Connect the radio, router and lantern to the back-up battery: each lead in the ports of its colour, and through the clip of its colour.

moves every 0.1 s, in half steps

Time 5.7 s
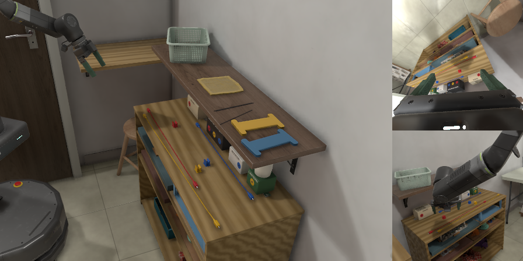C534 R395677617550586492514501599110e301576581

R499498498
B503499500
B510496500
B520492500
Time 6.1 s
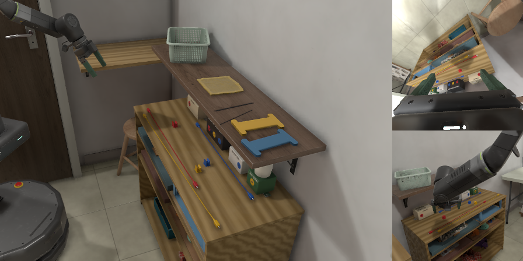C534 R397677615550586492514501599110e302576580

B529488500
B538485501
B546482501
B553479501
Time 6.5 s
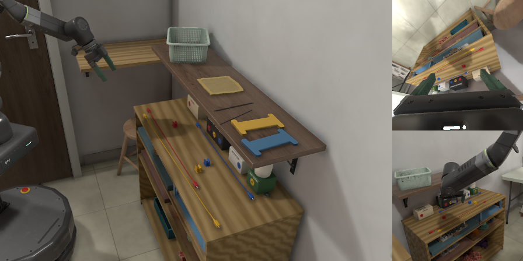C534 R411677603550586492514501599110e315576569

B557477501
B560476501
B562475500
B563475500
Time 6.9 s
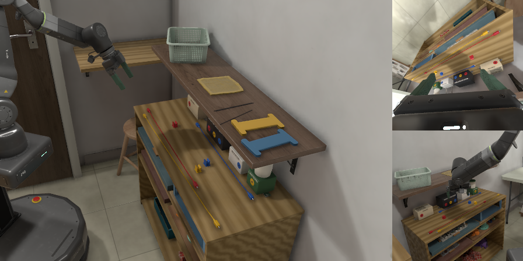C534 R434677586550586492514501599110e337576552

R499500498 B562475501
B558477501
B554478501
B548481501
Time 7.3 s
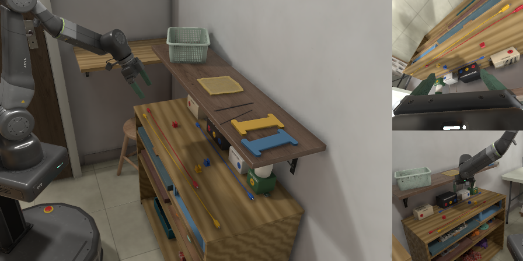C534 R455677569550586493514501599110e358576535

B541484501
B532487500
B523490500
B514494500
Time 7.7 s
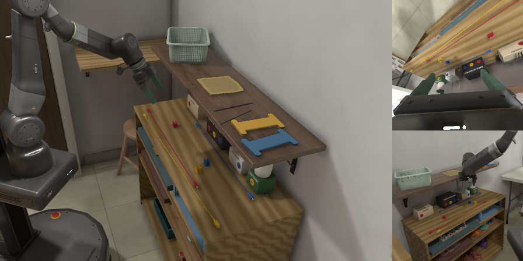C534 R465677560550586493514501599110e371576525

hold
hold
hold
hold
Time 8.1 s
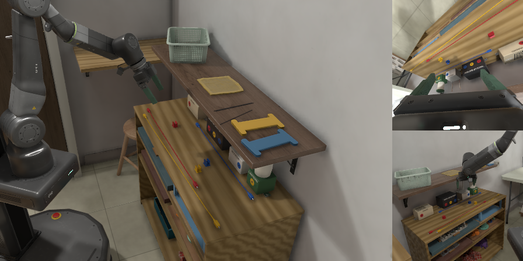C534 R466677560550586493514501599110e372576524

hold
R498492501508510500500
R497486503516520499500
R497482503520524498500
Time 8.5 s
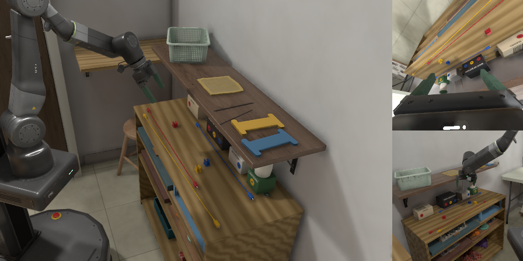C534 R465675561550587495523493597110e371576523

R497482503522528497500
R497480505522530497500
R497480505522530497500
R497480505524528497500
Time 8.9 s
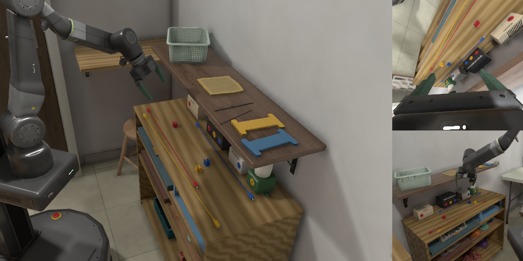C534 R465671562551586498543476587110e369575521

R497478503524528495500
R497478503522530495500
R497480505522530497500
R499480504525528499500
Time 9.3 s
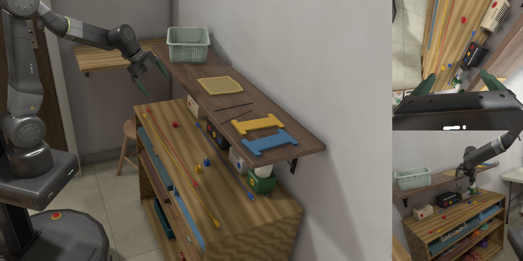C534 R465667564553585501560461570110e366574519

R499480503524528497500
R497480503524528497500
R495478504525528499500
R497478503525528499500
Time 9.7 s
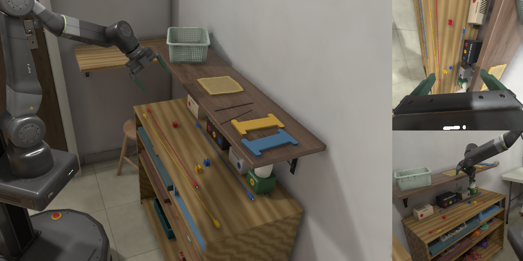C534 R464662565556583505572449547110e363574516

R497480503525528499500
R497480503525528501500
R497478503525528501500
R496478501525528499500
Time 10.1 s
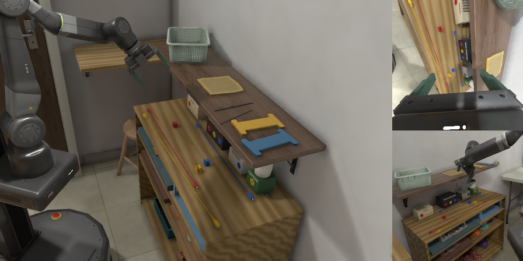C534 R464658566557581509579442521110e361573514

R496480501525526499500
R497480503525526501500
R497478503526528502500
R495478504526528502500
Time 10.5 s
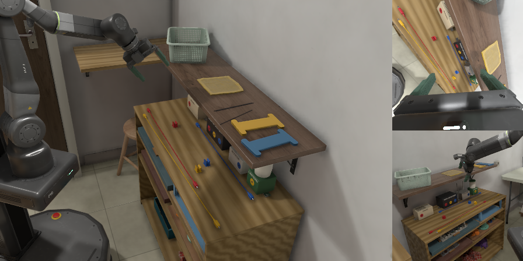C534 R463653566559580512581441492110e358573512

R494480502525526501500
R494480502525526501500
R494480502526526502500
R494478502526526504500
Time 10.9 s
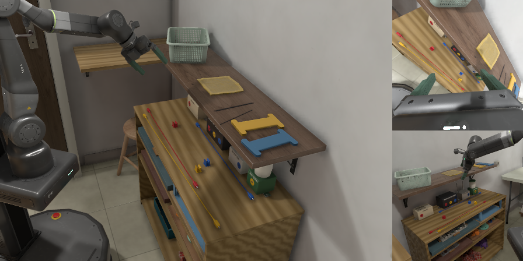C534 R462649567561578515577446466110e356573509

R496480501526526504500
R496478501526526502500
R494478502526526502500
R494478502526526504500
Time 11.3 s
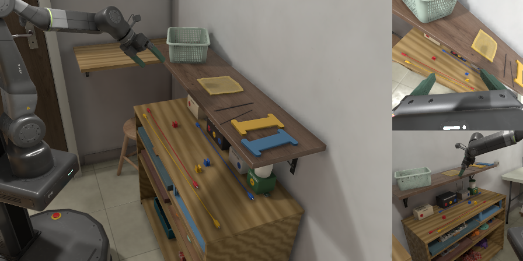C534 R461645568562576518569458441110e353573507

R496480501526526504500
R496480501526524504500
R494478502527524506500
R494478500527524506500
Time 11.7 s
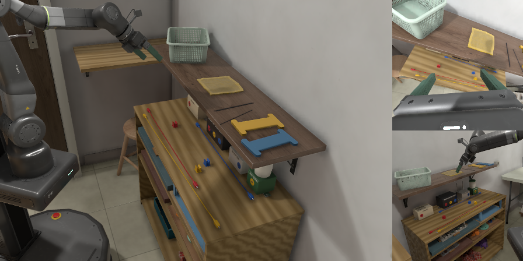C534 R460640569563575522557474422110e351572505

R494480500527524506500
R494480500528524504500
R494478502528524502500
R496482499523520501500
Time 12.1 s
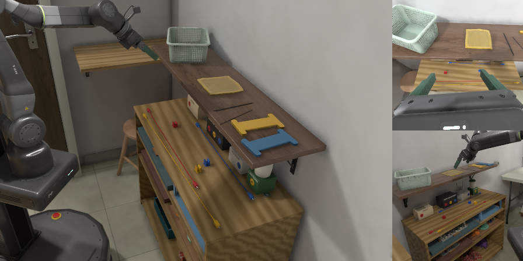C534 R459636569565571525542493410110e348573502

R497486499519516500500
R498490501513510500500
R498494501
hold
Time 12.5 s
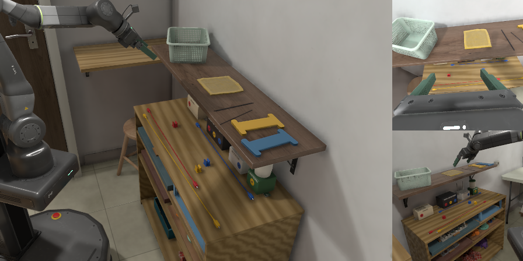C534 R458634569567570526537500407110e347573501

R499498498500500500500
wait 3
R500502500
R500510500e500508500
R499518498e500520500
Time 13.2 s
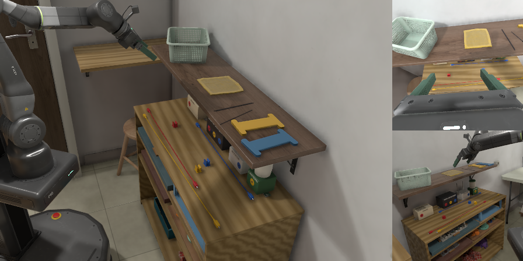C534 R458636569567570526537500407110e347573501

R501528497e500530500
R501536497e500538500
R499544498e500542500
R499550498e501542502
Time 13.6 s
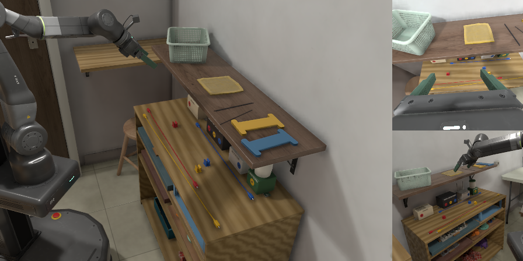C534 R458644569567569526537500407110e347581501

R499550498e503540501
R499544498e501540502
R500540500e500540500
R500536500e500542500
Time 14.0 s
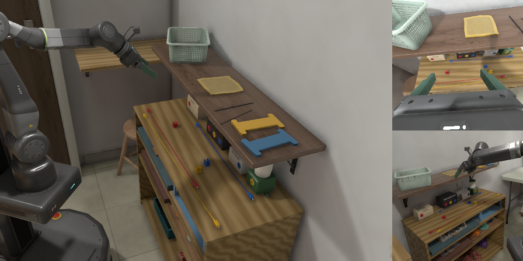C534 R458654569567570526537500407110e348590501

R499538498e499542498
R499540498e500542500
R499540498e500542500
R500542500e500542500
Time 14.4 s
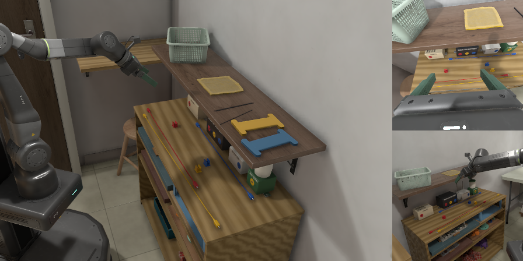C534 R458663569567570526537500407110e347599501

R499542498e500542500
R499540498e500542500
R499540498e500542500
R500542500e500542500
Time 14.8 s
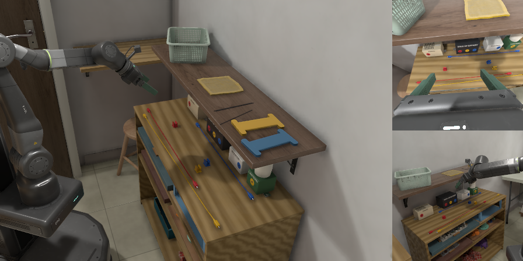C534 R458672569567570526537500407110e347608501

R500542500e500542500
R499540498e500542500
R499542498e500542500
R499542498e500542500
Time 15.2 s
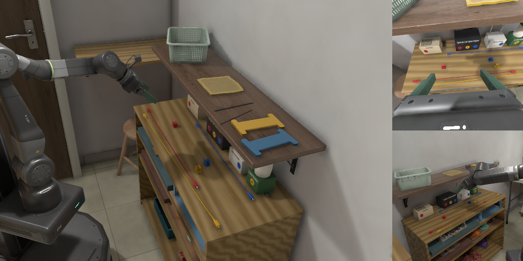C534 R458682569567570526537500407110e347617501

R500540500e500542500
R500540500e500542500
R499542498e500542500
R499538498e499542498
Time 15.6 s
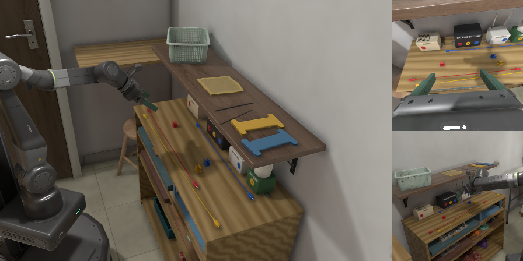C534 R458691569567570526537500407110e347626501

R499528498e497542499
R500518500e497530499
R500508500e500514500
hold
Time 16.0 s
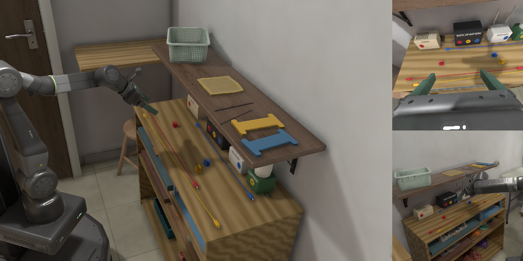C534 R458694569567569526537500407110e347633501

hold
R500510508499490503460
R502520518497478505460
R503528524496470508460
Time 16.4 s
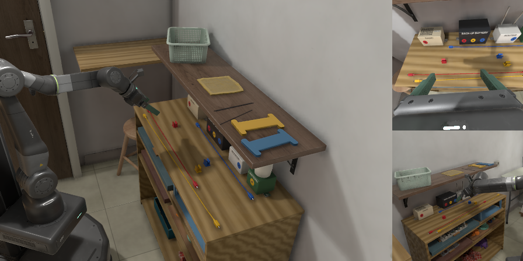C534 R458697572562572532546500411110e348633502

R502532527496464508500
R503532530496462508460
R501532529494464508460
R501532529492464509460
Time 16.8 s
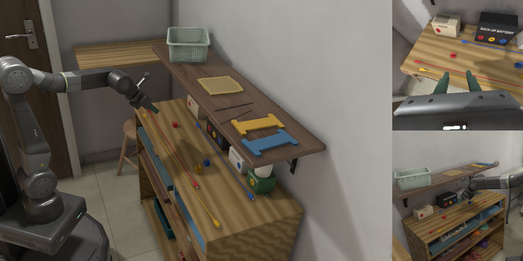C534 R459704578547576544569500427030e354633507

R500532527492462507475
R502532527492462507500
R502532527494462506500
R500532527493462504500
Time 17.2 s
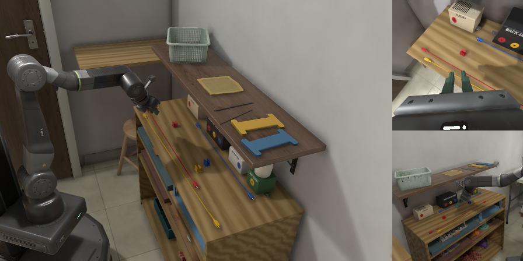C534 R459711584529581551586500450016e362633514

R499530525490462503500
R501530525490462503500
R501532523491464505500
R501532523490464503500
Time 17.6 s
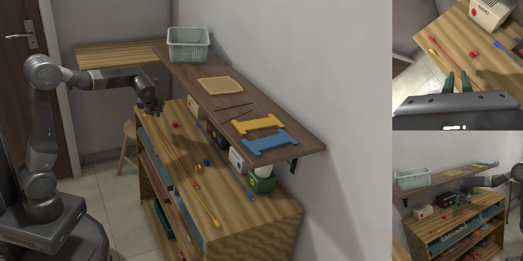C534 R460718590513585551597500475016e372636520

R501530523490462501500
R501530523490462501500
R503530522490464501500
R503530522492464500500
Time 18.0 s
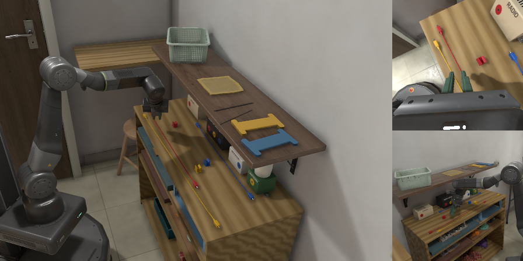C534 R460725595498589545600500503016e382639528

R503532522491464499500
R503532522491464497500
R501530523491464497500
R501524516493470498500
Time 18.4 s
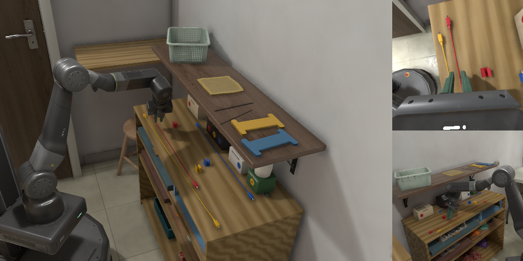C534 R461732600488592537595500530016e390644536

R502516512496478499500
R500508506497488499500
R499504503497494499500
hold
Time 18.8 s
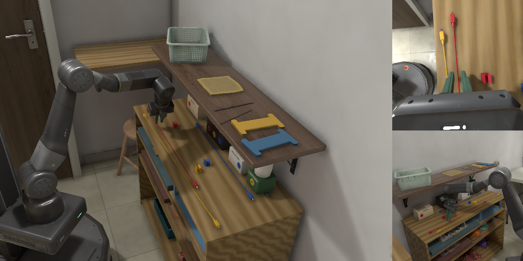C534 R461734602486593534592500539016e393647539

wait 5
R497498499
hold
hold
hold
R499508498
R497520499
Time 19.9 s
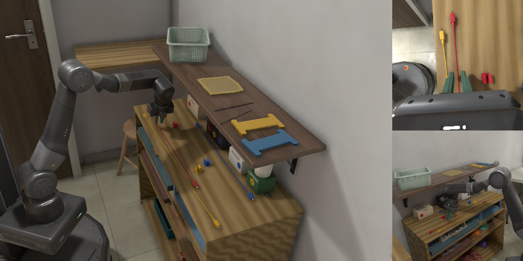C534 R461735602486593534592500538016e393647539

R497526499
R497524499
R499520498
R499516498
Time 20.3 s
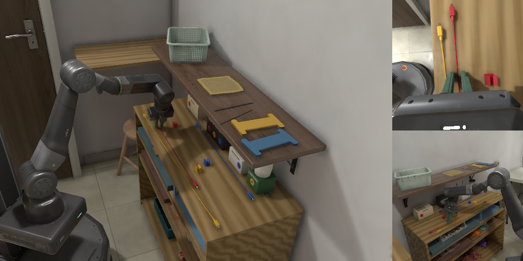C534 R461740602486593534592500538016e394648540

R499510498
R497506499500500500490
hold
hold
hold
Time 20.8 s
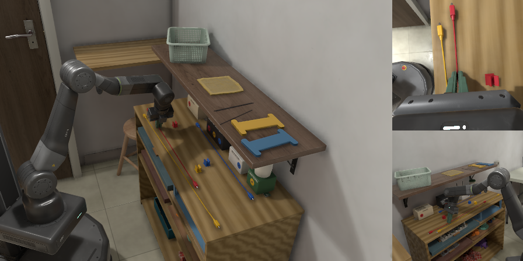C534 R461740602486593534592500538004e395648540

hold
hold
R500490500
R502472499
R514460504503496491500
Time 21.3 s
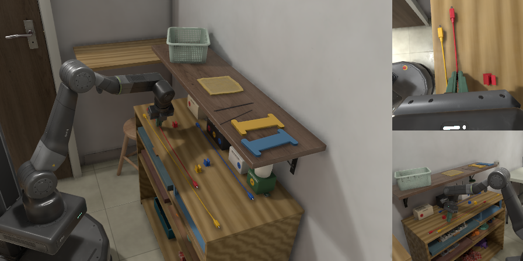C534 R462737602486593534592499539003e394648540

R527460513505492484500
R542476520510490478500
R551490524513490473500
R554496525514488472500
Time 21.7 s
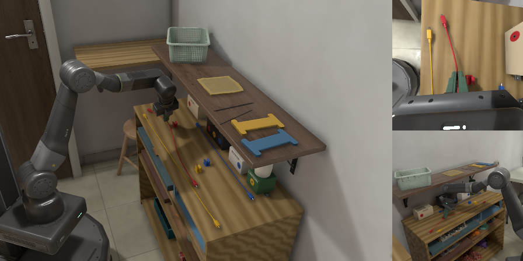C534 R471733606500591540587481545003e394648540

R548496527514488472500
R531500524512492479500
R511502522509494489500
R502504514505498494500
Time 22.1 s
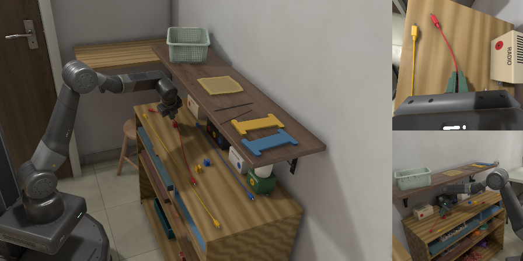C534 R477733612508588548581467548003e396649541

R500502506501500497500
hold
hold
hold
R497506499497502505500
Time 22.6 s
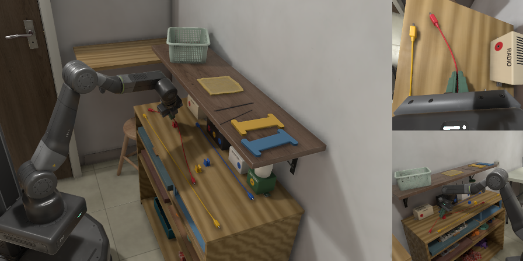C534 R477734612508588548581466548003e396649541

R497516499495504510500
R497522499495502510500
R499520498496500508500
R499518498
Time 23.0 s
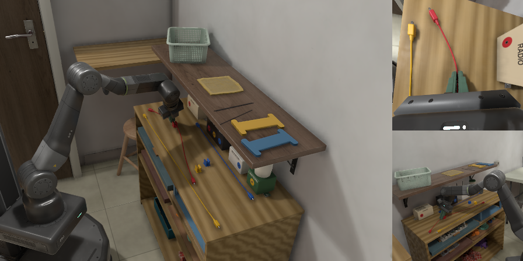C534 R477738612503590544584474548003e399651543

R497514499
R497508499500500500500
hold
R500504500
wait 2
R500504500500500500512
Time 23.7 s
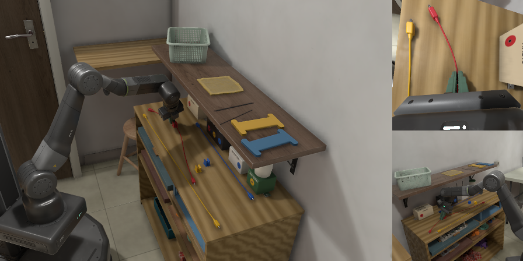C534 R477740612503590544584474548003e400652544

hold
hold
hold
hold
hold
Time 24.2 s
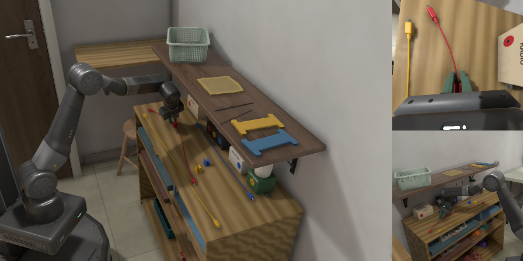C534 R478739612503589545584473548015e400652544

hold
hold
R492492500501500496500
R487476506505498494513
R472466523512494498500
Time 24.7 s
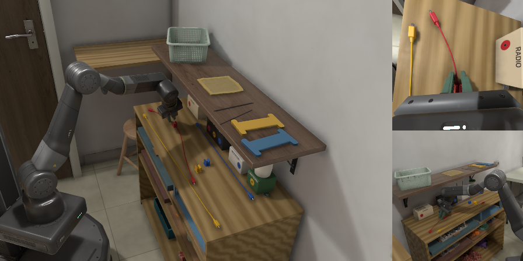C534 R476736614505588547583470548015e398651543

R456472539517490507500
R442484549520486517500
R434494552520482523500
R431498553518480526500
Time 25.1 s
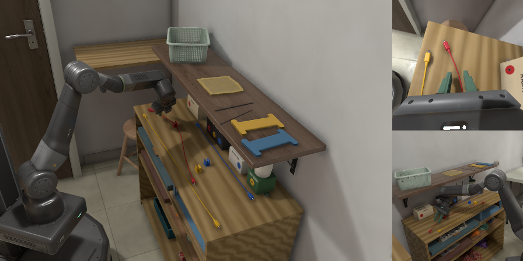C534 R463734624488580558581474553028e396650544

R433496552516480524500
R436498551516482524500
R441498546516484524500
R456496533512488517500
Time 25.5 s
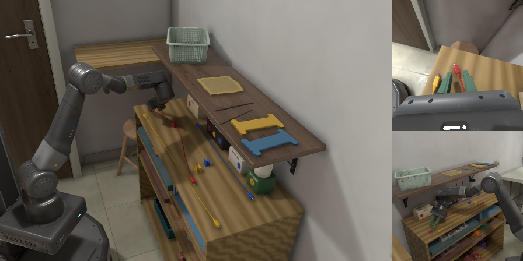C534 R450734635467569564578481560028e399653548

R471496520508490512500
R483498512504494507500
R491500505
hold
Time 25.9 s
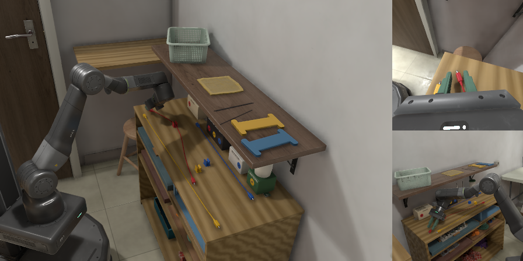C534 R447733638462566564576483562028e400655550

hold
hold
R500502500501488497500
R501506504503476495500
R504510505503470495500
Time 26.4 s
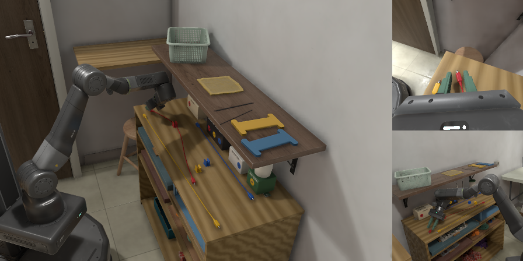C534 R447734638458567562570481569028e402657552

R501510504501470497500
R501514502492478507500
R499516503481488514500
R499516503479494519500
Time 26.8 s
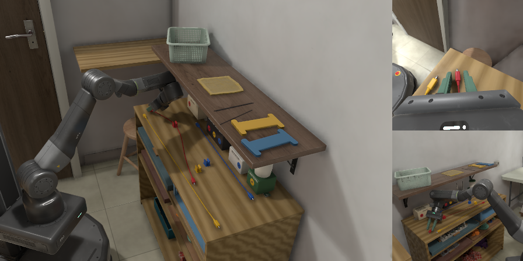C534 R448737639446568550558488580028e408665558

R498512501483498518500
R500506500490500509500
R499500498497500503500
hold
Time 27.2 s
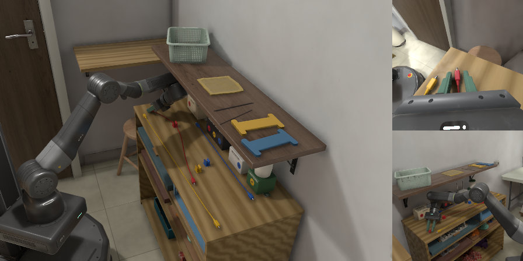C534 R448739639439567543558500581028e411670561

R499498498500500500472
hold
hold
R498498501
hold
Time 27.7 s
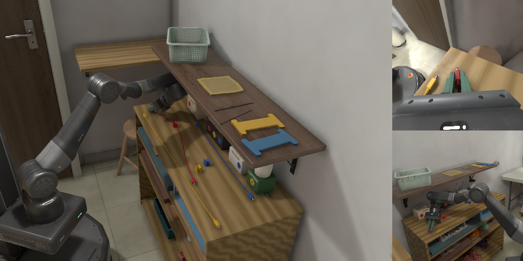C534 R448739639439567543558500581012e411670561

hold
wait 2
R490484495500504500500
R482474491500512500500
R481474491500522500500
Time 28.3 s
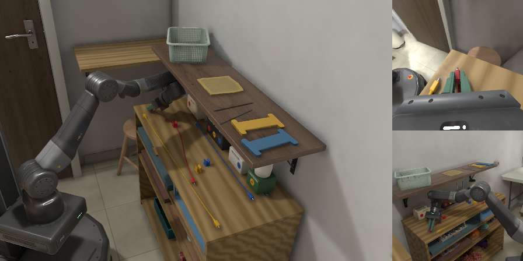C534 R446737639441567545561500579012e409666559

R485484492500530500500
R489490493500536500500
R491492492500538500500
R491494492500536500500
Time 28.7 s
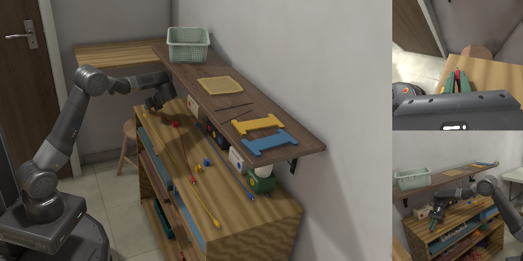C534 R444734637454567559579501561012e401657552

R491494492499536498500
R491494492499536498500
R493494490500536500500
R495496491500538500500
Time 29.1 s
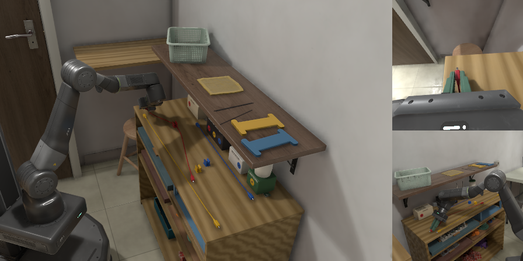C534 R442734636472567569593500537012e393649545

R498494494500538500500
R501494496500536500500
R506494494500536500500
R509496495499536498500
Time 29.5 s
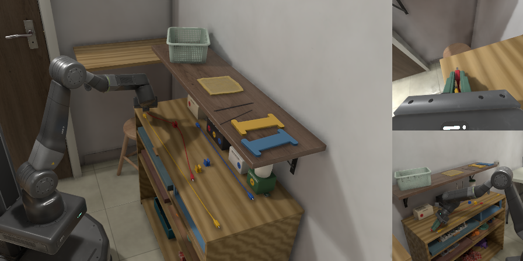C534 R443733635492567574599501510012e385644541

R511496496499536498500
R518496497500536500500
R520496498500538500500
R525496501500538500500
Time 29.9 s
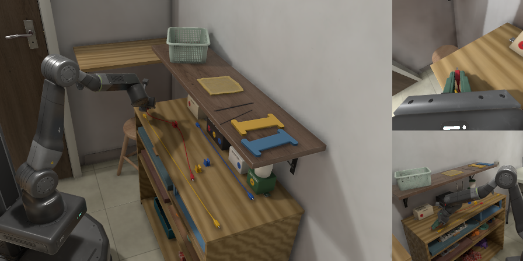C534 R447732634513567573598500482012e380642539

R528496502500536500500
R532496501499536498500
R534498500499538498500
R537496503502538499500
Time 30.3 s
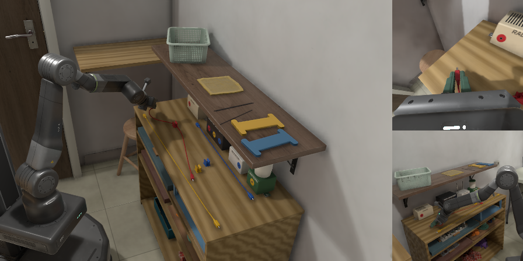C534 R453732635532567566590500456012e377642541

R541496504502536499500
R544498505500536500500
R546498507500538500500
R546496507502538499500
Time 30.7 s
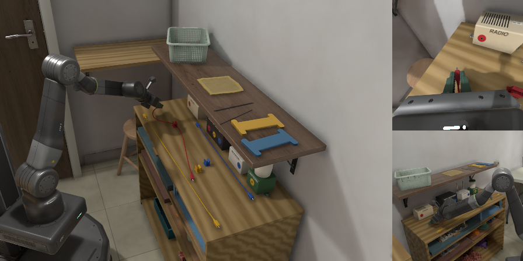C534 R463731636549568555575500434012e379645547

R546496507502538499500
R547496504502538499500
R549494504501538497500
R549498504501538497500
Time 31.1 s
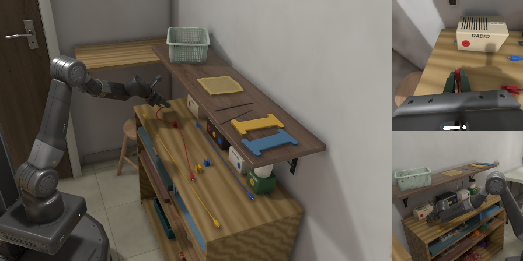C534 R473731637563567540554500416012e383649553

R548502506500534500500
R544508507500524500500
R536512510500512500500
R528508508
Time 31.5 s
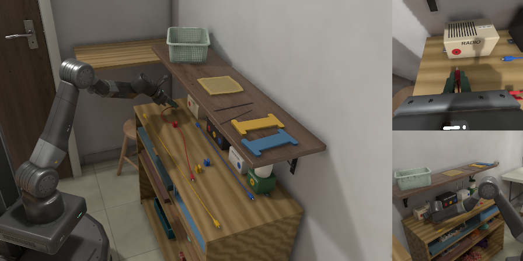C534 R482733639569567528537500407012e388655560

R521502506
R511498503
R504498501
R502498499
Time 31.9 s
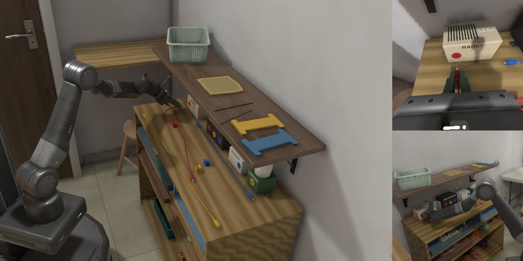C534 R485733641569567528537500407012e390657562

hold
hold
hold
R511496503
R523492507502502499500
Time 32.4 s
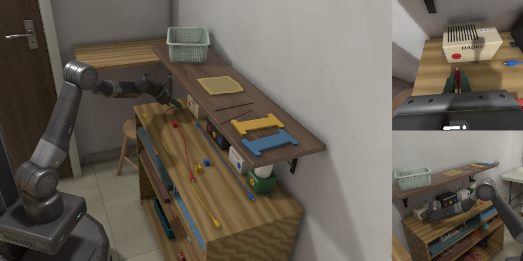C534 R487733641569567528537500407012e390658562

R526492509
R523492507
R519496507
R514498506
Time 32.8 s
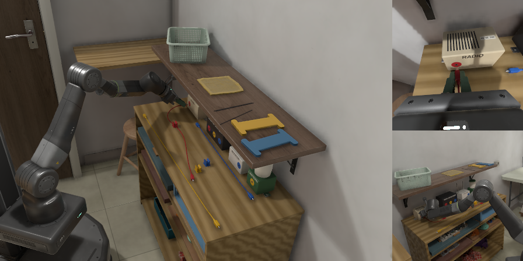C534 R492732643569567527536501407012e393660564

R514498504499500498500
R514500504
R516500505
R521502506501500497500
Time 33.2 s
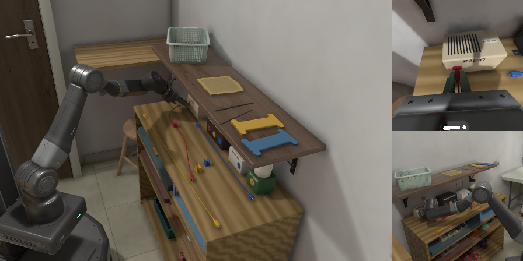C534 R494732644569567527536500407012e395662566

R525504507
R528506510
R528506510
R523506507503498495500
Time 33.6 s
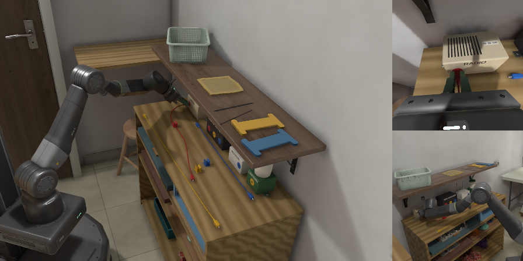C534 R495732644569567527536500407012e396664567

hold
hold
R511502503501500497500
R501500497502500499500
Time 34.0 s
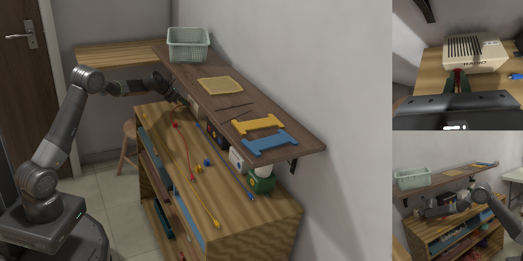C534 R495732644569567527537500407012e396663566

R499498496
R498496494500500500500
R498496494
hold
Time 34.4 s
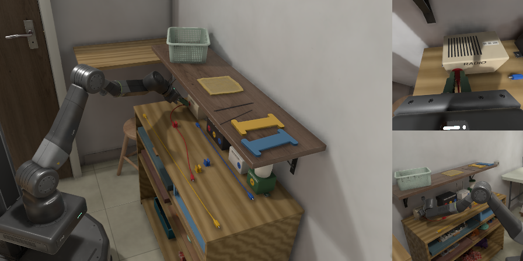C534 R495732644569567528537500407012e395662566

R499496496500502500500
hold
R496496495500502500516
hold
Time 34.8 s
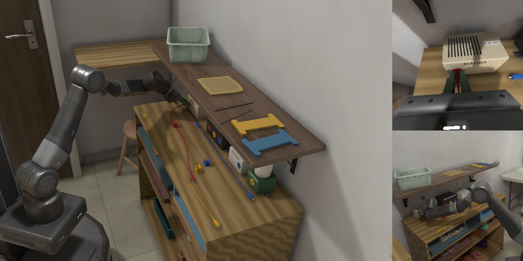C534 R495732644569567527537500407012e395663566

hold
hold
R497496497500500500500
hold
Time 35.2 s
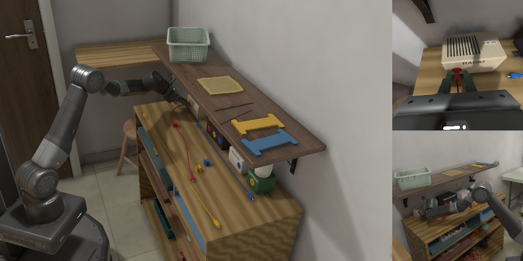C534 R495732644569567527536500407028e395662566

hold
hold
R487486493
R476474484500502500500
R470466465500506500500
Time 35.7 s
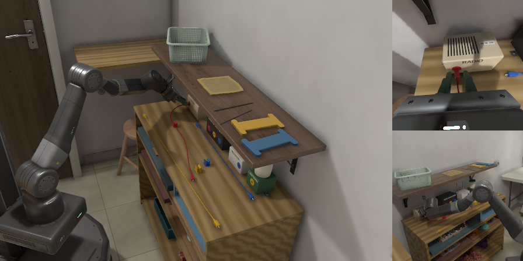C534 R493729643570567527536500407028e393660564

R470468444501510502500
R477472419503516501500
R487478399503522501500
R500482391503526501500
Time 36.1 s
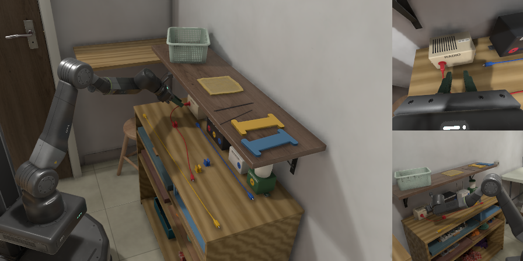C534 R488724626572567520525502403028e387651554

R510484390503526501500
R519488393503526501500
R527492393503528501500
R534496393501530502500
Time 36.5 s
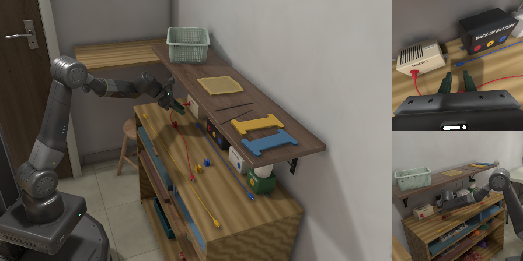C534 R492721603574567507505504400028e386646544

R536496394503530501500
R539498398503528501500
R542498399503528501500
R546502400502528499500
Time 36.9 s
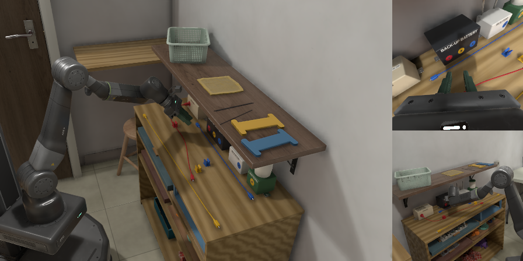C534 R500721581573568492484506401028e389645538

R549504401502528499500
R552508406502528499500
R556510409502528499488
R561516412502528499500
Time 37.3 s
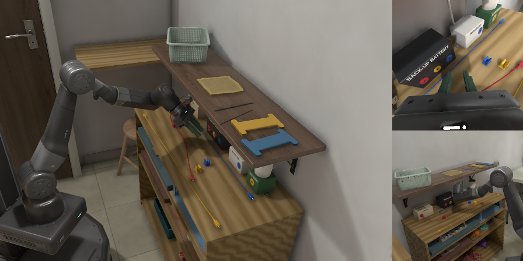C534 R512723560569569478464507407028e396647535

R563518413504526499500
R565522419504526499500
R567522425502524499500
R563524434502522499500
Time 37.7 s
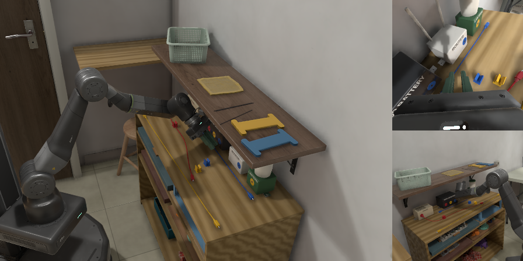C534 R526728543564569467446509416016e409654534

R556524445501518497500
R540518460501514497500
R526510475499508498500
R513502488499504498500
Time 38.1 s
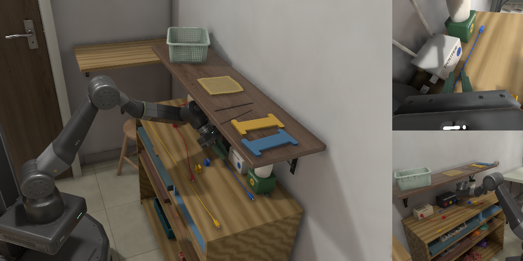C534 R536732533561569461438511422016e418660533

R505500494500502500500
hold
R499498498
hold
hold
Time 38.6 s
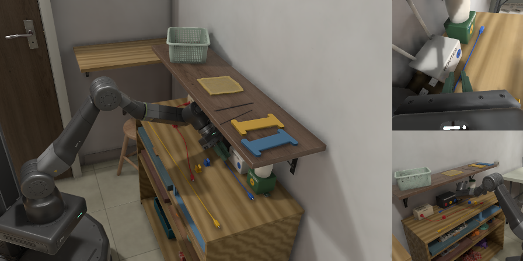C534 R537733533560569460437511423016e419661533

hold
R498508501
R501518502
R501522502
R501520502
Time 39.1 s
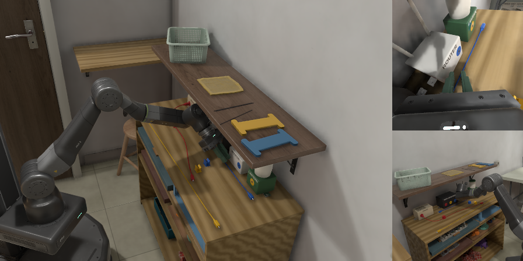C534 R538736533560569460437510423016e420662534

R500518500
R497516499
R497508499
hold
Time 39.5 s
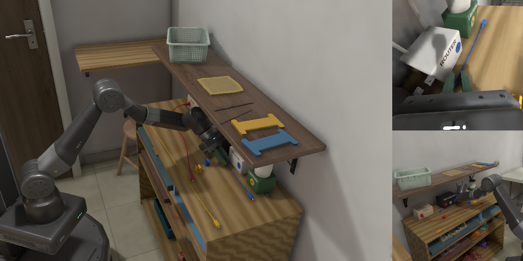C534 R538739533561569460437511423016e421663534

hold
R497502499500500500490
hold
hold
hold
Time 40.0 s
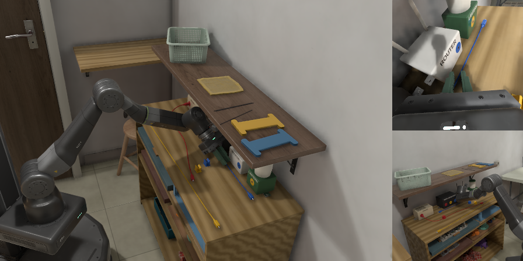C534 R538739533561569460437510423016e421663534

hold
R500500500
hold
hold
R497484499
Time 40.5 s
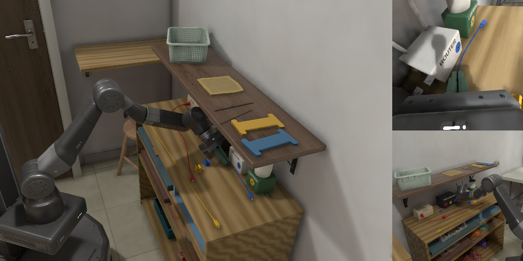C534 R538739533560569460437510423003e421663534

R493468498
R481458491500506500500
R468460485497516503500
R456474478495524506500
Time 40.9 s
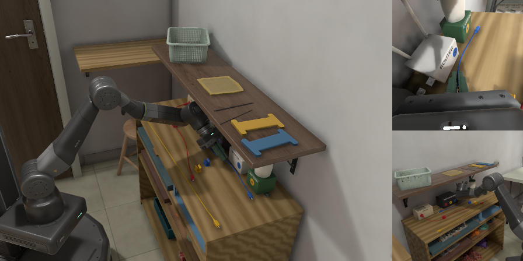C534 R534732532558569456433509426003e418660534

R447488472494530506500
R444496469494532506500
R447500472494532506500
R463502476495524506500
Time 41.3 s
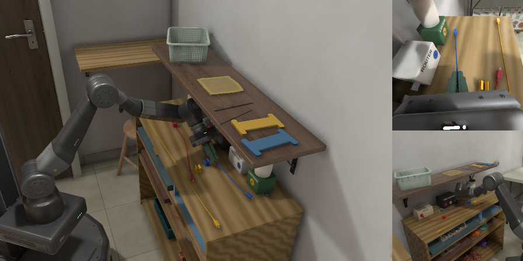C534 R523731526543569442418503443003e416659534

R483506480497514505500
R494504487499508503500
R498500492
R497498497
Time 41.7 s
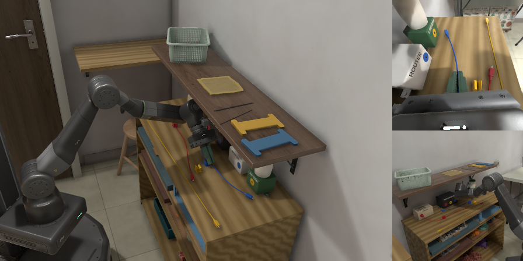C534 R521732523537569438414500449003e417660535

hold
hold
hold
R504502501500494500500
R509506501500488500500
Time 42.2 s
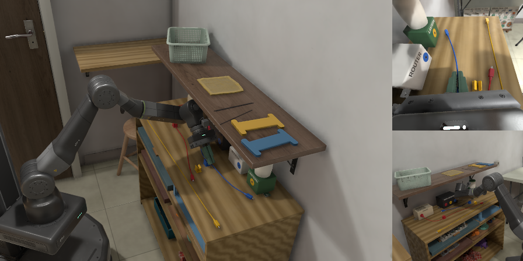C534 R521733523538569439415500448003e417660534

R506510500500490500500
R502514499
R497518499
R497518499
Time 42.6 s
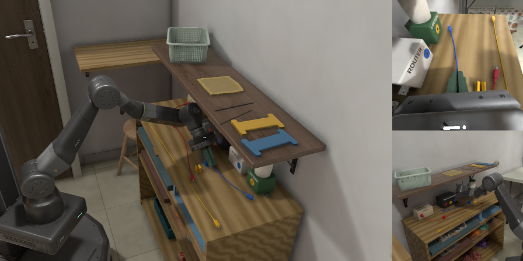C534 R522736523540569440417500444003e418660534

R497516499
R496514499
R495508497
R497504499
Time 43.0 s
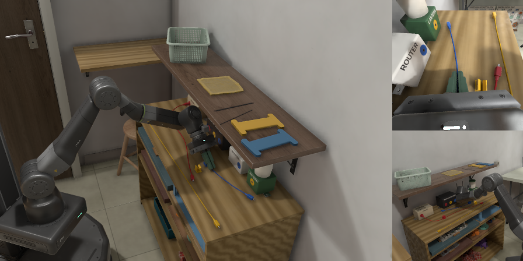C534 R522739523540569440417500444003e418661535

hold
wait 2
R497500499502500499513
hold
hold
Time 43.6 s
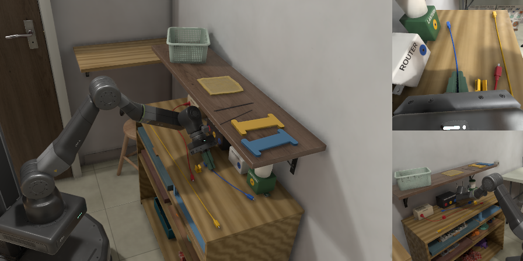C534 R522739523541569441417500444003e418661534

hold
hold
hold
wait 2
R499482498500498500500
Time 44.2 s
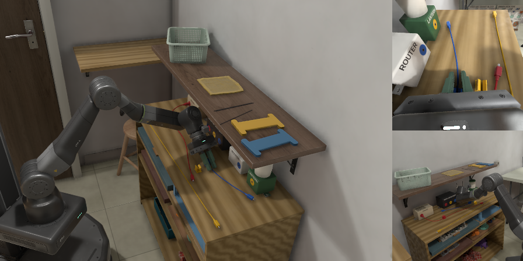C534 R522739523541569441417500444016e418661534

R500462500500496500500
R495450516500488500500
R487452540500478500500
R479460559499470498500
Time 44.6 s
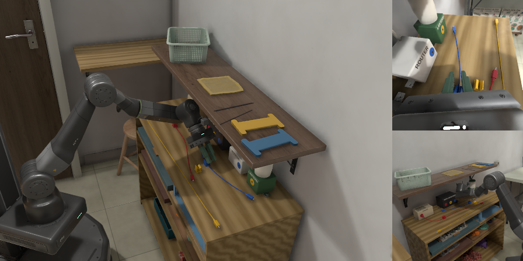C534 R521731527546569444423500436016e413657534

R475468568499464498500
R474476571499464498500
R477478568499464498500
R480484563499464498500
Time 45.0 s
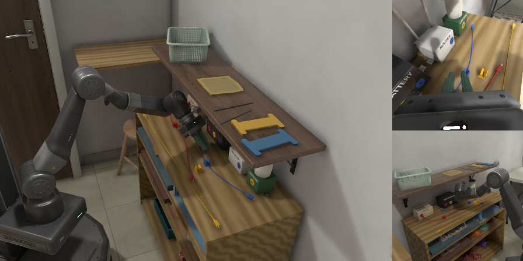C534 R516725542560568458442500418016e403650534

R484488555499464498500
R488490550499464498500
R490494547499464498512
R491496547499464498500
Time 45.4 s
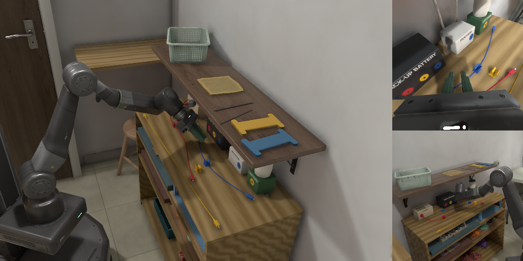C534 R513724554570567475466500406016e397647533

R493498544500462500500
R494498542502462499500
R495500539501464497500
R495502539501464497500
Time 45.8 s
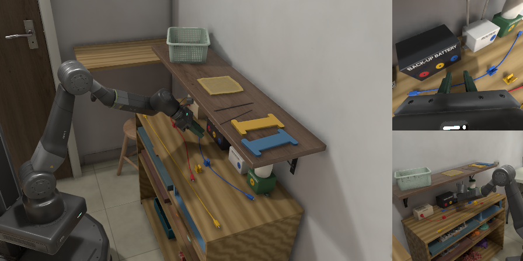C534 R512724564575566495494500400028e394645532

R495504537499464498500
R497504537499464498500
R497504537502462499500
R496504535502462499500
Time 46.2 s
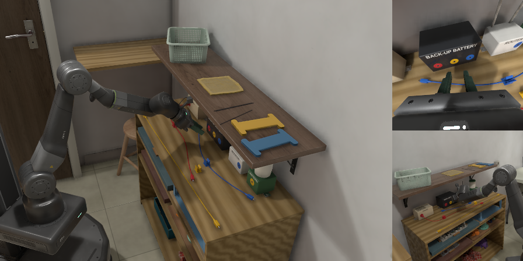C534 R512725572574566516521500402028e394645531

R496504533501464497500
R496506533499464498500
R495508531499464498500
R496508533501462497500
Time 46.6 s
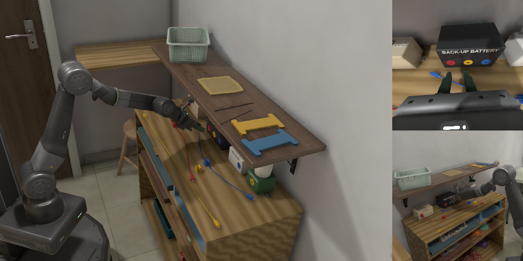C534 R511727579568564536547500411028e395645531

R494508533502462499500
R494506533500462500500
R492506534500462500500
R492506534501462497500
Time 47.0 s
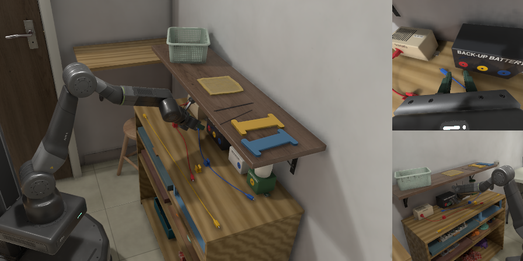C534 R511729587556564553569500428028e399647530

R492506534501462497500
R493506531502462499500
R492506530502462499500
R492506530502462499500
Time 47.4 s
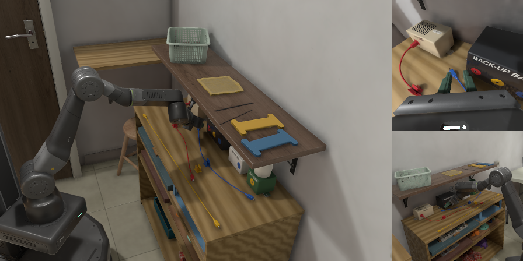C534 R509730594539563568586500450028e406651530

R492504528502464499500
R493504523502470499500
R493504517502476499500
R495502510502486499500
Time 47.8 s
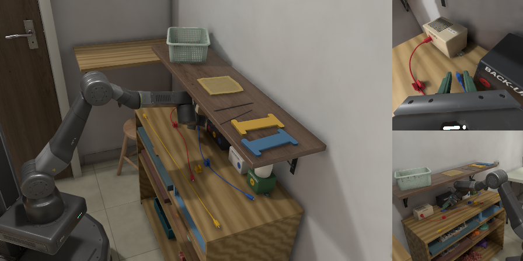C534 R508732599523562575596500471028e413655531

R497500505502494499500
hold
hold
hold
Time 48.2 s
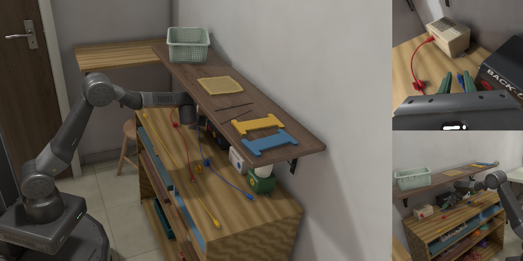C534 R508732600521561577596500474028e414656531

R500502500492504496500
R503508501483508493500
R503512501479510492500
R504514501479512492500
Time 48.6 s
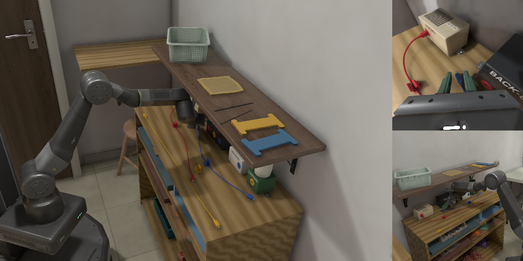C534 R509734600528569567595492469028e411655534

R504516501485510498500
R503520501494506508500
R502520499502504514500
R500512500506500513500
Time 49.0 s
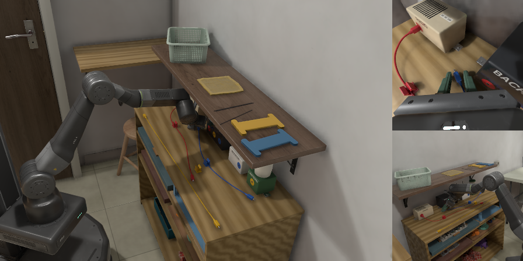C534 R510739601526572564594497465028e412657536

hold
R499500498501500502500
hold
R497498499500500500472
hold
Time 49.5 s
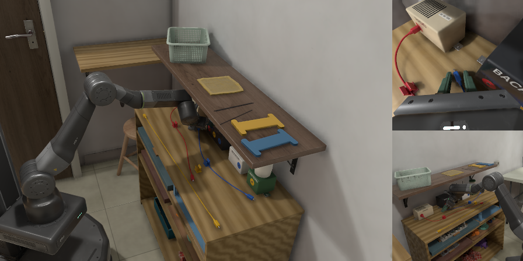C534 R510739601525572565594499465027e414658536

hold
hold
hold
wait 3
R487488493500502500500
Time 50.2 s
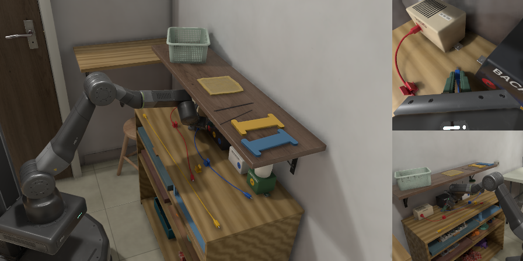C534 R510739601525572565594499465012e414658536

R478476484500506500500
R478468471500514500500
R484470461500524500500
R492474454500532500500
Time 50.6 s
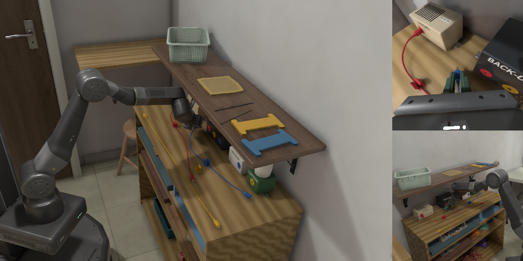C534 R506734595531572562589500455012e407652533

R498476454500534500500
R502480453500534500500
R502480451500536500500
R500480448500536500500
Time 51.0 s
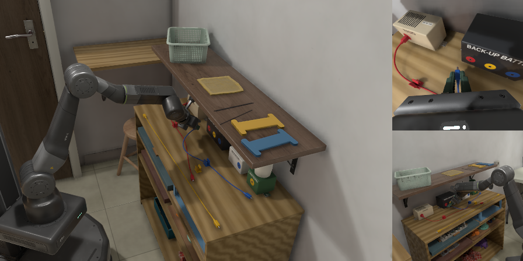C534 R506730585546572552575500434012e399647530

R499482442500534500500
R498484434500534500500
R500486425500534500500
R502494411500534500500
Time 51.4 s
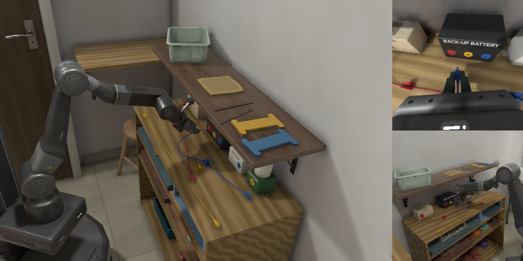C534 R506726571557572539556500417012e392643526

R506502406500532500500
R525518432500526500500
R544528465499518498500
R544530495499510498500
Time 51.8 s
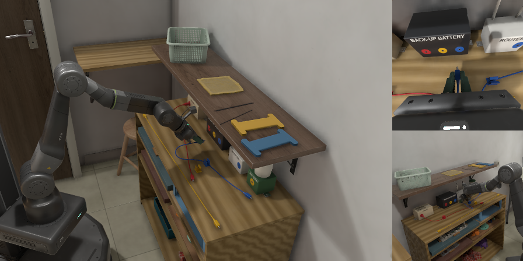C534 R512730557564572527539500408012e395643524

R533520506
R523510507
R516502505500500500500
R509498503
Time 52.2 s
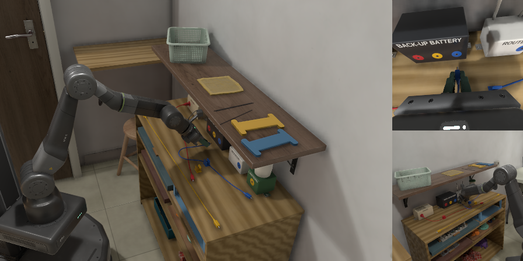C534 R518733558564572526537500407012e400647526

R505496503
hold
hold
hold
R511496503
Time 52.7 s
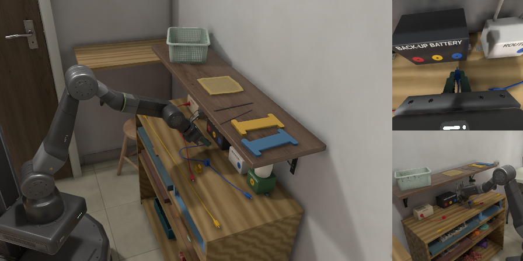C534 R519733559564572526537500407012e401647527

R523494506
R525494507
R521492506
R516494505
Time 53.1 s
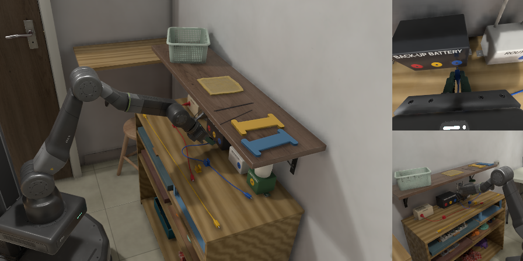C534 R524732560564572526537500407012e405649528

R514498506499500498500
R513498507
R512498505
R514498506501500497500
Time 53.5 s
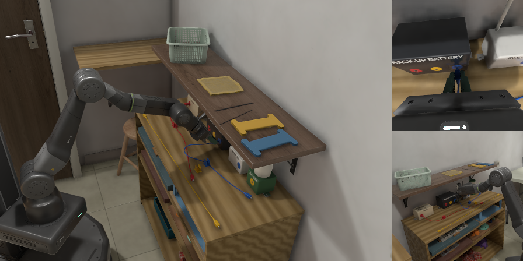C534 R527732561564572525537500407012e407651529

R519500507
R524502509503500495500
R528504510
hold
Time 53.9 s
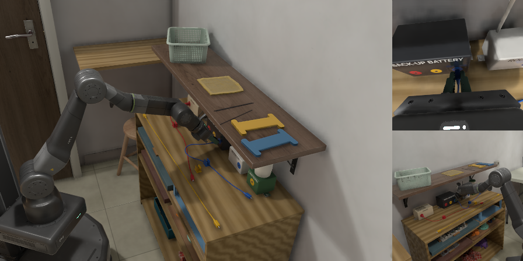C534 R528732562564572526537500407012e408652529

R521504506
hold
hold
R509500503501500496500
R500496500501500497500
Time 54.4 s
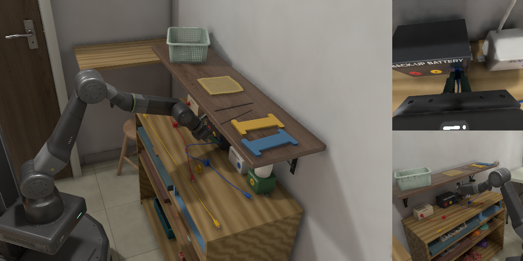C534 R528732562564572526537500407012e408652529

R497496497
R495494497500500500500
R495494497
hold
hold
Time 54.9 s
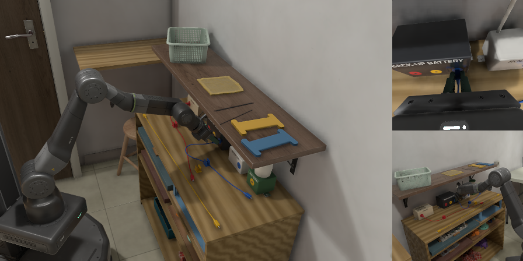C534 R528732562564572526537500407012e408652529

R495494497499500498516
hold
hold
hold
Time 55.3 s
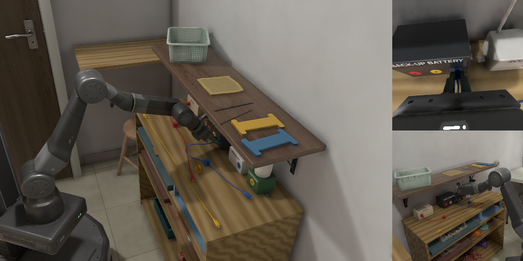C534 R528732562564572526537499407016e408651529

hold
hold
hold
hold
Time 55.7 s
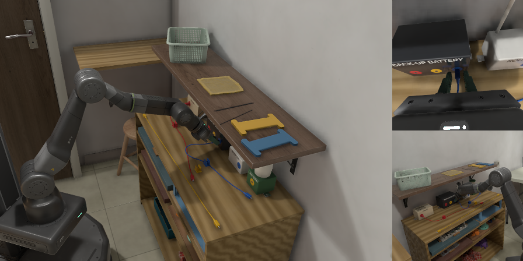C534 R528732562565572525537499407028e407651529

hold
R485486492
R470474484502504499500
R458466467502512499500
R453468450500520500500
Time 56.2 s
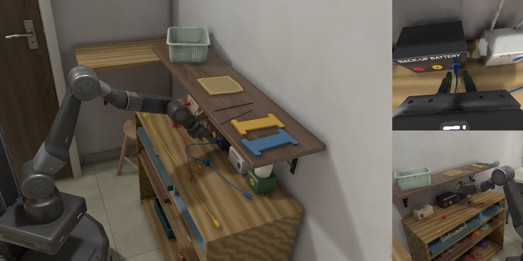C534 R523728558566572523534500406028e402647527

R453472435499528503500
R455480428499534503500
R462486432501538502500
R469492441501538502500
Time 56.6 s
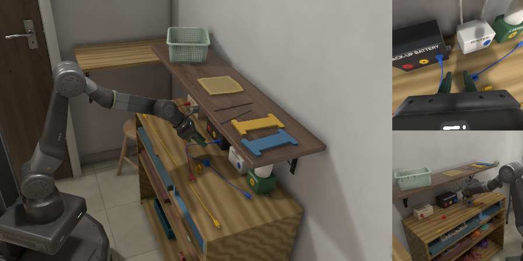C534 R513723544568573507510500401028e392642522

R474496450501538502500
R479500454500538500500
R483502459501538502500
R484504463501538502500
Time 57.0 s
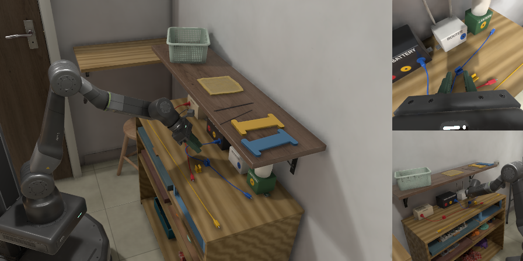C534 R509723534566574488482500402028e390641521

R487504466501540502500
R488506468501540502500
R489508470501538502500
R489508470501538502500
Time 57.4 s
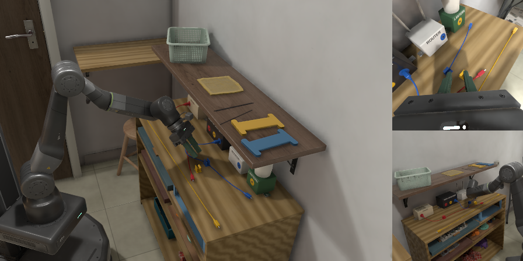C534 R506725527559575470454500411028e392642523

R491508471501538502500
R492508473501538502500
R492510475501538502500
R490510476501538502500
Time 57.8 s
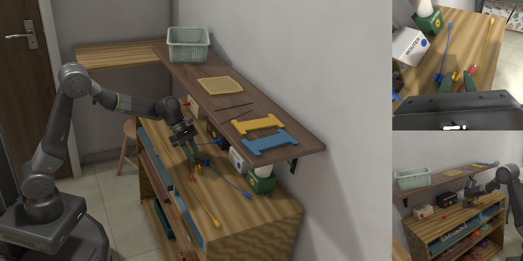C534 R504727521547576455431500428028e397645525

R490510476502538499500
R491508478502538499500
R491510478501538502500
R491510478501538502500
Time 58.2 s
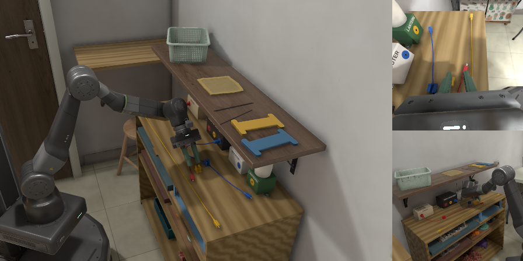C534 R503729517532576444413500450028e403648527

R491510478503540501500
R492510480502538499500
R493508483502532499500
R492504488502524499500
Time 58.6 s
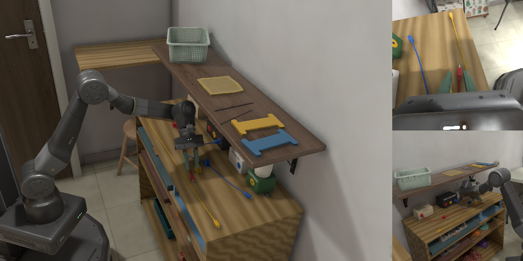C534 R501732513516577439403500476028e410653529

R493502492500516500500
R496500495500508500500
hold
hold
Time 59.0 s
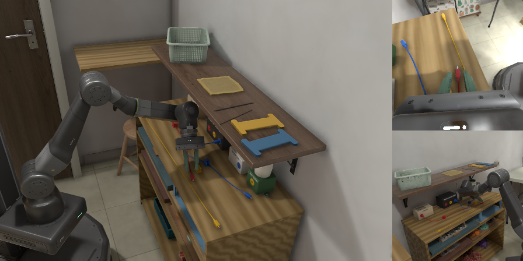C534 R501733511511578438401500484028e411654529

hold
R500508494
R501518489
R499522490501502502500
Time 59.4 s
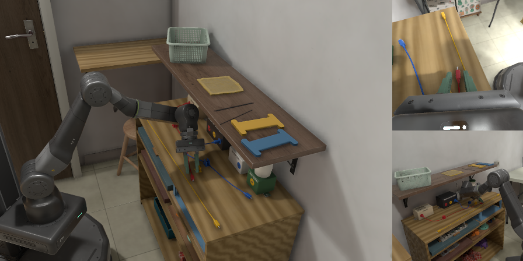C534 R501735510510578438401500484028e412654529

R498520494
R499518496
R499516498
R499508498
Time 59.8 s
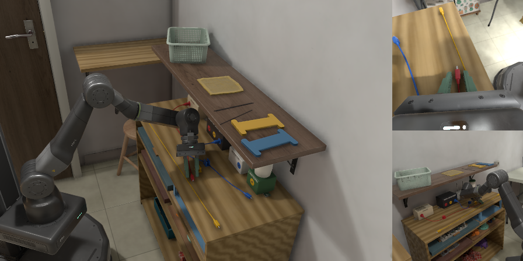C534 R501739510509578438401499484028e414656529

hold
R497498499
R498498501500500500472
hold
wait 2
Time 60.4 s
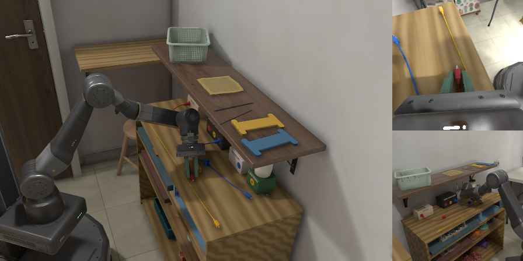C534 R501739510509578438401499484012e414656529

hold
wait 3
R498482501499498498500
R497464503499492498500
R496460514500480500500
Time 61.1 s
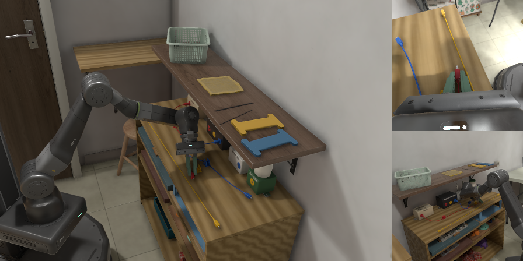C534 R501736510512578438402500482012e412654528

R495468525500470500500
R492476530500466500500
R492482530500464500500
R494486529500462500500
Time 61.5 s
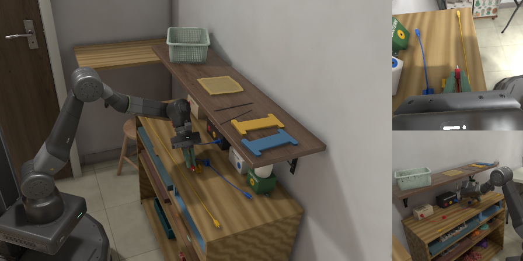C534 R500731516526577442409500458012e404649528

R495486531500462500500
R493484531502464499500
R493484531502464499500
R493486531500464500500
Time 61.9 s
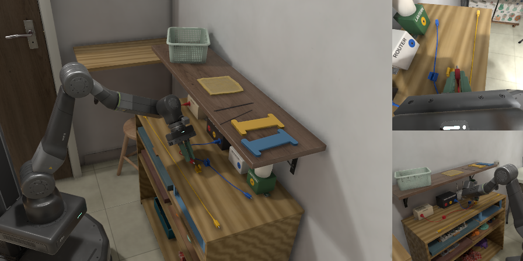C534 R499728523541578452424500435012e396644526

R493486531500464500500
R492486534500462500500
R492484534502462499500
R490486536500464500500
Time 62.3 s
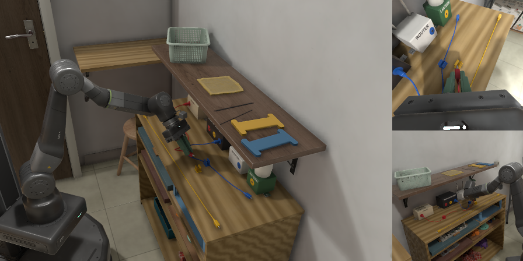C534 R498725531553578465445500416012e389641524

R490486536500464500500
R490488541500464500500
R488488542502464499500
R485488547502464499500
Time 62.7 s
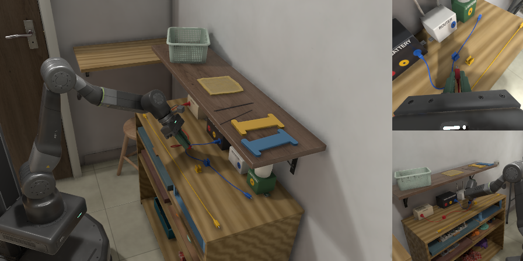C534 R496723540560577481470499405012e383639522

R484488549500464500500
R483490553500464500500
R482492558500464500500
R479494567500464500500
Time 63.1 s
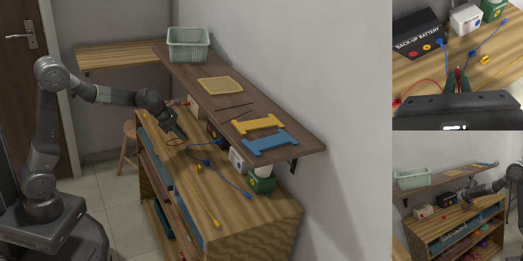C534 R493721552563577497497499400012e379637522

R476496579502462499500
R483498587502462499500
R499502590500464500500
R530510583501470502500
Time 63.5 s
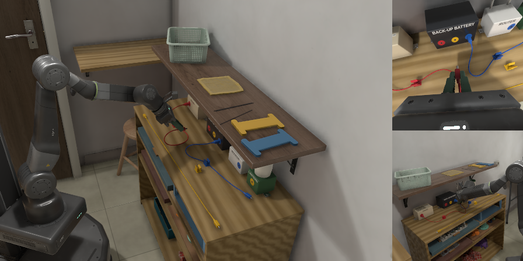C534 R490721570562577515524499403012e378638525

R559518568501476502500
R565530547500484500500
R556538531501490497500
R537540518
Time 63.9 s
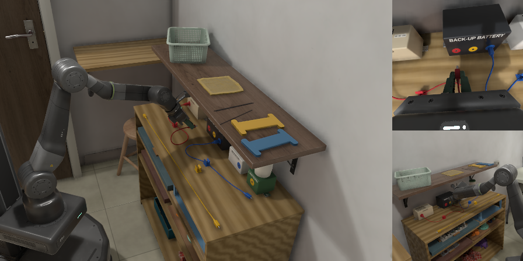C534 R503727582559577523537500407012e391644533

R521538508
R516522505500500500500
R516506505
R511498503
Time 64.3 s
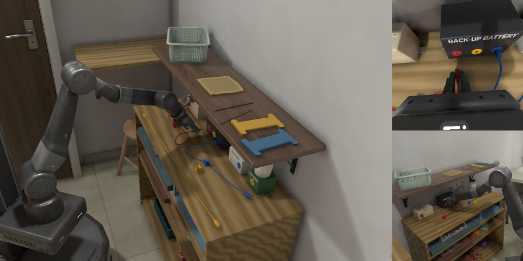C534 R507732584559577524537500407012e397647536

hold
R500498500
hold
R499498498
hold
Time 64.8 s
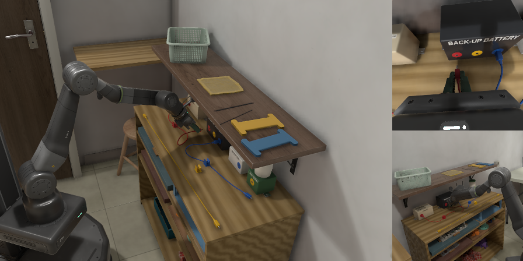C534 R508733584559577523537500407012e397648537

hold
hold
R511496503
R523496507
R525498507
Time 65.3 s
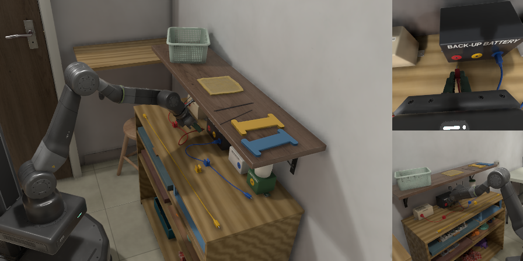C534 R511732585559578523537500407012e399649537

R521498506
R516496505
R514496506
R514498504
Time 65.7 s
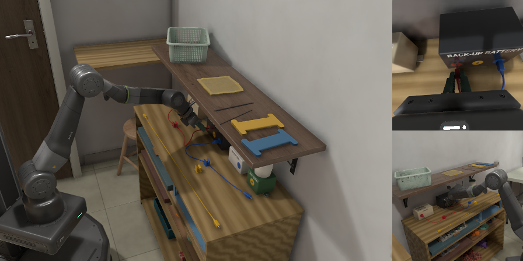C534 R515732586559578523537500407012e402651539

R514500504
R516500505
R521502508501502497500
R526502509503502495500
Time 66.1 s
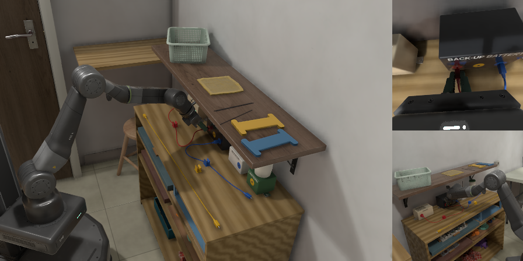C534 R516732587558579523537500407012e404653540

R530504509
hold
hold
R511500501
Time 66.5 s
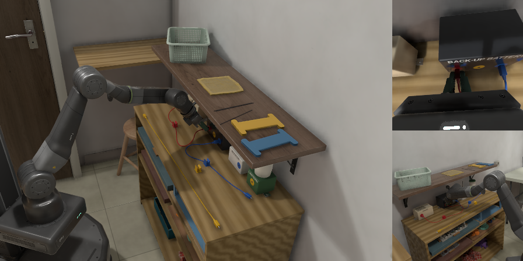C534 R518732587558578523537500407012e405654540

R501498497501500497500
R497496497
R496496495
hold
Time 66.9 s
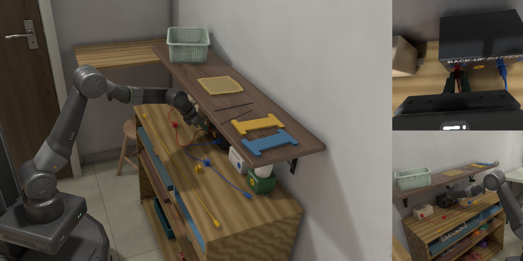C534 R518732587558578524537500407012e404653540

hold
R497494497498502501516
hold
hold
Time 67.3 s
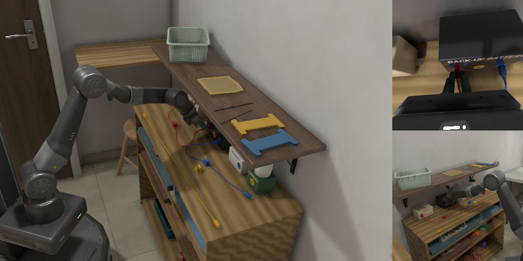C534 R518732587558578523537500407024e404653540

hold
hold
R497500499
hold
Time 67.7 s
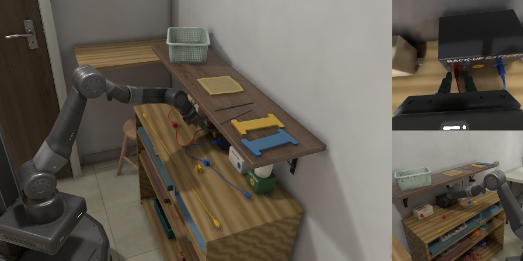C534 R517732587558578523537500407028e404653540

hold
hold
R486486494501500496500
R474474485502502493500
R467462468503512495500
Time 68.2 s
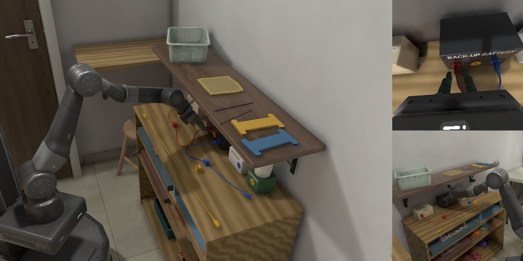C534 R514729585561576522535500406028e401650538

R469464453502522499500
R474468443499528503500
R483476438498534507500
R487484437499536509500
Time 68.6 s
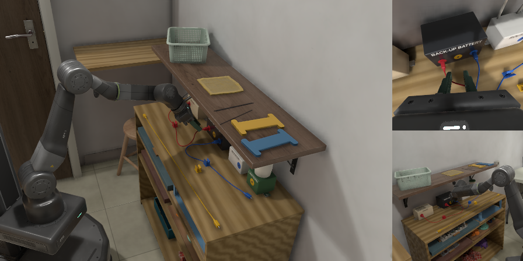C534 R509723572562578508513500401028e394645533

R487490437499536509500
R485492438500536508500
R485492438500536508500
R485494438500536508500
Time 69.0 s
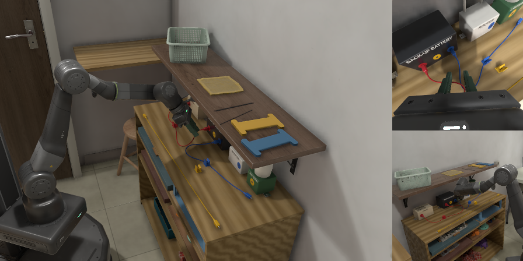C534 R506721559557582492486500401028e392644531

R483496440500536508500
R483498440502536508500
R483500440502536508500
R483502438502536508500
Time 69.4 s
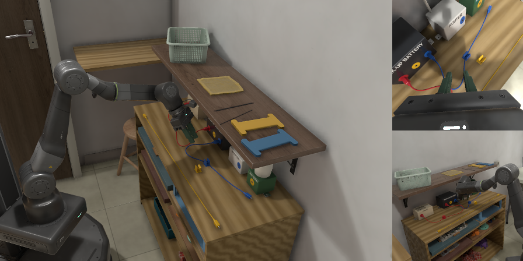C534 R503721546548585479460500408028e392643529

R482504441502536508500
R482506441504538507500
R484510442504536507488
R484514442504536507500
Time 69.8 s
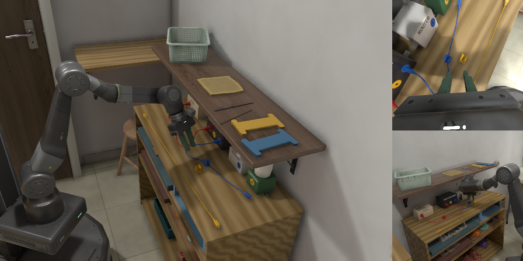C534 R499723534536588471437500423028e394643526

R482516441506536506500
R482520441506536506500
R482524443506536506500
R483528445506534505500
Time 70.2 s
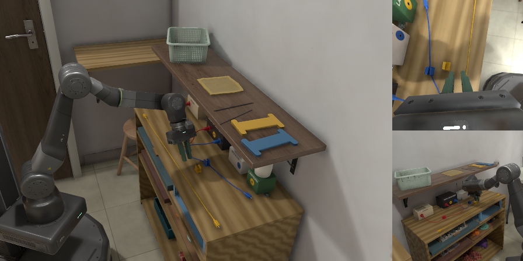C534 R496728521523591467418500443016e397644523

R482528449506532505500
R486522460505526503500
R492514473504518501500
R495508485503510501500
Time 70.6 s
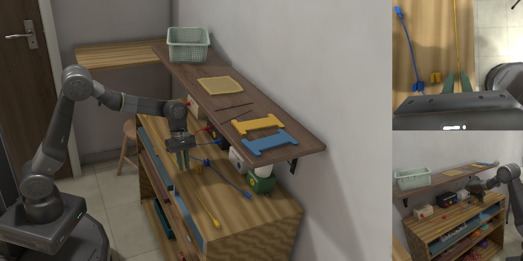C534 R493733514516593467409500458016e399645521

R498504492
hold
R497498499
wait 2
R497508499
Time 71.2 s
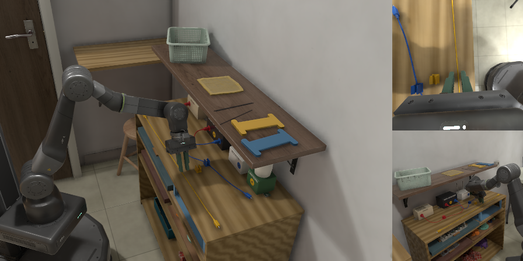C534 R493734513515593466409500458016e400645521

R497520499502502499500
R497524499
R497522499
R499518498
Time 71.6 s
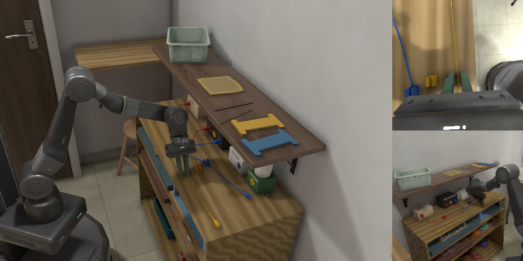C534 R493739513515593467409500459016e401646521

R499516498
hold
R498502501
R498502501500500500490
hold
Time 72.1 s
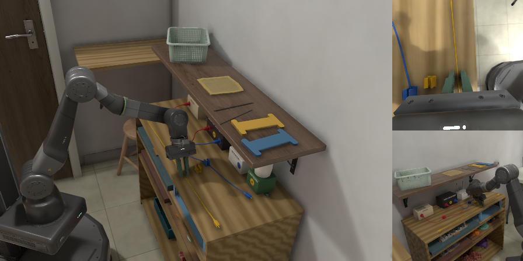C534 R493740513515593467409500459016e402646521

hold
hold
R500502500
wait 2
R500488500
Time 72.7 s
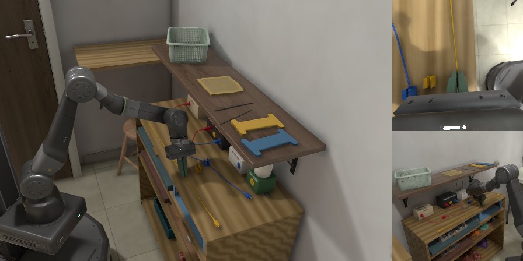C534 R493740513515593467409500459003e402646521

R503472501
R509460503503504495500
R519460507505508488500
R535472510507512483500
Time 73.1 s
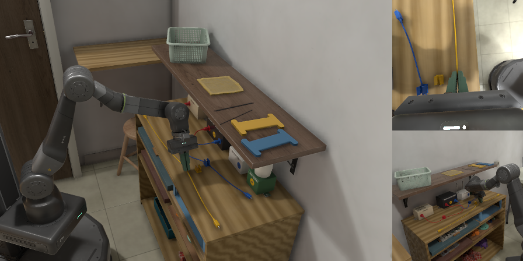C534 R496733514519593468407506463003e400646521

R548486514508516479500
R555498514507518477500
R549498510507516477500
R534500500505510482500
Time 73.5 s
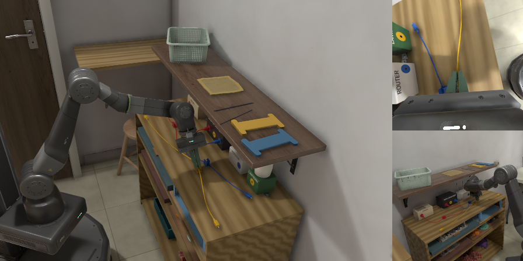C534 R508732517530591470406523475003e404648522

R518502490503506489500
R507504489
R502500493
R499498498
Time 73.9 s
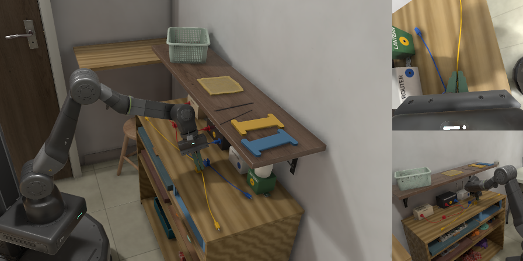C534 R510733515532590470406526477003e405648522

hold
hold
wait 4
R496504501500498500500
R496512501500494500500
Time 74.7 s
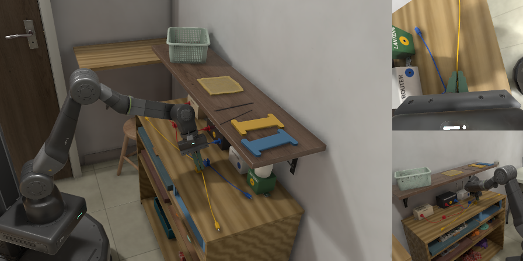C534 R509734515532590471406526476003e405648522

R498516501499496503500
R499516498497498505500
R499516498497500511500
R497516499495500518500
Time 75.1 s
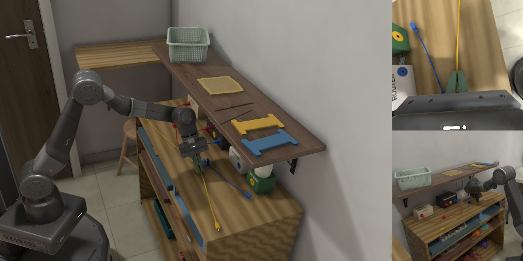C534 R509737515529591470406521474003e408650522

R498514501495500518500
R498510501496500514500
R497504499499500509500
R499502498499500504500
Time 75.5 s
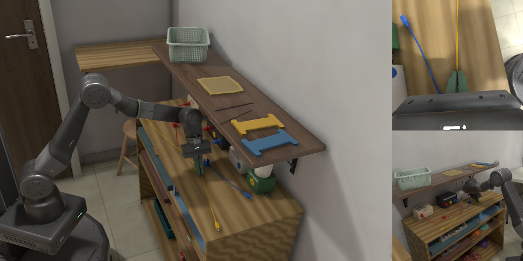C534 R509740515519593467404510473003e413654524

hold
hold
hold
R497498499500500500513
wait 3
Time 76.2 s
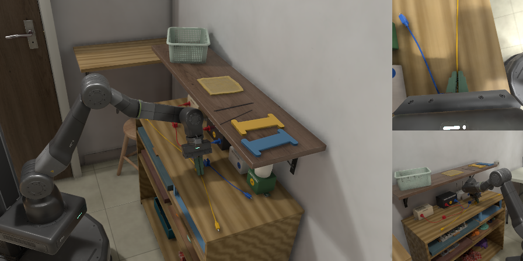C534 R509740515518593467404509473005e413654524

hold
hold
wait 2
R499486498501500491500
R496470493505500482500
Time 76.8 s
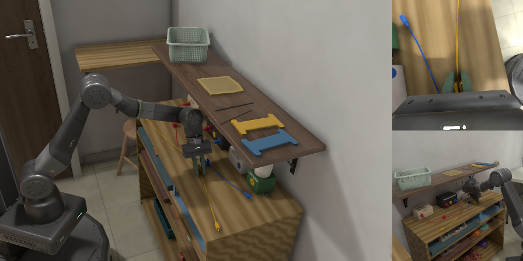C534 R510739515520592467404511473016e412653524

R482456476504496480500
R468456458498490482500
R456464438491484490500
R453476424485480500500
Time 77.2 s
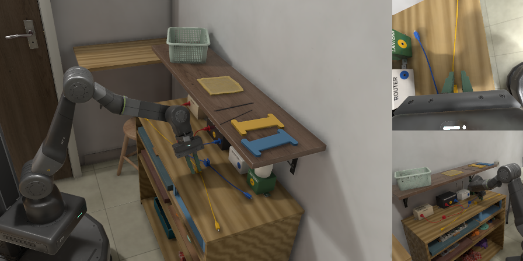C534 R504731507533589468409522466016e399645518

R483486424480476504500
R518490431476472503500
R553496442476472503500
R575498452475474501512
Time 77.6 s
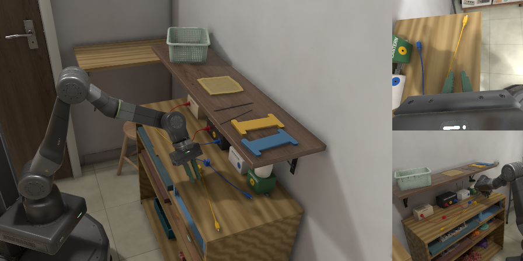C534 R506729492538584461417513446016e400644514

R593502463477476499500
R603504474478478496500
R611506486482480495500
R610506495486482496500
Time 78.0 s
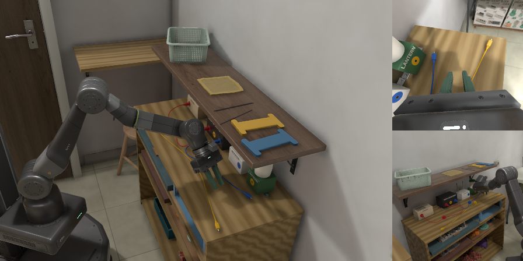C534 R528730486546577456427504431028e416654513

R602508500488486495500
R591508503490490495500
R566504504492492496500
R541500504497494497500
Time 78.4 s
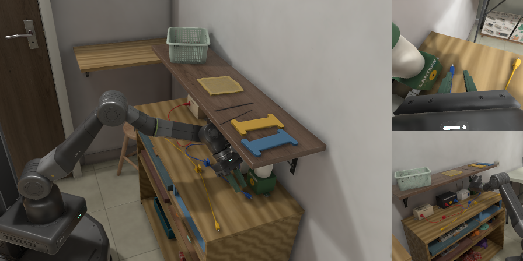C534 R548732486551573454433499425028e429666515

R522498504
R511500501499498498500
hold
hold
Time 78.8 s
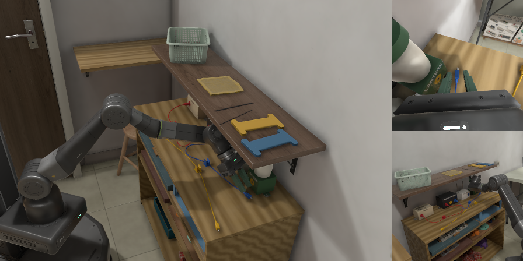C534 R551732487552572455435500424028e431669515

hold
R504506499496500495500
R510514497493500492500
R510520497493500492500
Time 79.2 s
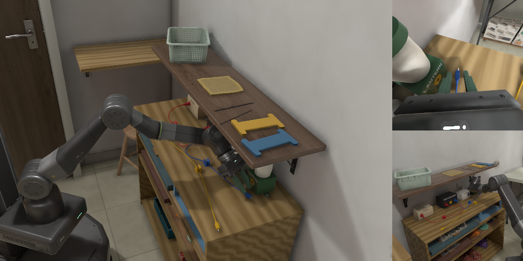C534 R552734486555569453435500424028e432669515

R506520498
R504520499499500496500
R501518497
R499510498
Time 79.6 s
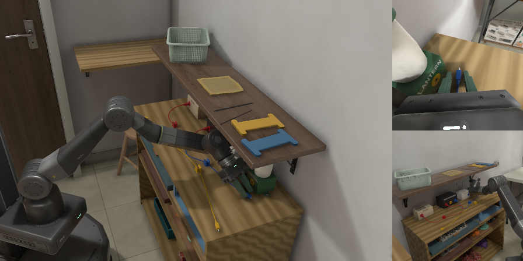C534 R554739486556567451435500424028e434671515

hold
hold
R498498501500500500472
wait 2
R497498499
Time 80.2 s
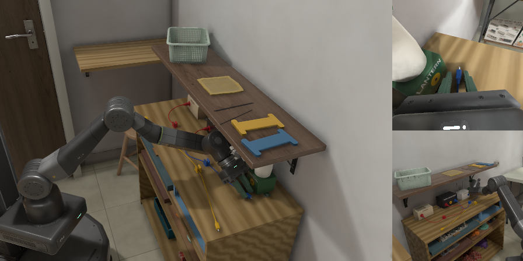C534 R554739486556567451435500424018e434671515

hold
hold
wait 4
R493480498500498500500
R485464500500494500500
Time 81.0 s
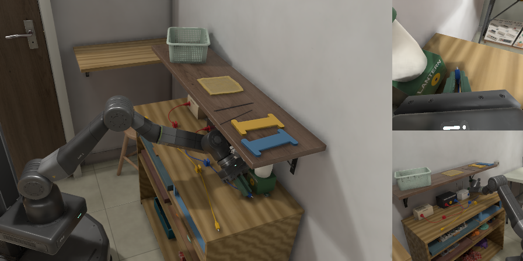C534 R553737486557567452436500423012e433671515

R476458510500482500500
R469464520500472500500
R464468526500466500500
R465476530500464500500
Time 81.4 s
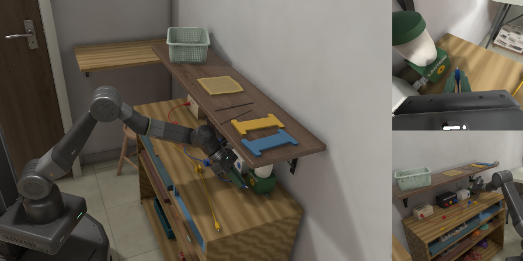C534 R546730491566567465453500412012e424660513

R465482530502462499500
R465484530502462499500
R463486530500462500500
R463490530500464500500
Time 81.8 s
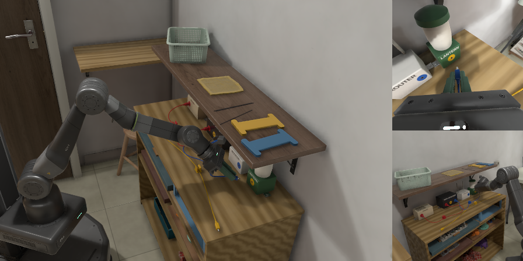C534 R539727498573566485480500402012e413652512

R463492530501464502500
R463494530501462502500
R463498530500462500500
R461502531498462501500
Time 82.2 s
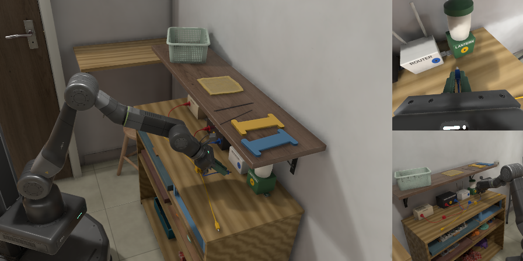C534 R532726504575566506507500400012e406647510

R464502532499462503500
R471506534501462502500
R491516538500466500500
R512524538500474500500
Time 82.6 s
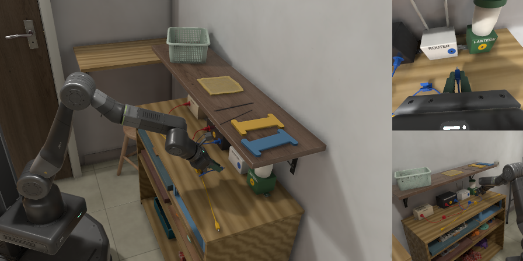C534 R528729512571567524532499405012e403646508

R526528530500484500500
R529522520
R525512513500498500500
R518502509
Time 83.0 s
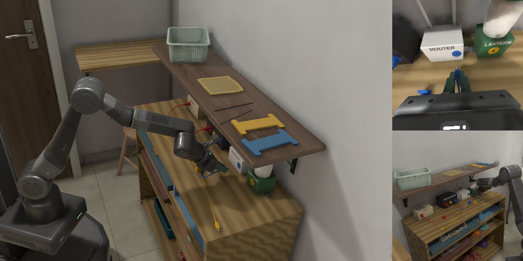C534 R534733516569567527537500407012e411650509

R511498503
R504498501
hold
hold
hold
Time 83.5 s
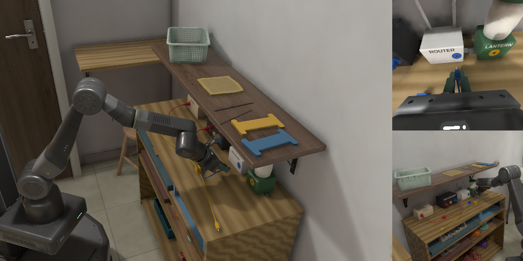C534 R535733517569567527537500407012e412651509

R511496503
R523494507
R526494511502500499500
R521492508
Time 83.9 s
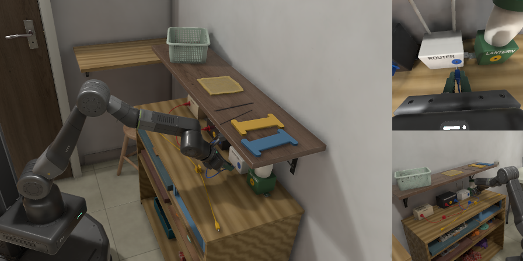C534 R540733518569567528537500407012e415653510

R517494507
R514496506
R513498507
R514500506
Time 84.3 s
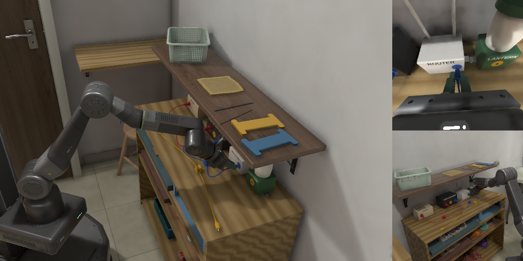C534 R543732519569567528537500407012e417655511

R514500506
R521502508501500496500
R526506509
R528506510503502495500
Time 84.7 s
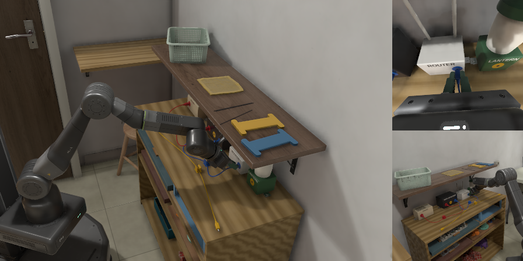C534 R544732520569567528538500408012e419656511

R528506510
R523506507501502496500
hold
hold
R511504503499502498500
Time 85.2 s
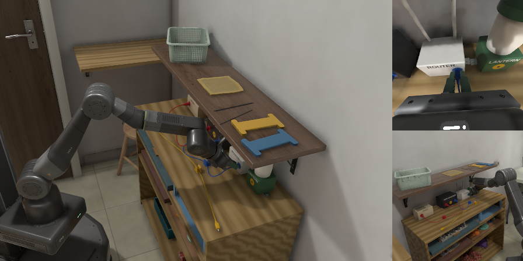C534 R545732520569567528538501407012e419657511

R502500499
R497498499500500500500
R496498499
hold
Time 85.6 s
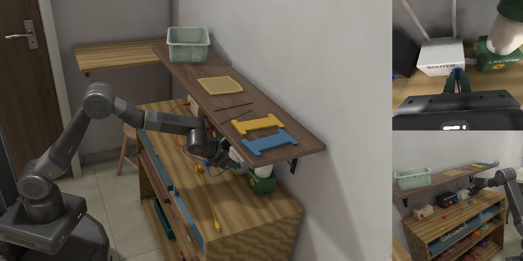C534 R545732520569567528537500407012e419656511

R497498499
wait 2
R495498497498500501516
hold
R495498497500500500500
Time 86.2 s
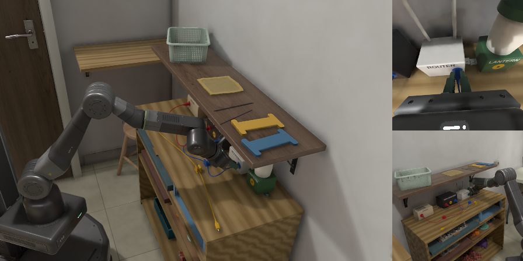C534 R545732520569567528537500407020e418656511

hold
hold
hold
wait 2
R486484494500502500500
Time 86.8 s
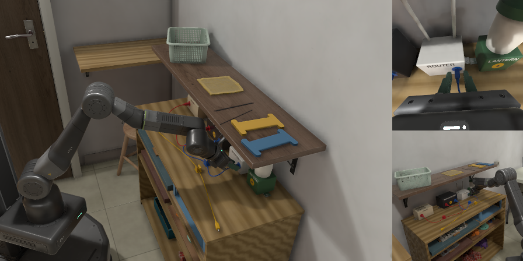C534 R544732520569567528537500407028e418656511

R474472485500504500500
R469462468500514500500
R471466455500526500500
R478470448500534500500
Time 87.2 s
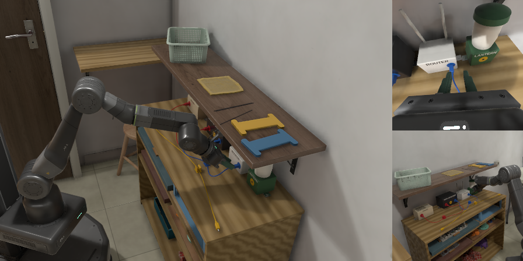C534 R538725512572567518524500403028e411650510

R486478448500538500500
R490484449500538500500
R490488449500538500500
R490490447499538498500
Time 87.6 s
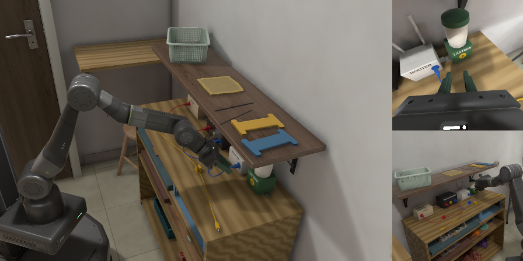C534 R536722501574567497496500400028e407648510

R490492447499538498500
R488494447500540500500
R488496447500540500500
R488496447499538498500
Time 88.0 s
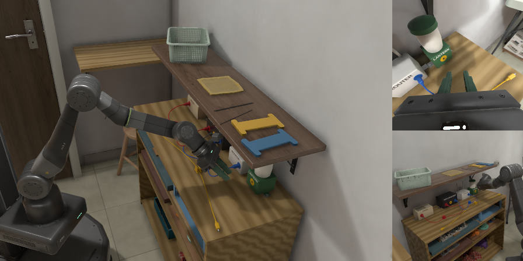C534 R534721490570567476468500405028e407648510

R486496448499538498500
R484498448500540500500
R486502448500540500500
R486504450500538500500
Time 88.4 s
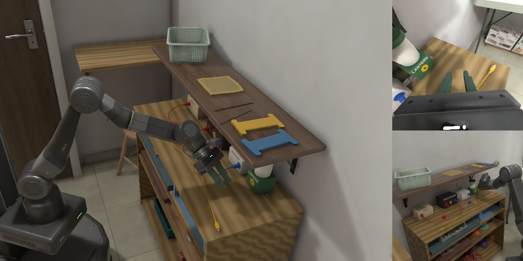C534 R531721479560567457442500419028e410650509

R485504450500538500500
R482506449500538500500
R482510449500538500500
R483512451500538500500
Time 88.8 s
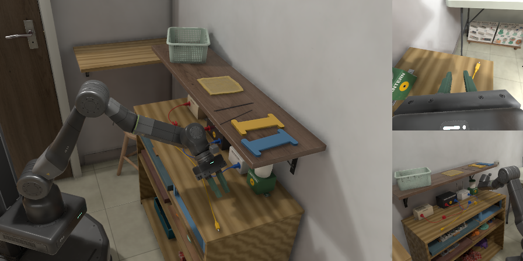C534 R528723468546567442421500438028e414653508

R485514452500538500500
R483518453500538500500
R481520452500538500500
R481522452500538500500
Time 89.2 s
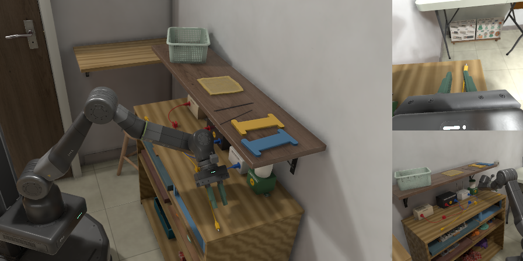C534 R524728457527567431407500463028e421658507

R484524455500536500500
R487522466500528500500
R488516476500520500500
R491508486498512501500
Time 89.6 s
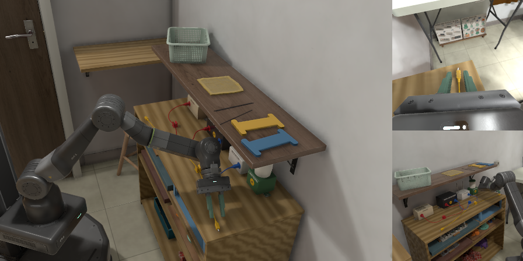C534 R522732450513567427402500482028e427664504

R496502493500506500500
hold
R499498498
hold
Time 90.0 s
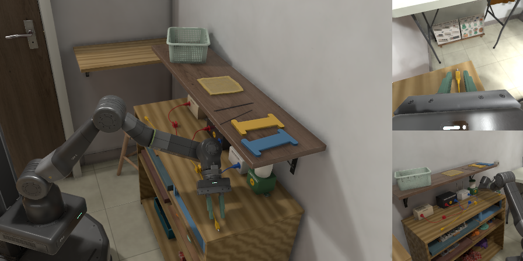C534 R522732450512567427401500484028e428665504

hold
R498498501
hold
R498500501
R499508498
R501516496497500499500
R500520494
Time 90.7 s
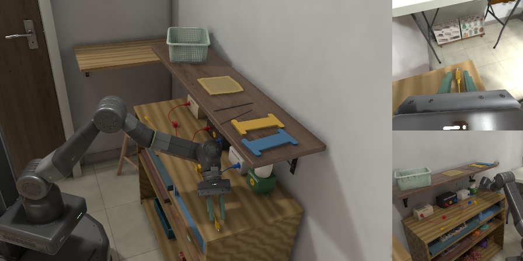C534 R522734450512567427401500483028e429665504

R499520496
R499518496
R497518499
hold
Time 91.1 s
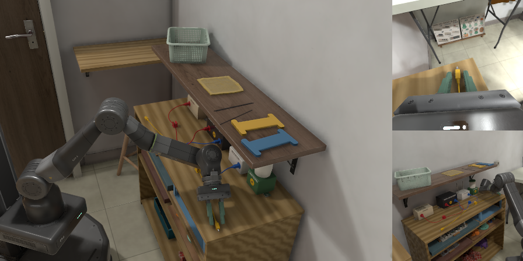C534 R522739449513566426401500483028e430667504

R498502501
hold
R500498500500500500472
hold
hold
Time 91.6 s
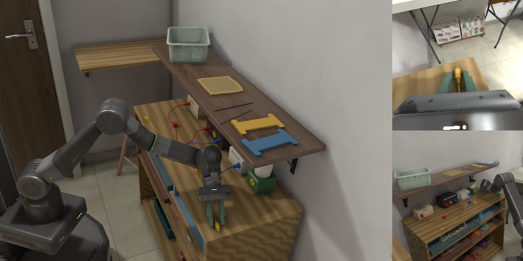C534 R522739449513566426401500483019e431667504

R497498499
hold
hold
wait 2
R499482503500496500500
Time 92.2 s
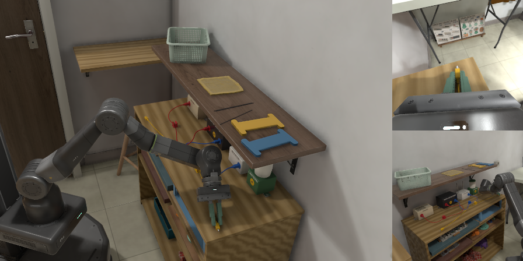C534 R522739449513566426401500483012e431667504

R501464504500492500500
R506458513500482500500
R511464522500472500500
R514470525500466500500
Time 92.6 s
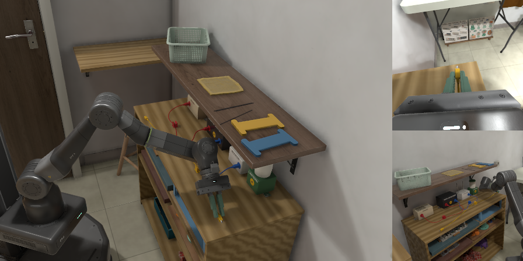C534 R524731452524566429405500468012e426662504

R514476525500464500500
R515478527500464500500
R515478529502464499500
R515480527502462499500
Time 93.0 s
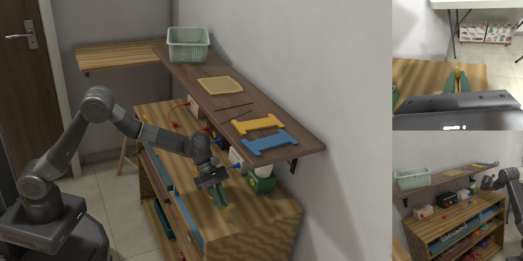C534 R528727458542567439418500443012e419656505

R513482527499462498500
R513482527499464498500
R513484529500464500500
R511486530500464500500
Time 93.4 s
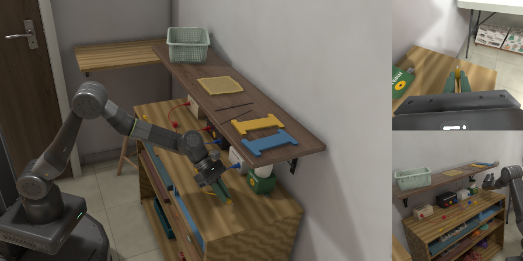C534 R531724464558566452436500423012e413652504

R511488530502464499500
R511492530503464501500
R511494530501464502500
R511494530500464500500
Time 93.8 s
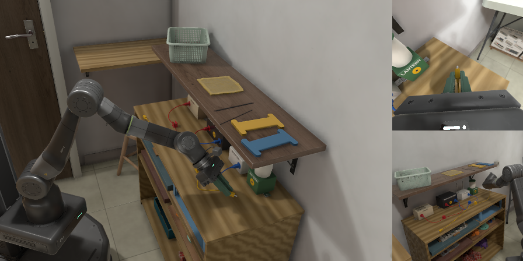C534 R534722471568567470460500409012e410650504

R510496531500462500500
R510498531500462500500
R509500529500464500500
R509504529500464500500
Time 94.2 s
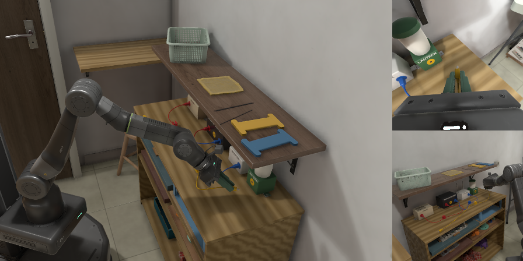C534 R536722477574567490486500401012e409649503

R510504531500462500500
R508506533500462500500
R506506534500462500500
R506506532500464500500
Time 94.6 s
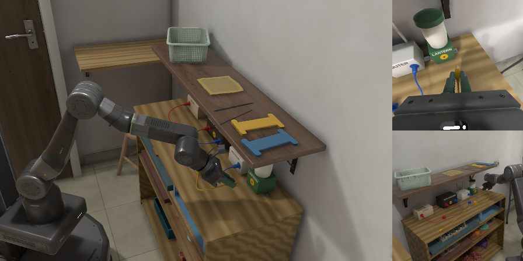C534 R538724484574567510514500401012e411650501

R508508531500464500500
R510520532500464500500
R511530528500468500500
R512536519500482500500
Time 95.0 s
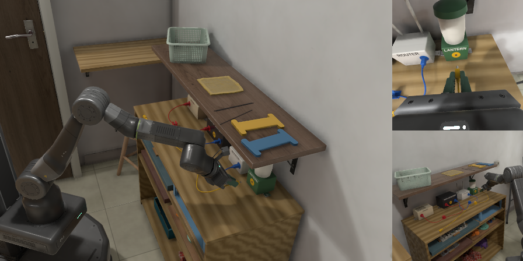C534 R541729491569567527537500407012e416654498

R514536510500494500500
R515522508
R517506507
R510500505
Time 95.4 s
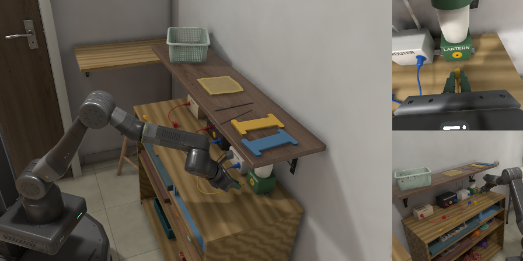C534 R545733492569567528538500407012e420657498

R505500503
hold
hold
hold
R511494503
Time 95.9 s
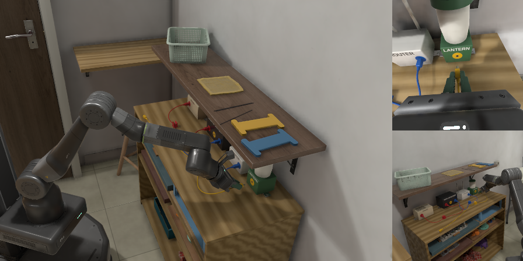C534 R545733493569567528537500407012e421658498

R523490506
R525492507
R521494506
R517494507
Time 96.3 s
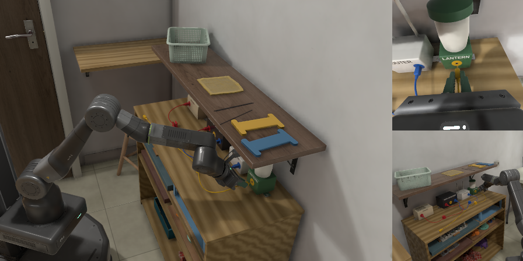C534 R551732494569567528537500407012e424661499

R514496506
R514500506
R514502506
R519500507501502497500
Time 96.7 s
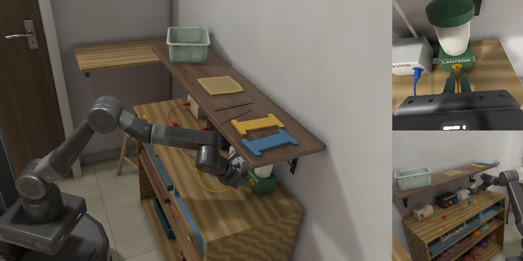C534 R553732495568568528538500407012e426663499

R524502509501502496500
R528504510
R531506511502502493500
R528506510
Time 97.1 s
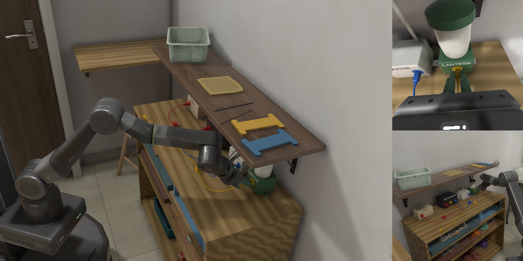C534 R554732496569567529538501407012e428664500

hold
hold
R511502503499502496500
R501498497499502498500
R497496497
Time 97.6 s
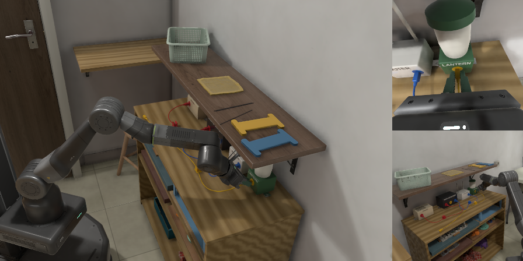C534 R554732496569567528538500407012e427664500

R495496497
hold
hold
R496496499500500500516
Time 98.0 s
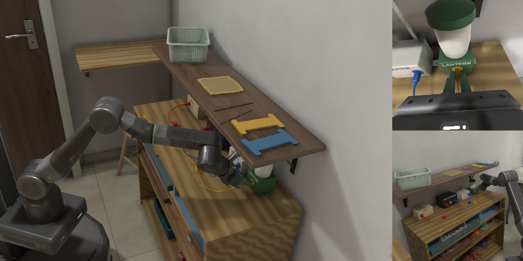C534 R554732496569567528538500407012e427663500

hold
hold
hold
hold
hold
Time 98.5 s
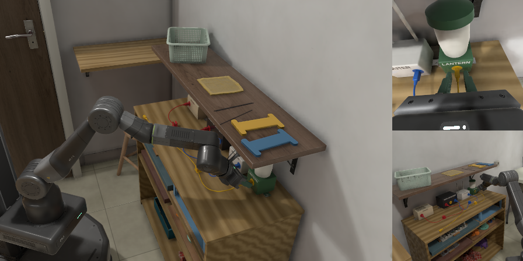C534 R554732495569567528537500407028e426663499

hold
R486486496
R470474497
R454466512498492501500
R444468536498484501500
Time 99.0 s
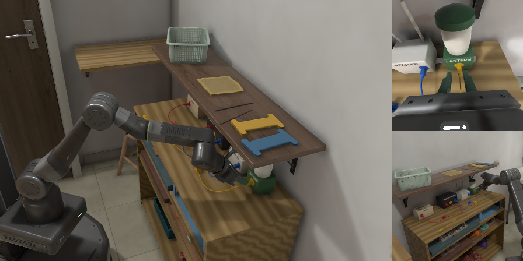C534 R548728496568567529539500408028e421658500

R437472561498476501500
R433480580499470503500
R431484587499466504500
R429486589499466504500
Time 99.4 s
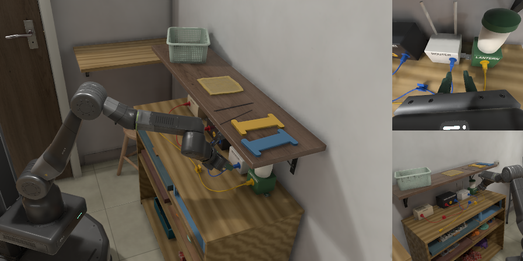C534 R534723512560569542558500418028e412651503

R429488589499466503500
R427490590499466503500
R427494588497466503500
R427494588497464503500
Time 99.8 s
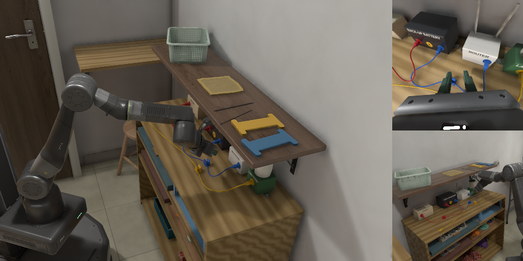C534 R519721531546570554576499435028e404646508

R429496587499464503500
R429498587499466503500
R429498587498466501500
R426498586496466501500
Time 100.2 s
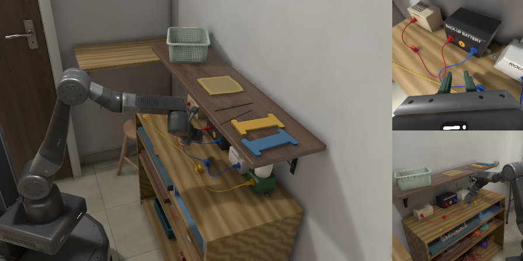C534 R504721550530572563590499457028e398644512

R426500586497466503500
R426498586499466503500
R428500585498466501500
R427502583498466501500
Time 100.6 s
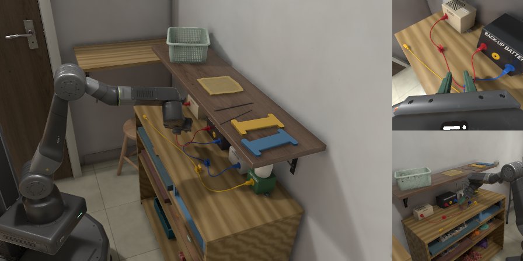C534 R488721569513574566598500481028e394642518

R427504583498466501500
R427506583498466501500
R427508583496466501500
R427512581496466501500
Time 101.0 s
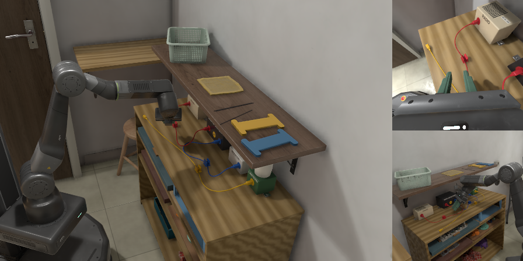C534 R473723588496575566600500507028e392642524

R428516579497466499500
R430520578497466499500
R430520578498466501500
R431522576498468501500
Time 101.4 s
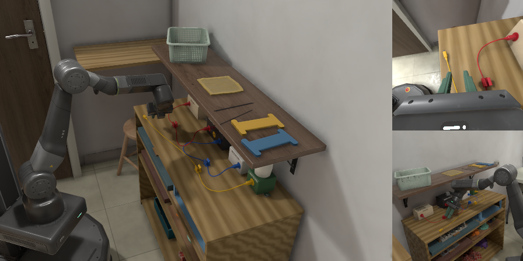C534 R457727606479577560595500532028e392644533

R438522570499472498500
R446520561499474498500
R461516542500482500500
R475510527500488500500
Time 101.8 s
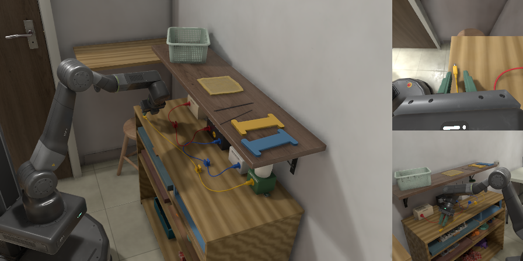C534 R446732619469578555587500549028e392647541

R487502512500494500500
R494500506500498500500
hold
hold
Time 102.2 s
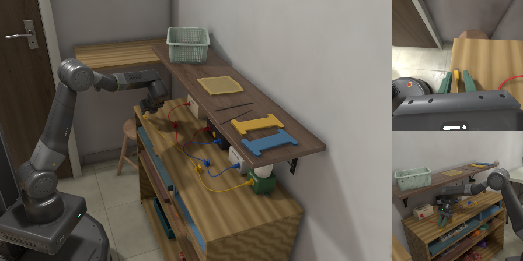C534 R444733621468578554586500551028e392647542

R499500498
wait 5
R499498498
hold
hold
hold
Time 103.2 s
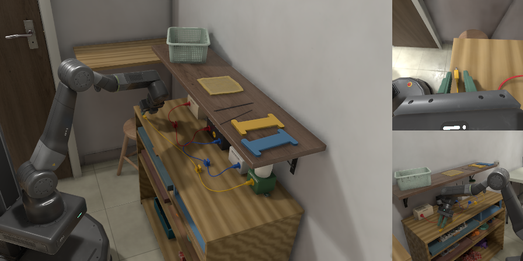C534 R444733621468578554586500551028e392648542

R494512500
R490524501500498500500
R492528502
R496526501
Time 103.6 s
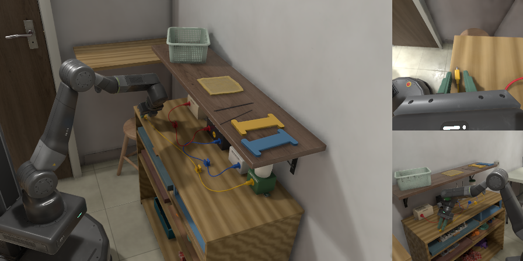C534 R443738621467578553585500552028e393648543

R497516499
hold
hold
R499498498500500500472
hold
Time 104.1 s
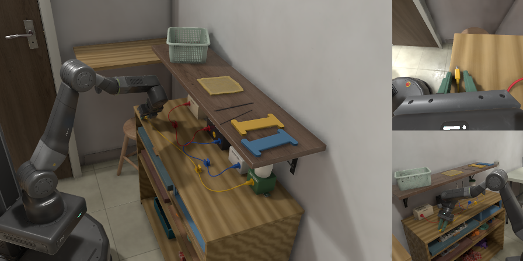C534 R443740621467578553585500552028e394649544

hold
hold
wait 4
R499482498500502500500
R501464496500506500500
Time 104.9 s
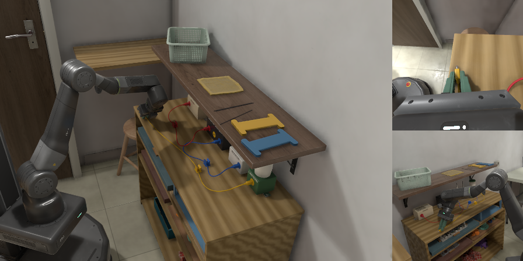C534 R443738621467578554586500552012e393648543

R505456490500518500500
R510460484500530500500
R513466481502534499500
R515472481502536499500
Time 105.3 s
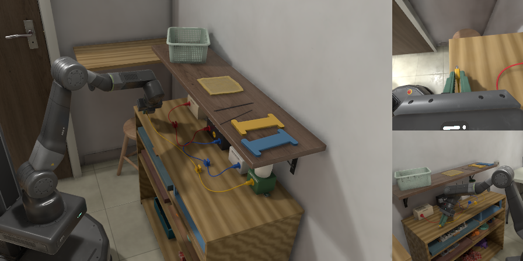C534 R445730619478578559594500535012e387644537

R516476478500536500500
R516476478499536498500
R516478476499536498500
R518480476500536500500
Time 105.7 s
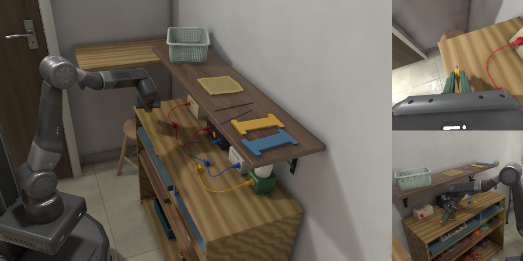C534 R449725614495578563600500508012e380640531

R519480473500538500500
R520482471500538500500
R520486469500536500500
R522488468500536500500
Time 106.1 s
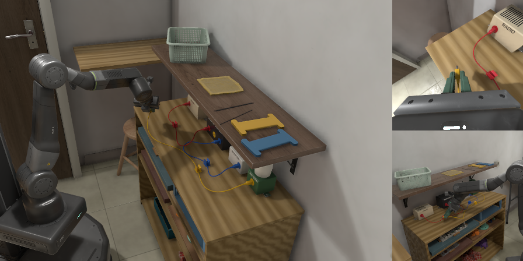C534 R453722608512578562598500480012e374637526

R523490466499536498500
R524492463499536498500
R527494460500536500500
R529496458500536500500
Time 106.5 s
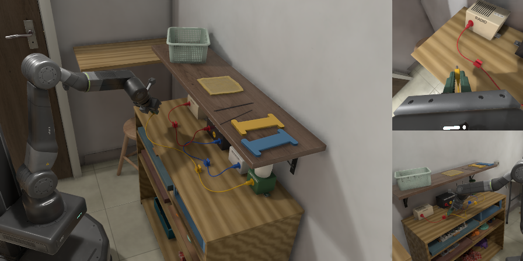C534 R459720600529578556589500454012e370636522

R528500456500536500500
R529500453500536500500
R533500450499536498500
R536500447499538498500
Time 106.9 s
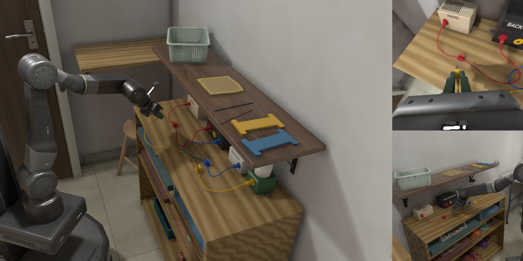C534 R466720590543578546574500432012e368635520

R541500443500538500500
R549500436500536500500
R560498429500530500500
R570498424500526500500
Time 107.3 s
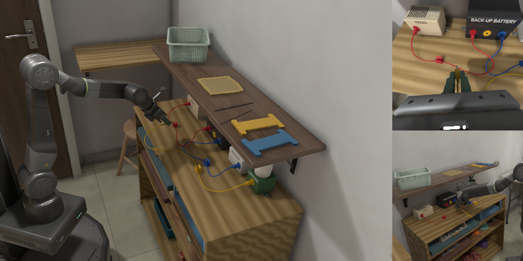C534 R476720577553578534554500416012e370635520

R582500433500520500500
R591502449499516498500
R598508478499514498500
R595516504500512500500
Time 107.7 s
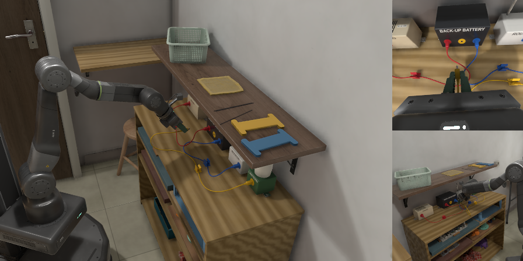C534 R496721566557578527542500409012e382639523

R580530515500510500500
R560538517499508498500
R538538513
R521534508
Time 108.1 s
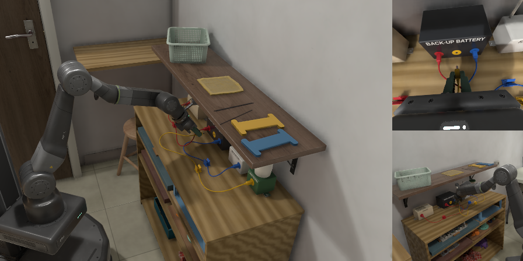C534 R510729570558578523537499407012e396645530

R514522504
R514508506
R510498505
R504498501
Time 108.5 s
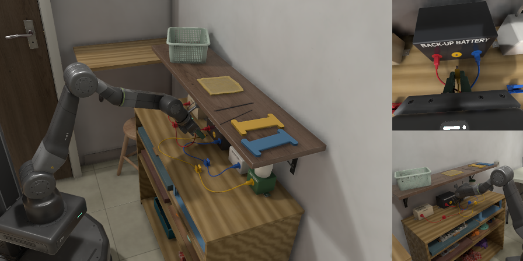C534 R513732571559578523537500407012e399647532

hold
hold
hold
R509498503
R523498507
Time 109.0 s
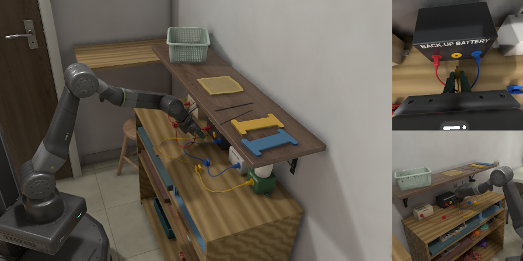C534 R514732571559578523537500407012e400648532

R526498509502500499500
R521498506502500499500
R516498505
R514496506
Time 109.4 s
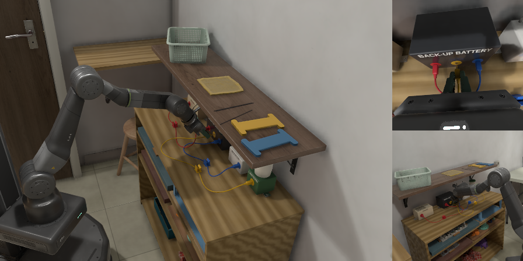C534 R519733573559578524537500407012e404651534

R512498505
R514500504
R514500506
R519500509501500497500
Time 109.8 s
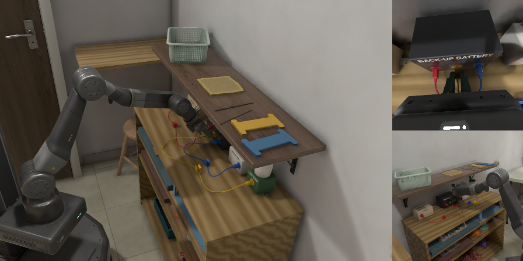C534 R521732574558578523537500407012e406652535

R524504509503500495500
R528506510
R528506510
hold
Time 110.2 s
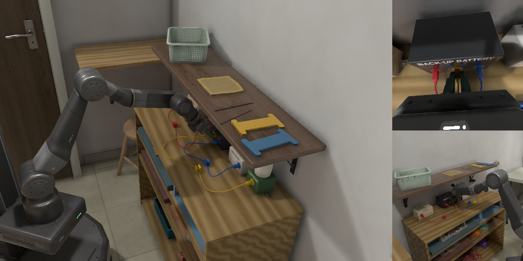C534 R523732575558578524537501407012e407653535

hold
R509502503501500496500
R502500499501500497500
R497498499
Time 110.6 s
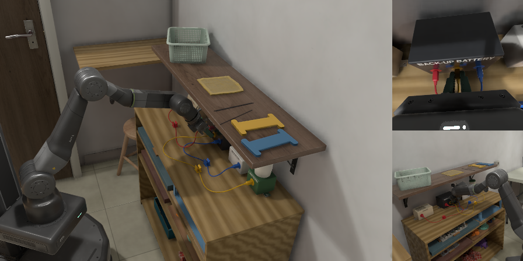C534 R523732575558578524537501407012e407653535

R495496497500500500500
hold
hold
R497496497500500500516
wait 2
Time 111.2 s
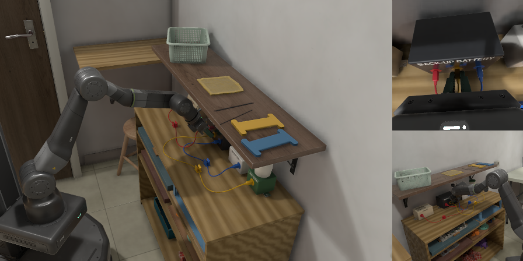C534 R523732575558578524537501407016e406652535

hold
hold
hold
R486486494
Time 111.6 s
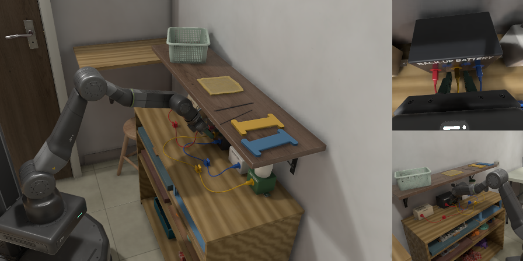C534 R522732574558578524537501407028e406652534

R469472489
R455458483501500497500
R442456476
R425456469501500496500
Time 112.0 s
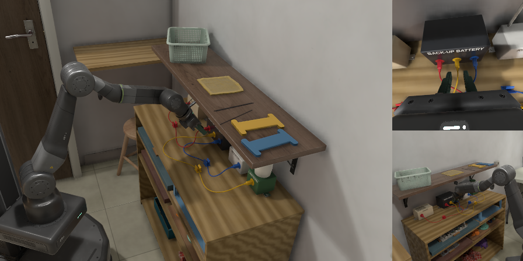C534 R512724570559577524537500407028e397646530

R411462463503500495500
R404470461503500495500
R402476461502500493540
R407480464503500495540
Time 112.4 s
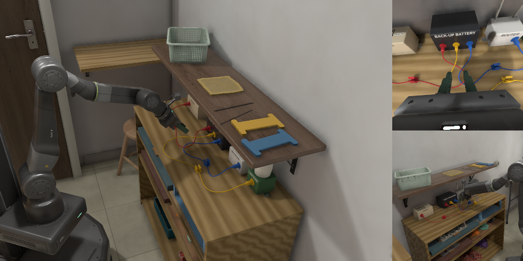C534 R491718562563573526537500407028e378637520

R418480467501500496540
R442484474501500497540
R461488483501500497540
R481494491500500500520
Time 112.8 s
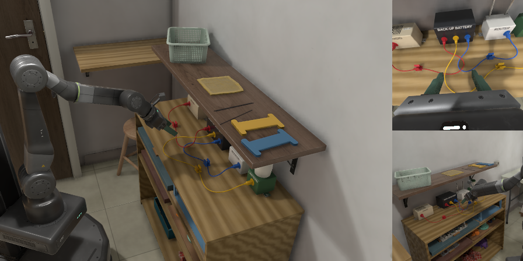C534 R479715557565572526537500407068e364634513

R491498497
hold
hold
R499498498
hold
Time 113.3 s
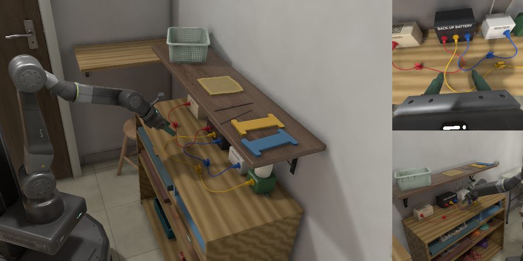C534 R479715557564572526537500407068e363633512

hold
hold
hold
hold
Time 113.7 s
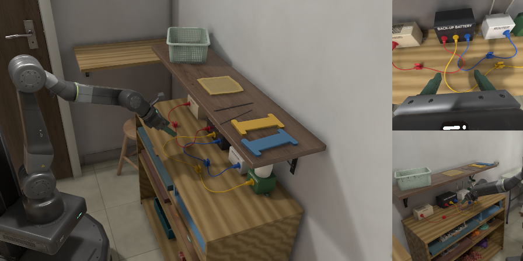C534 R479715557564572526537500407080e363633512

hold
hold
hold
hold
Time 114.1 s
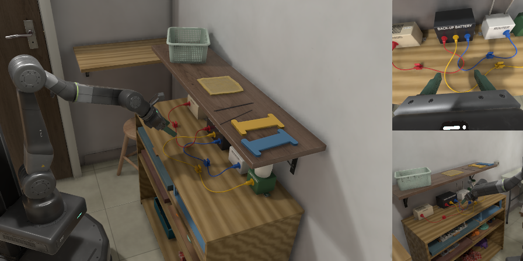C534 R479715557564572526537500407080e363633512

done
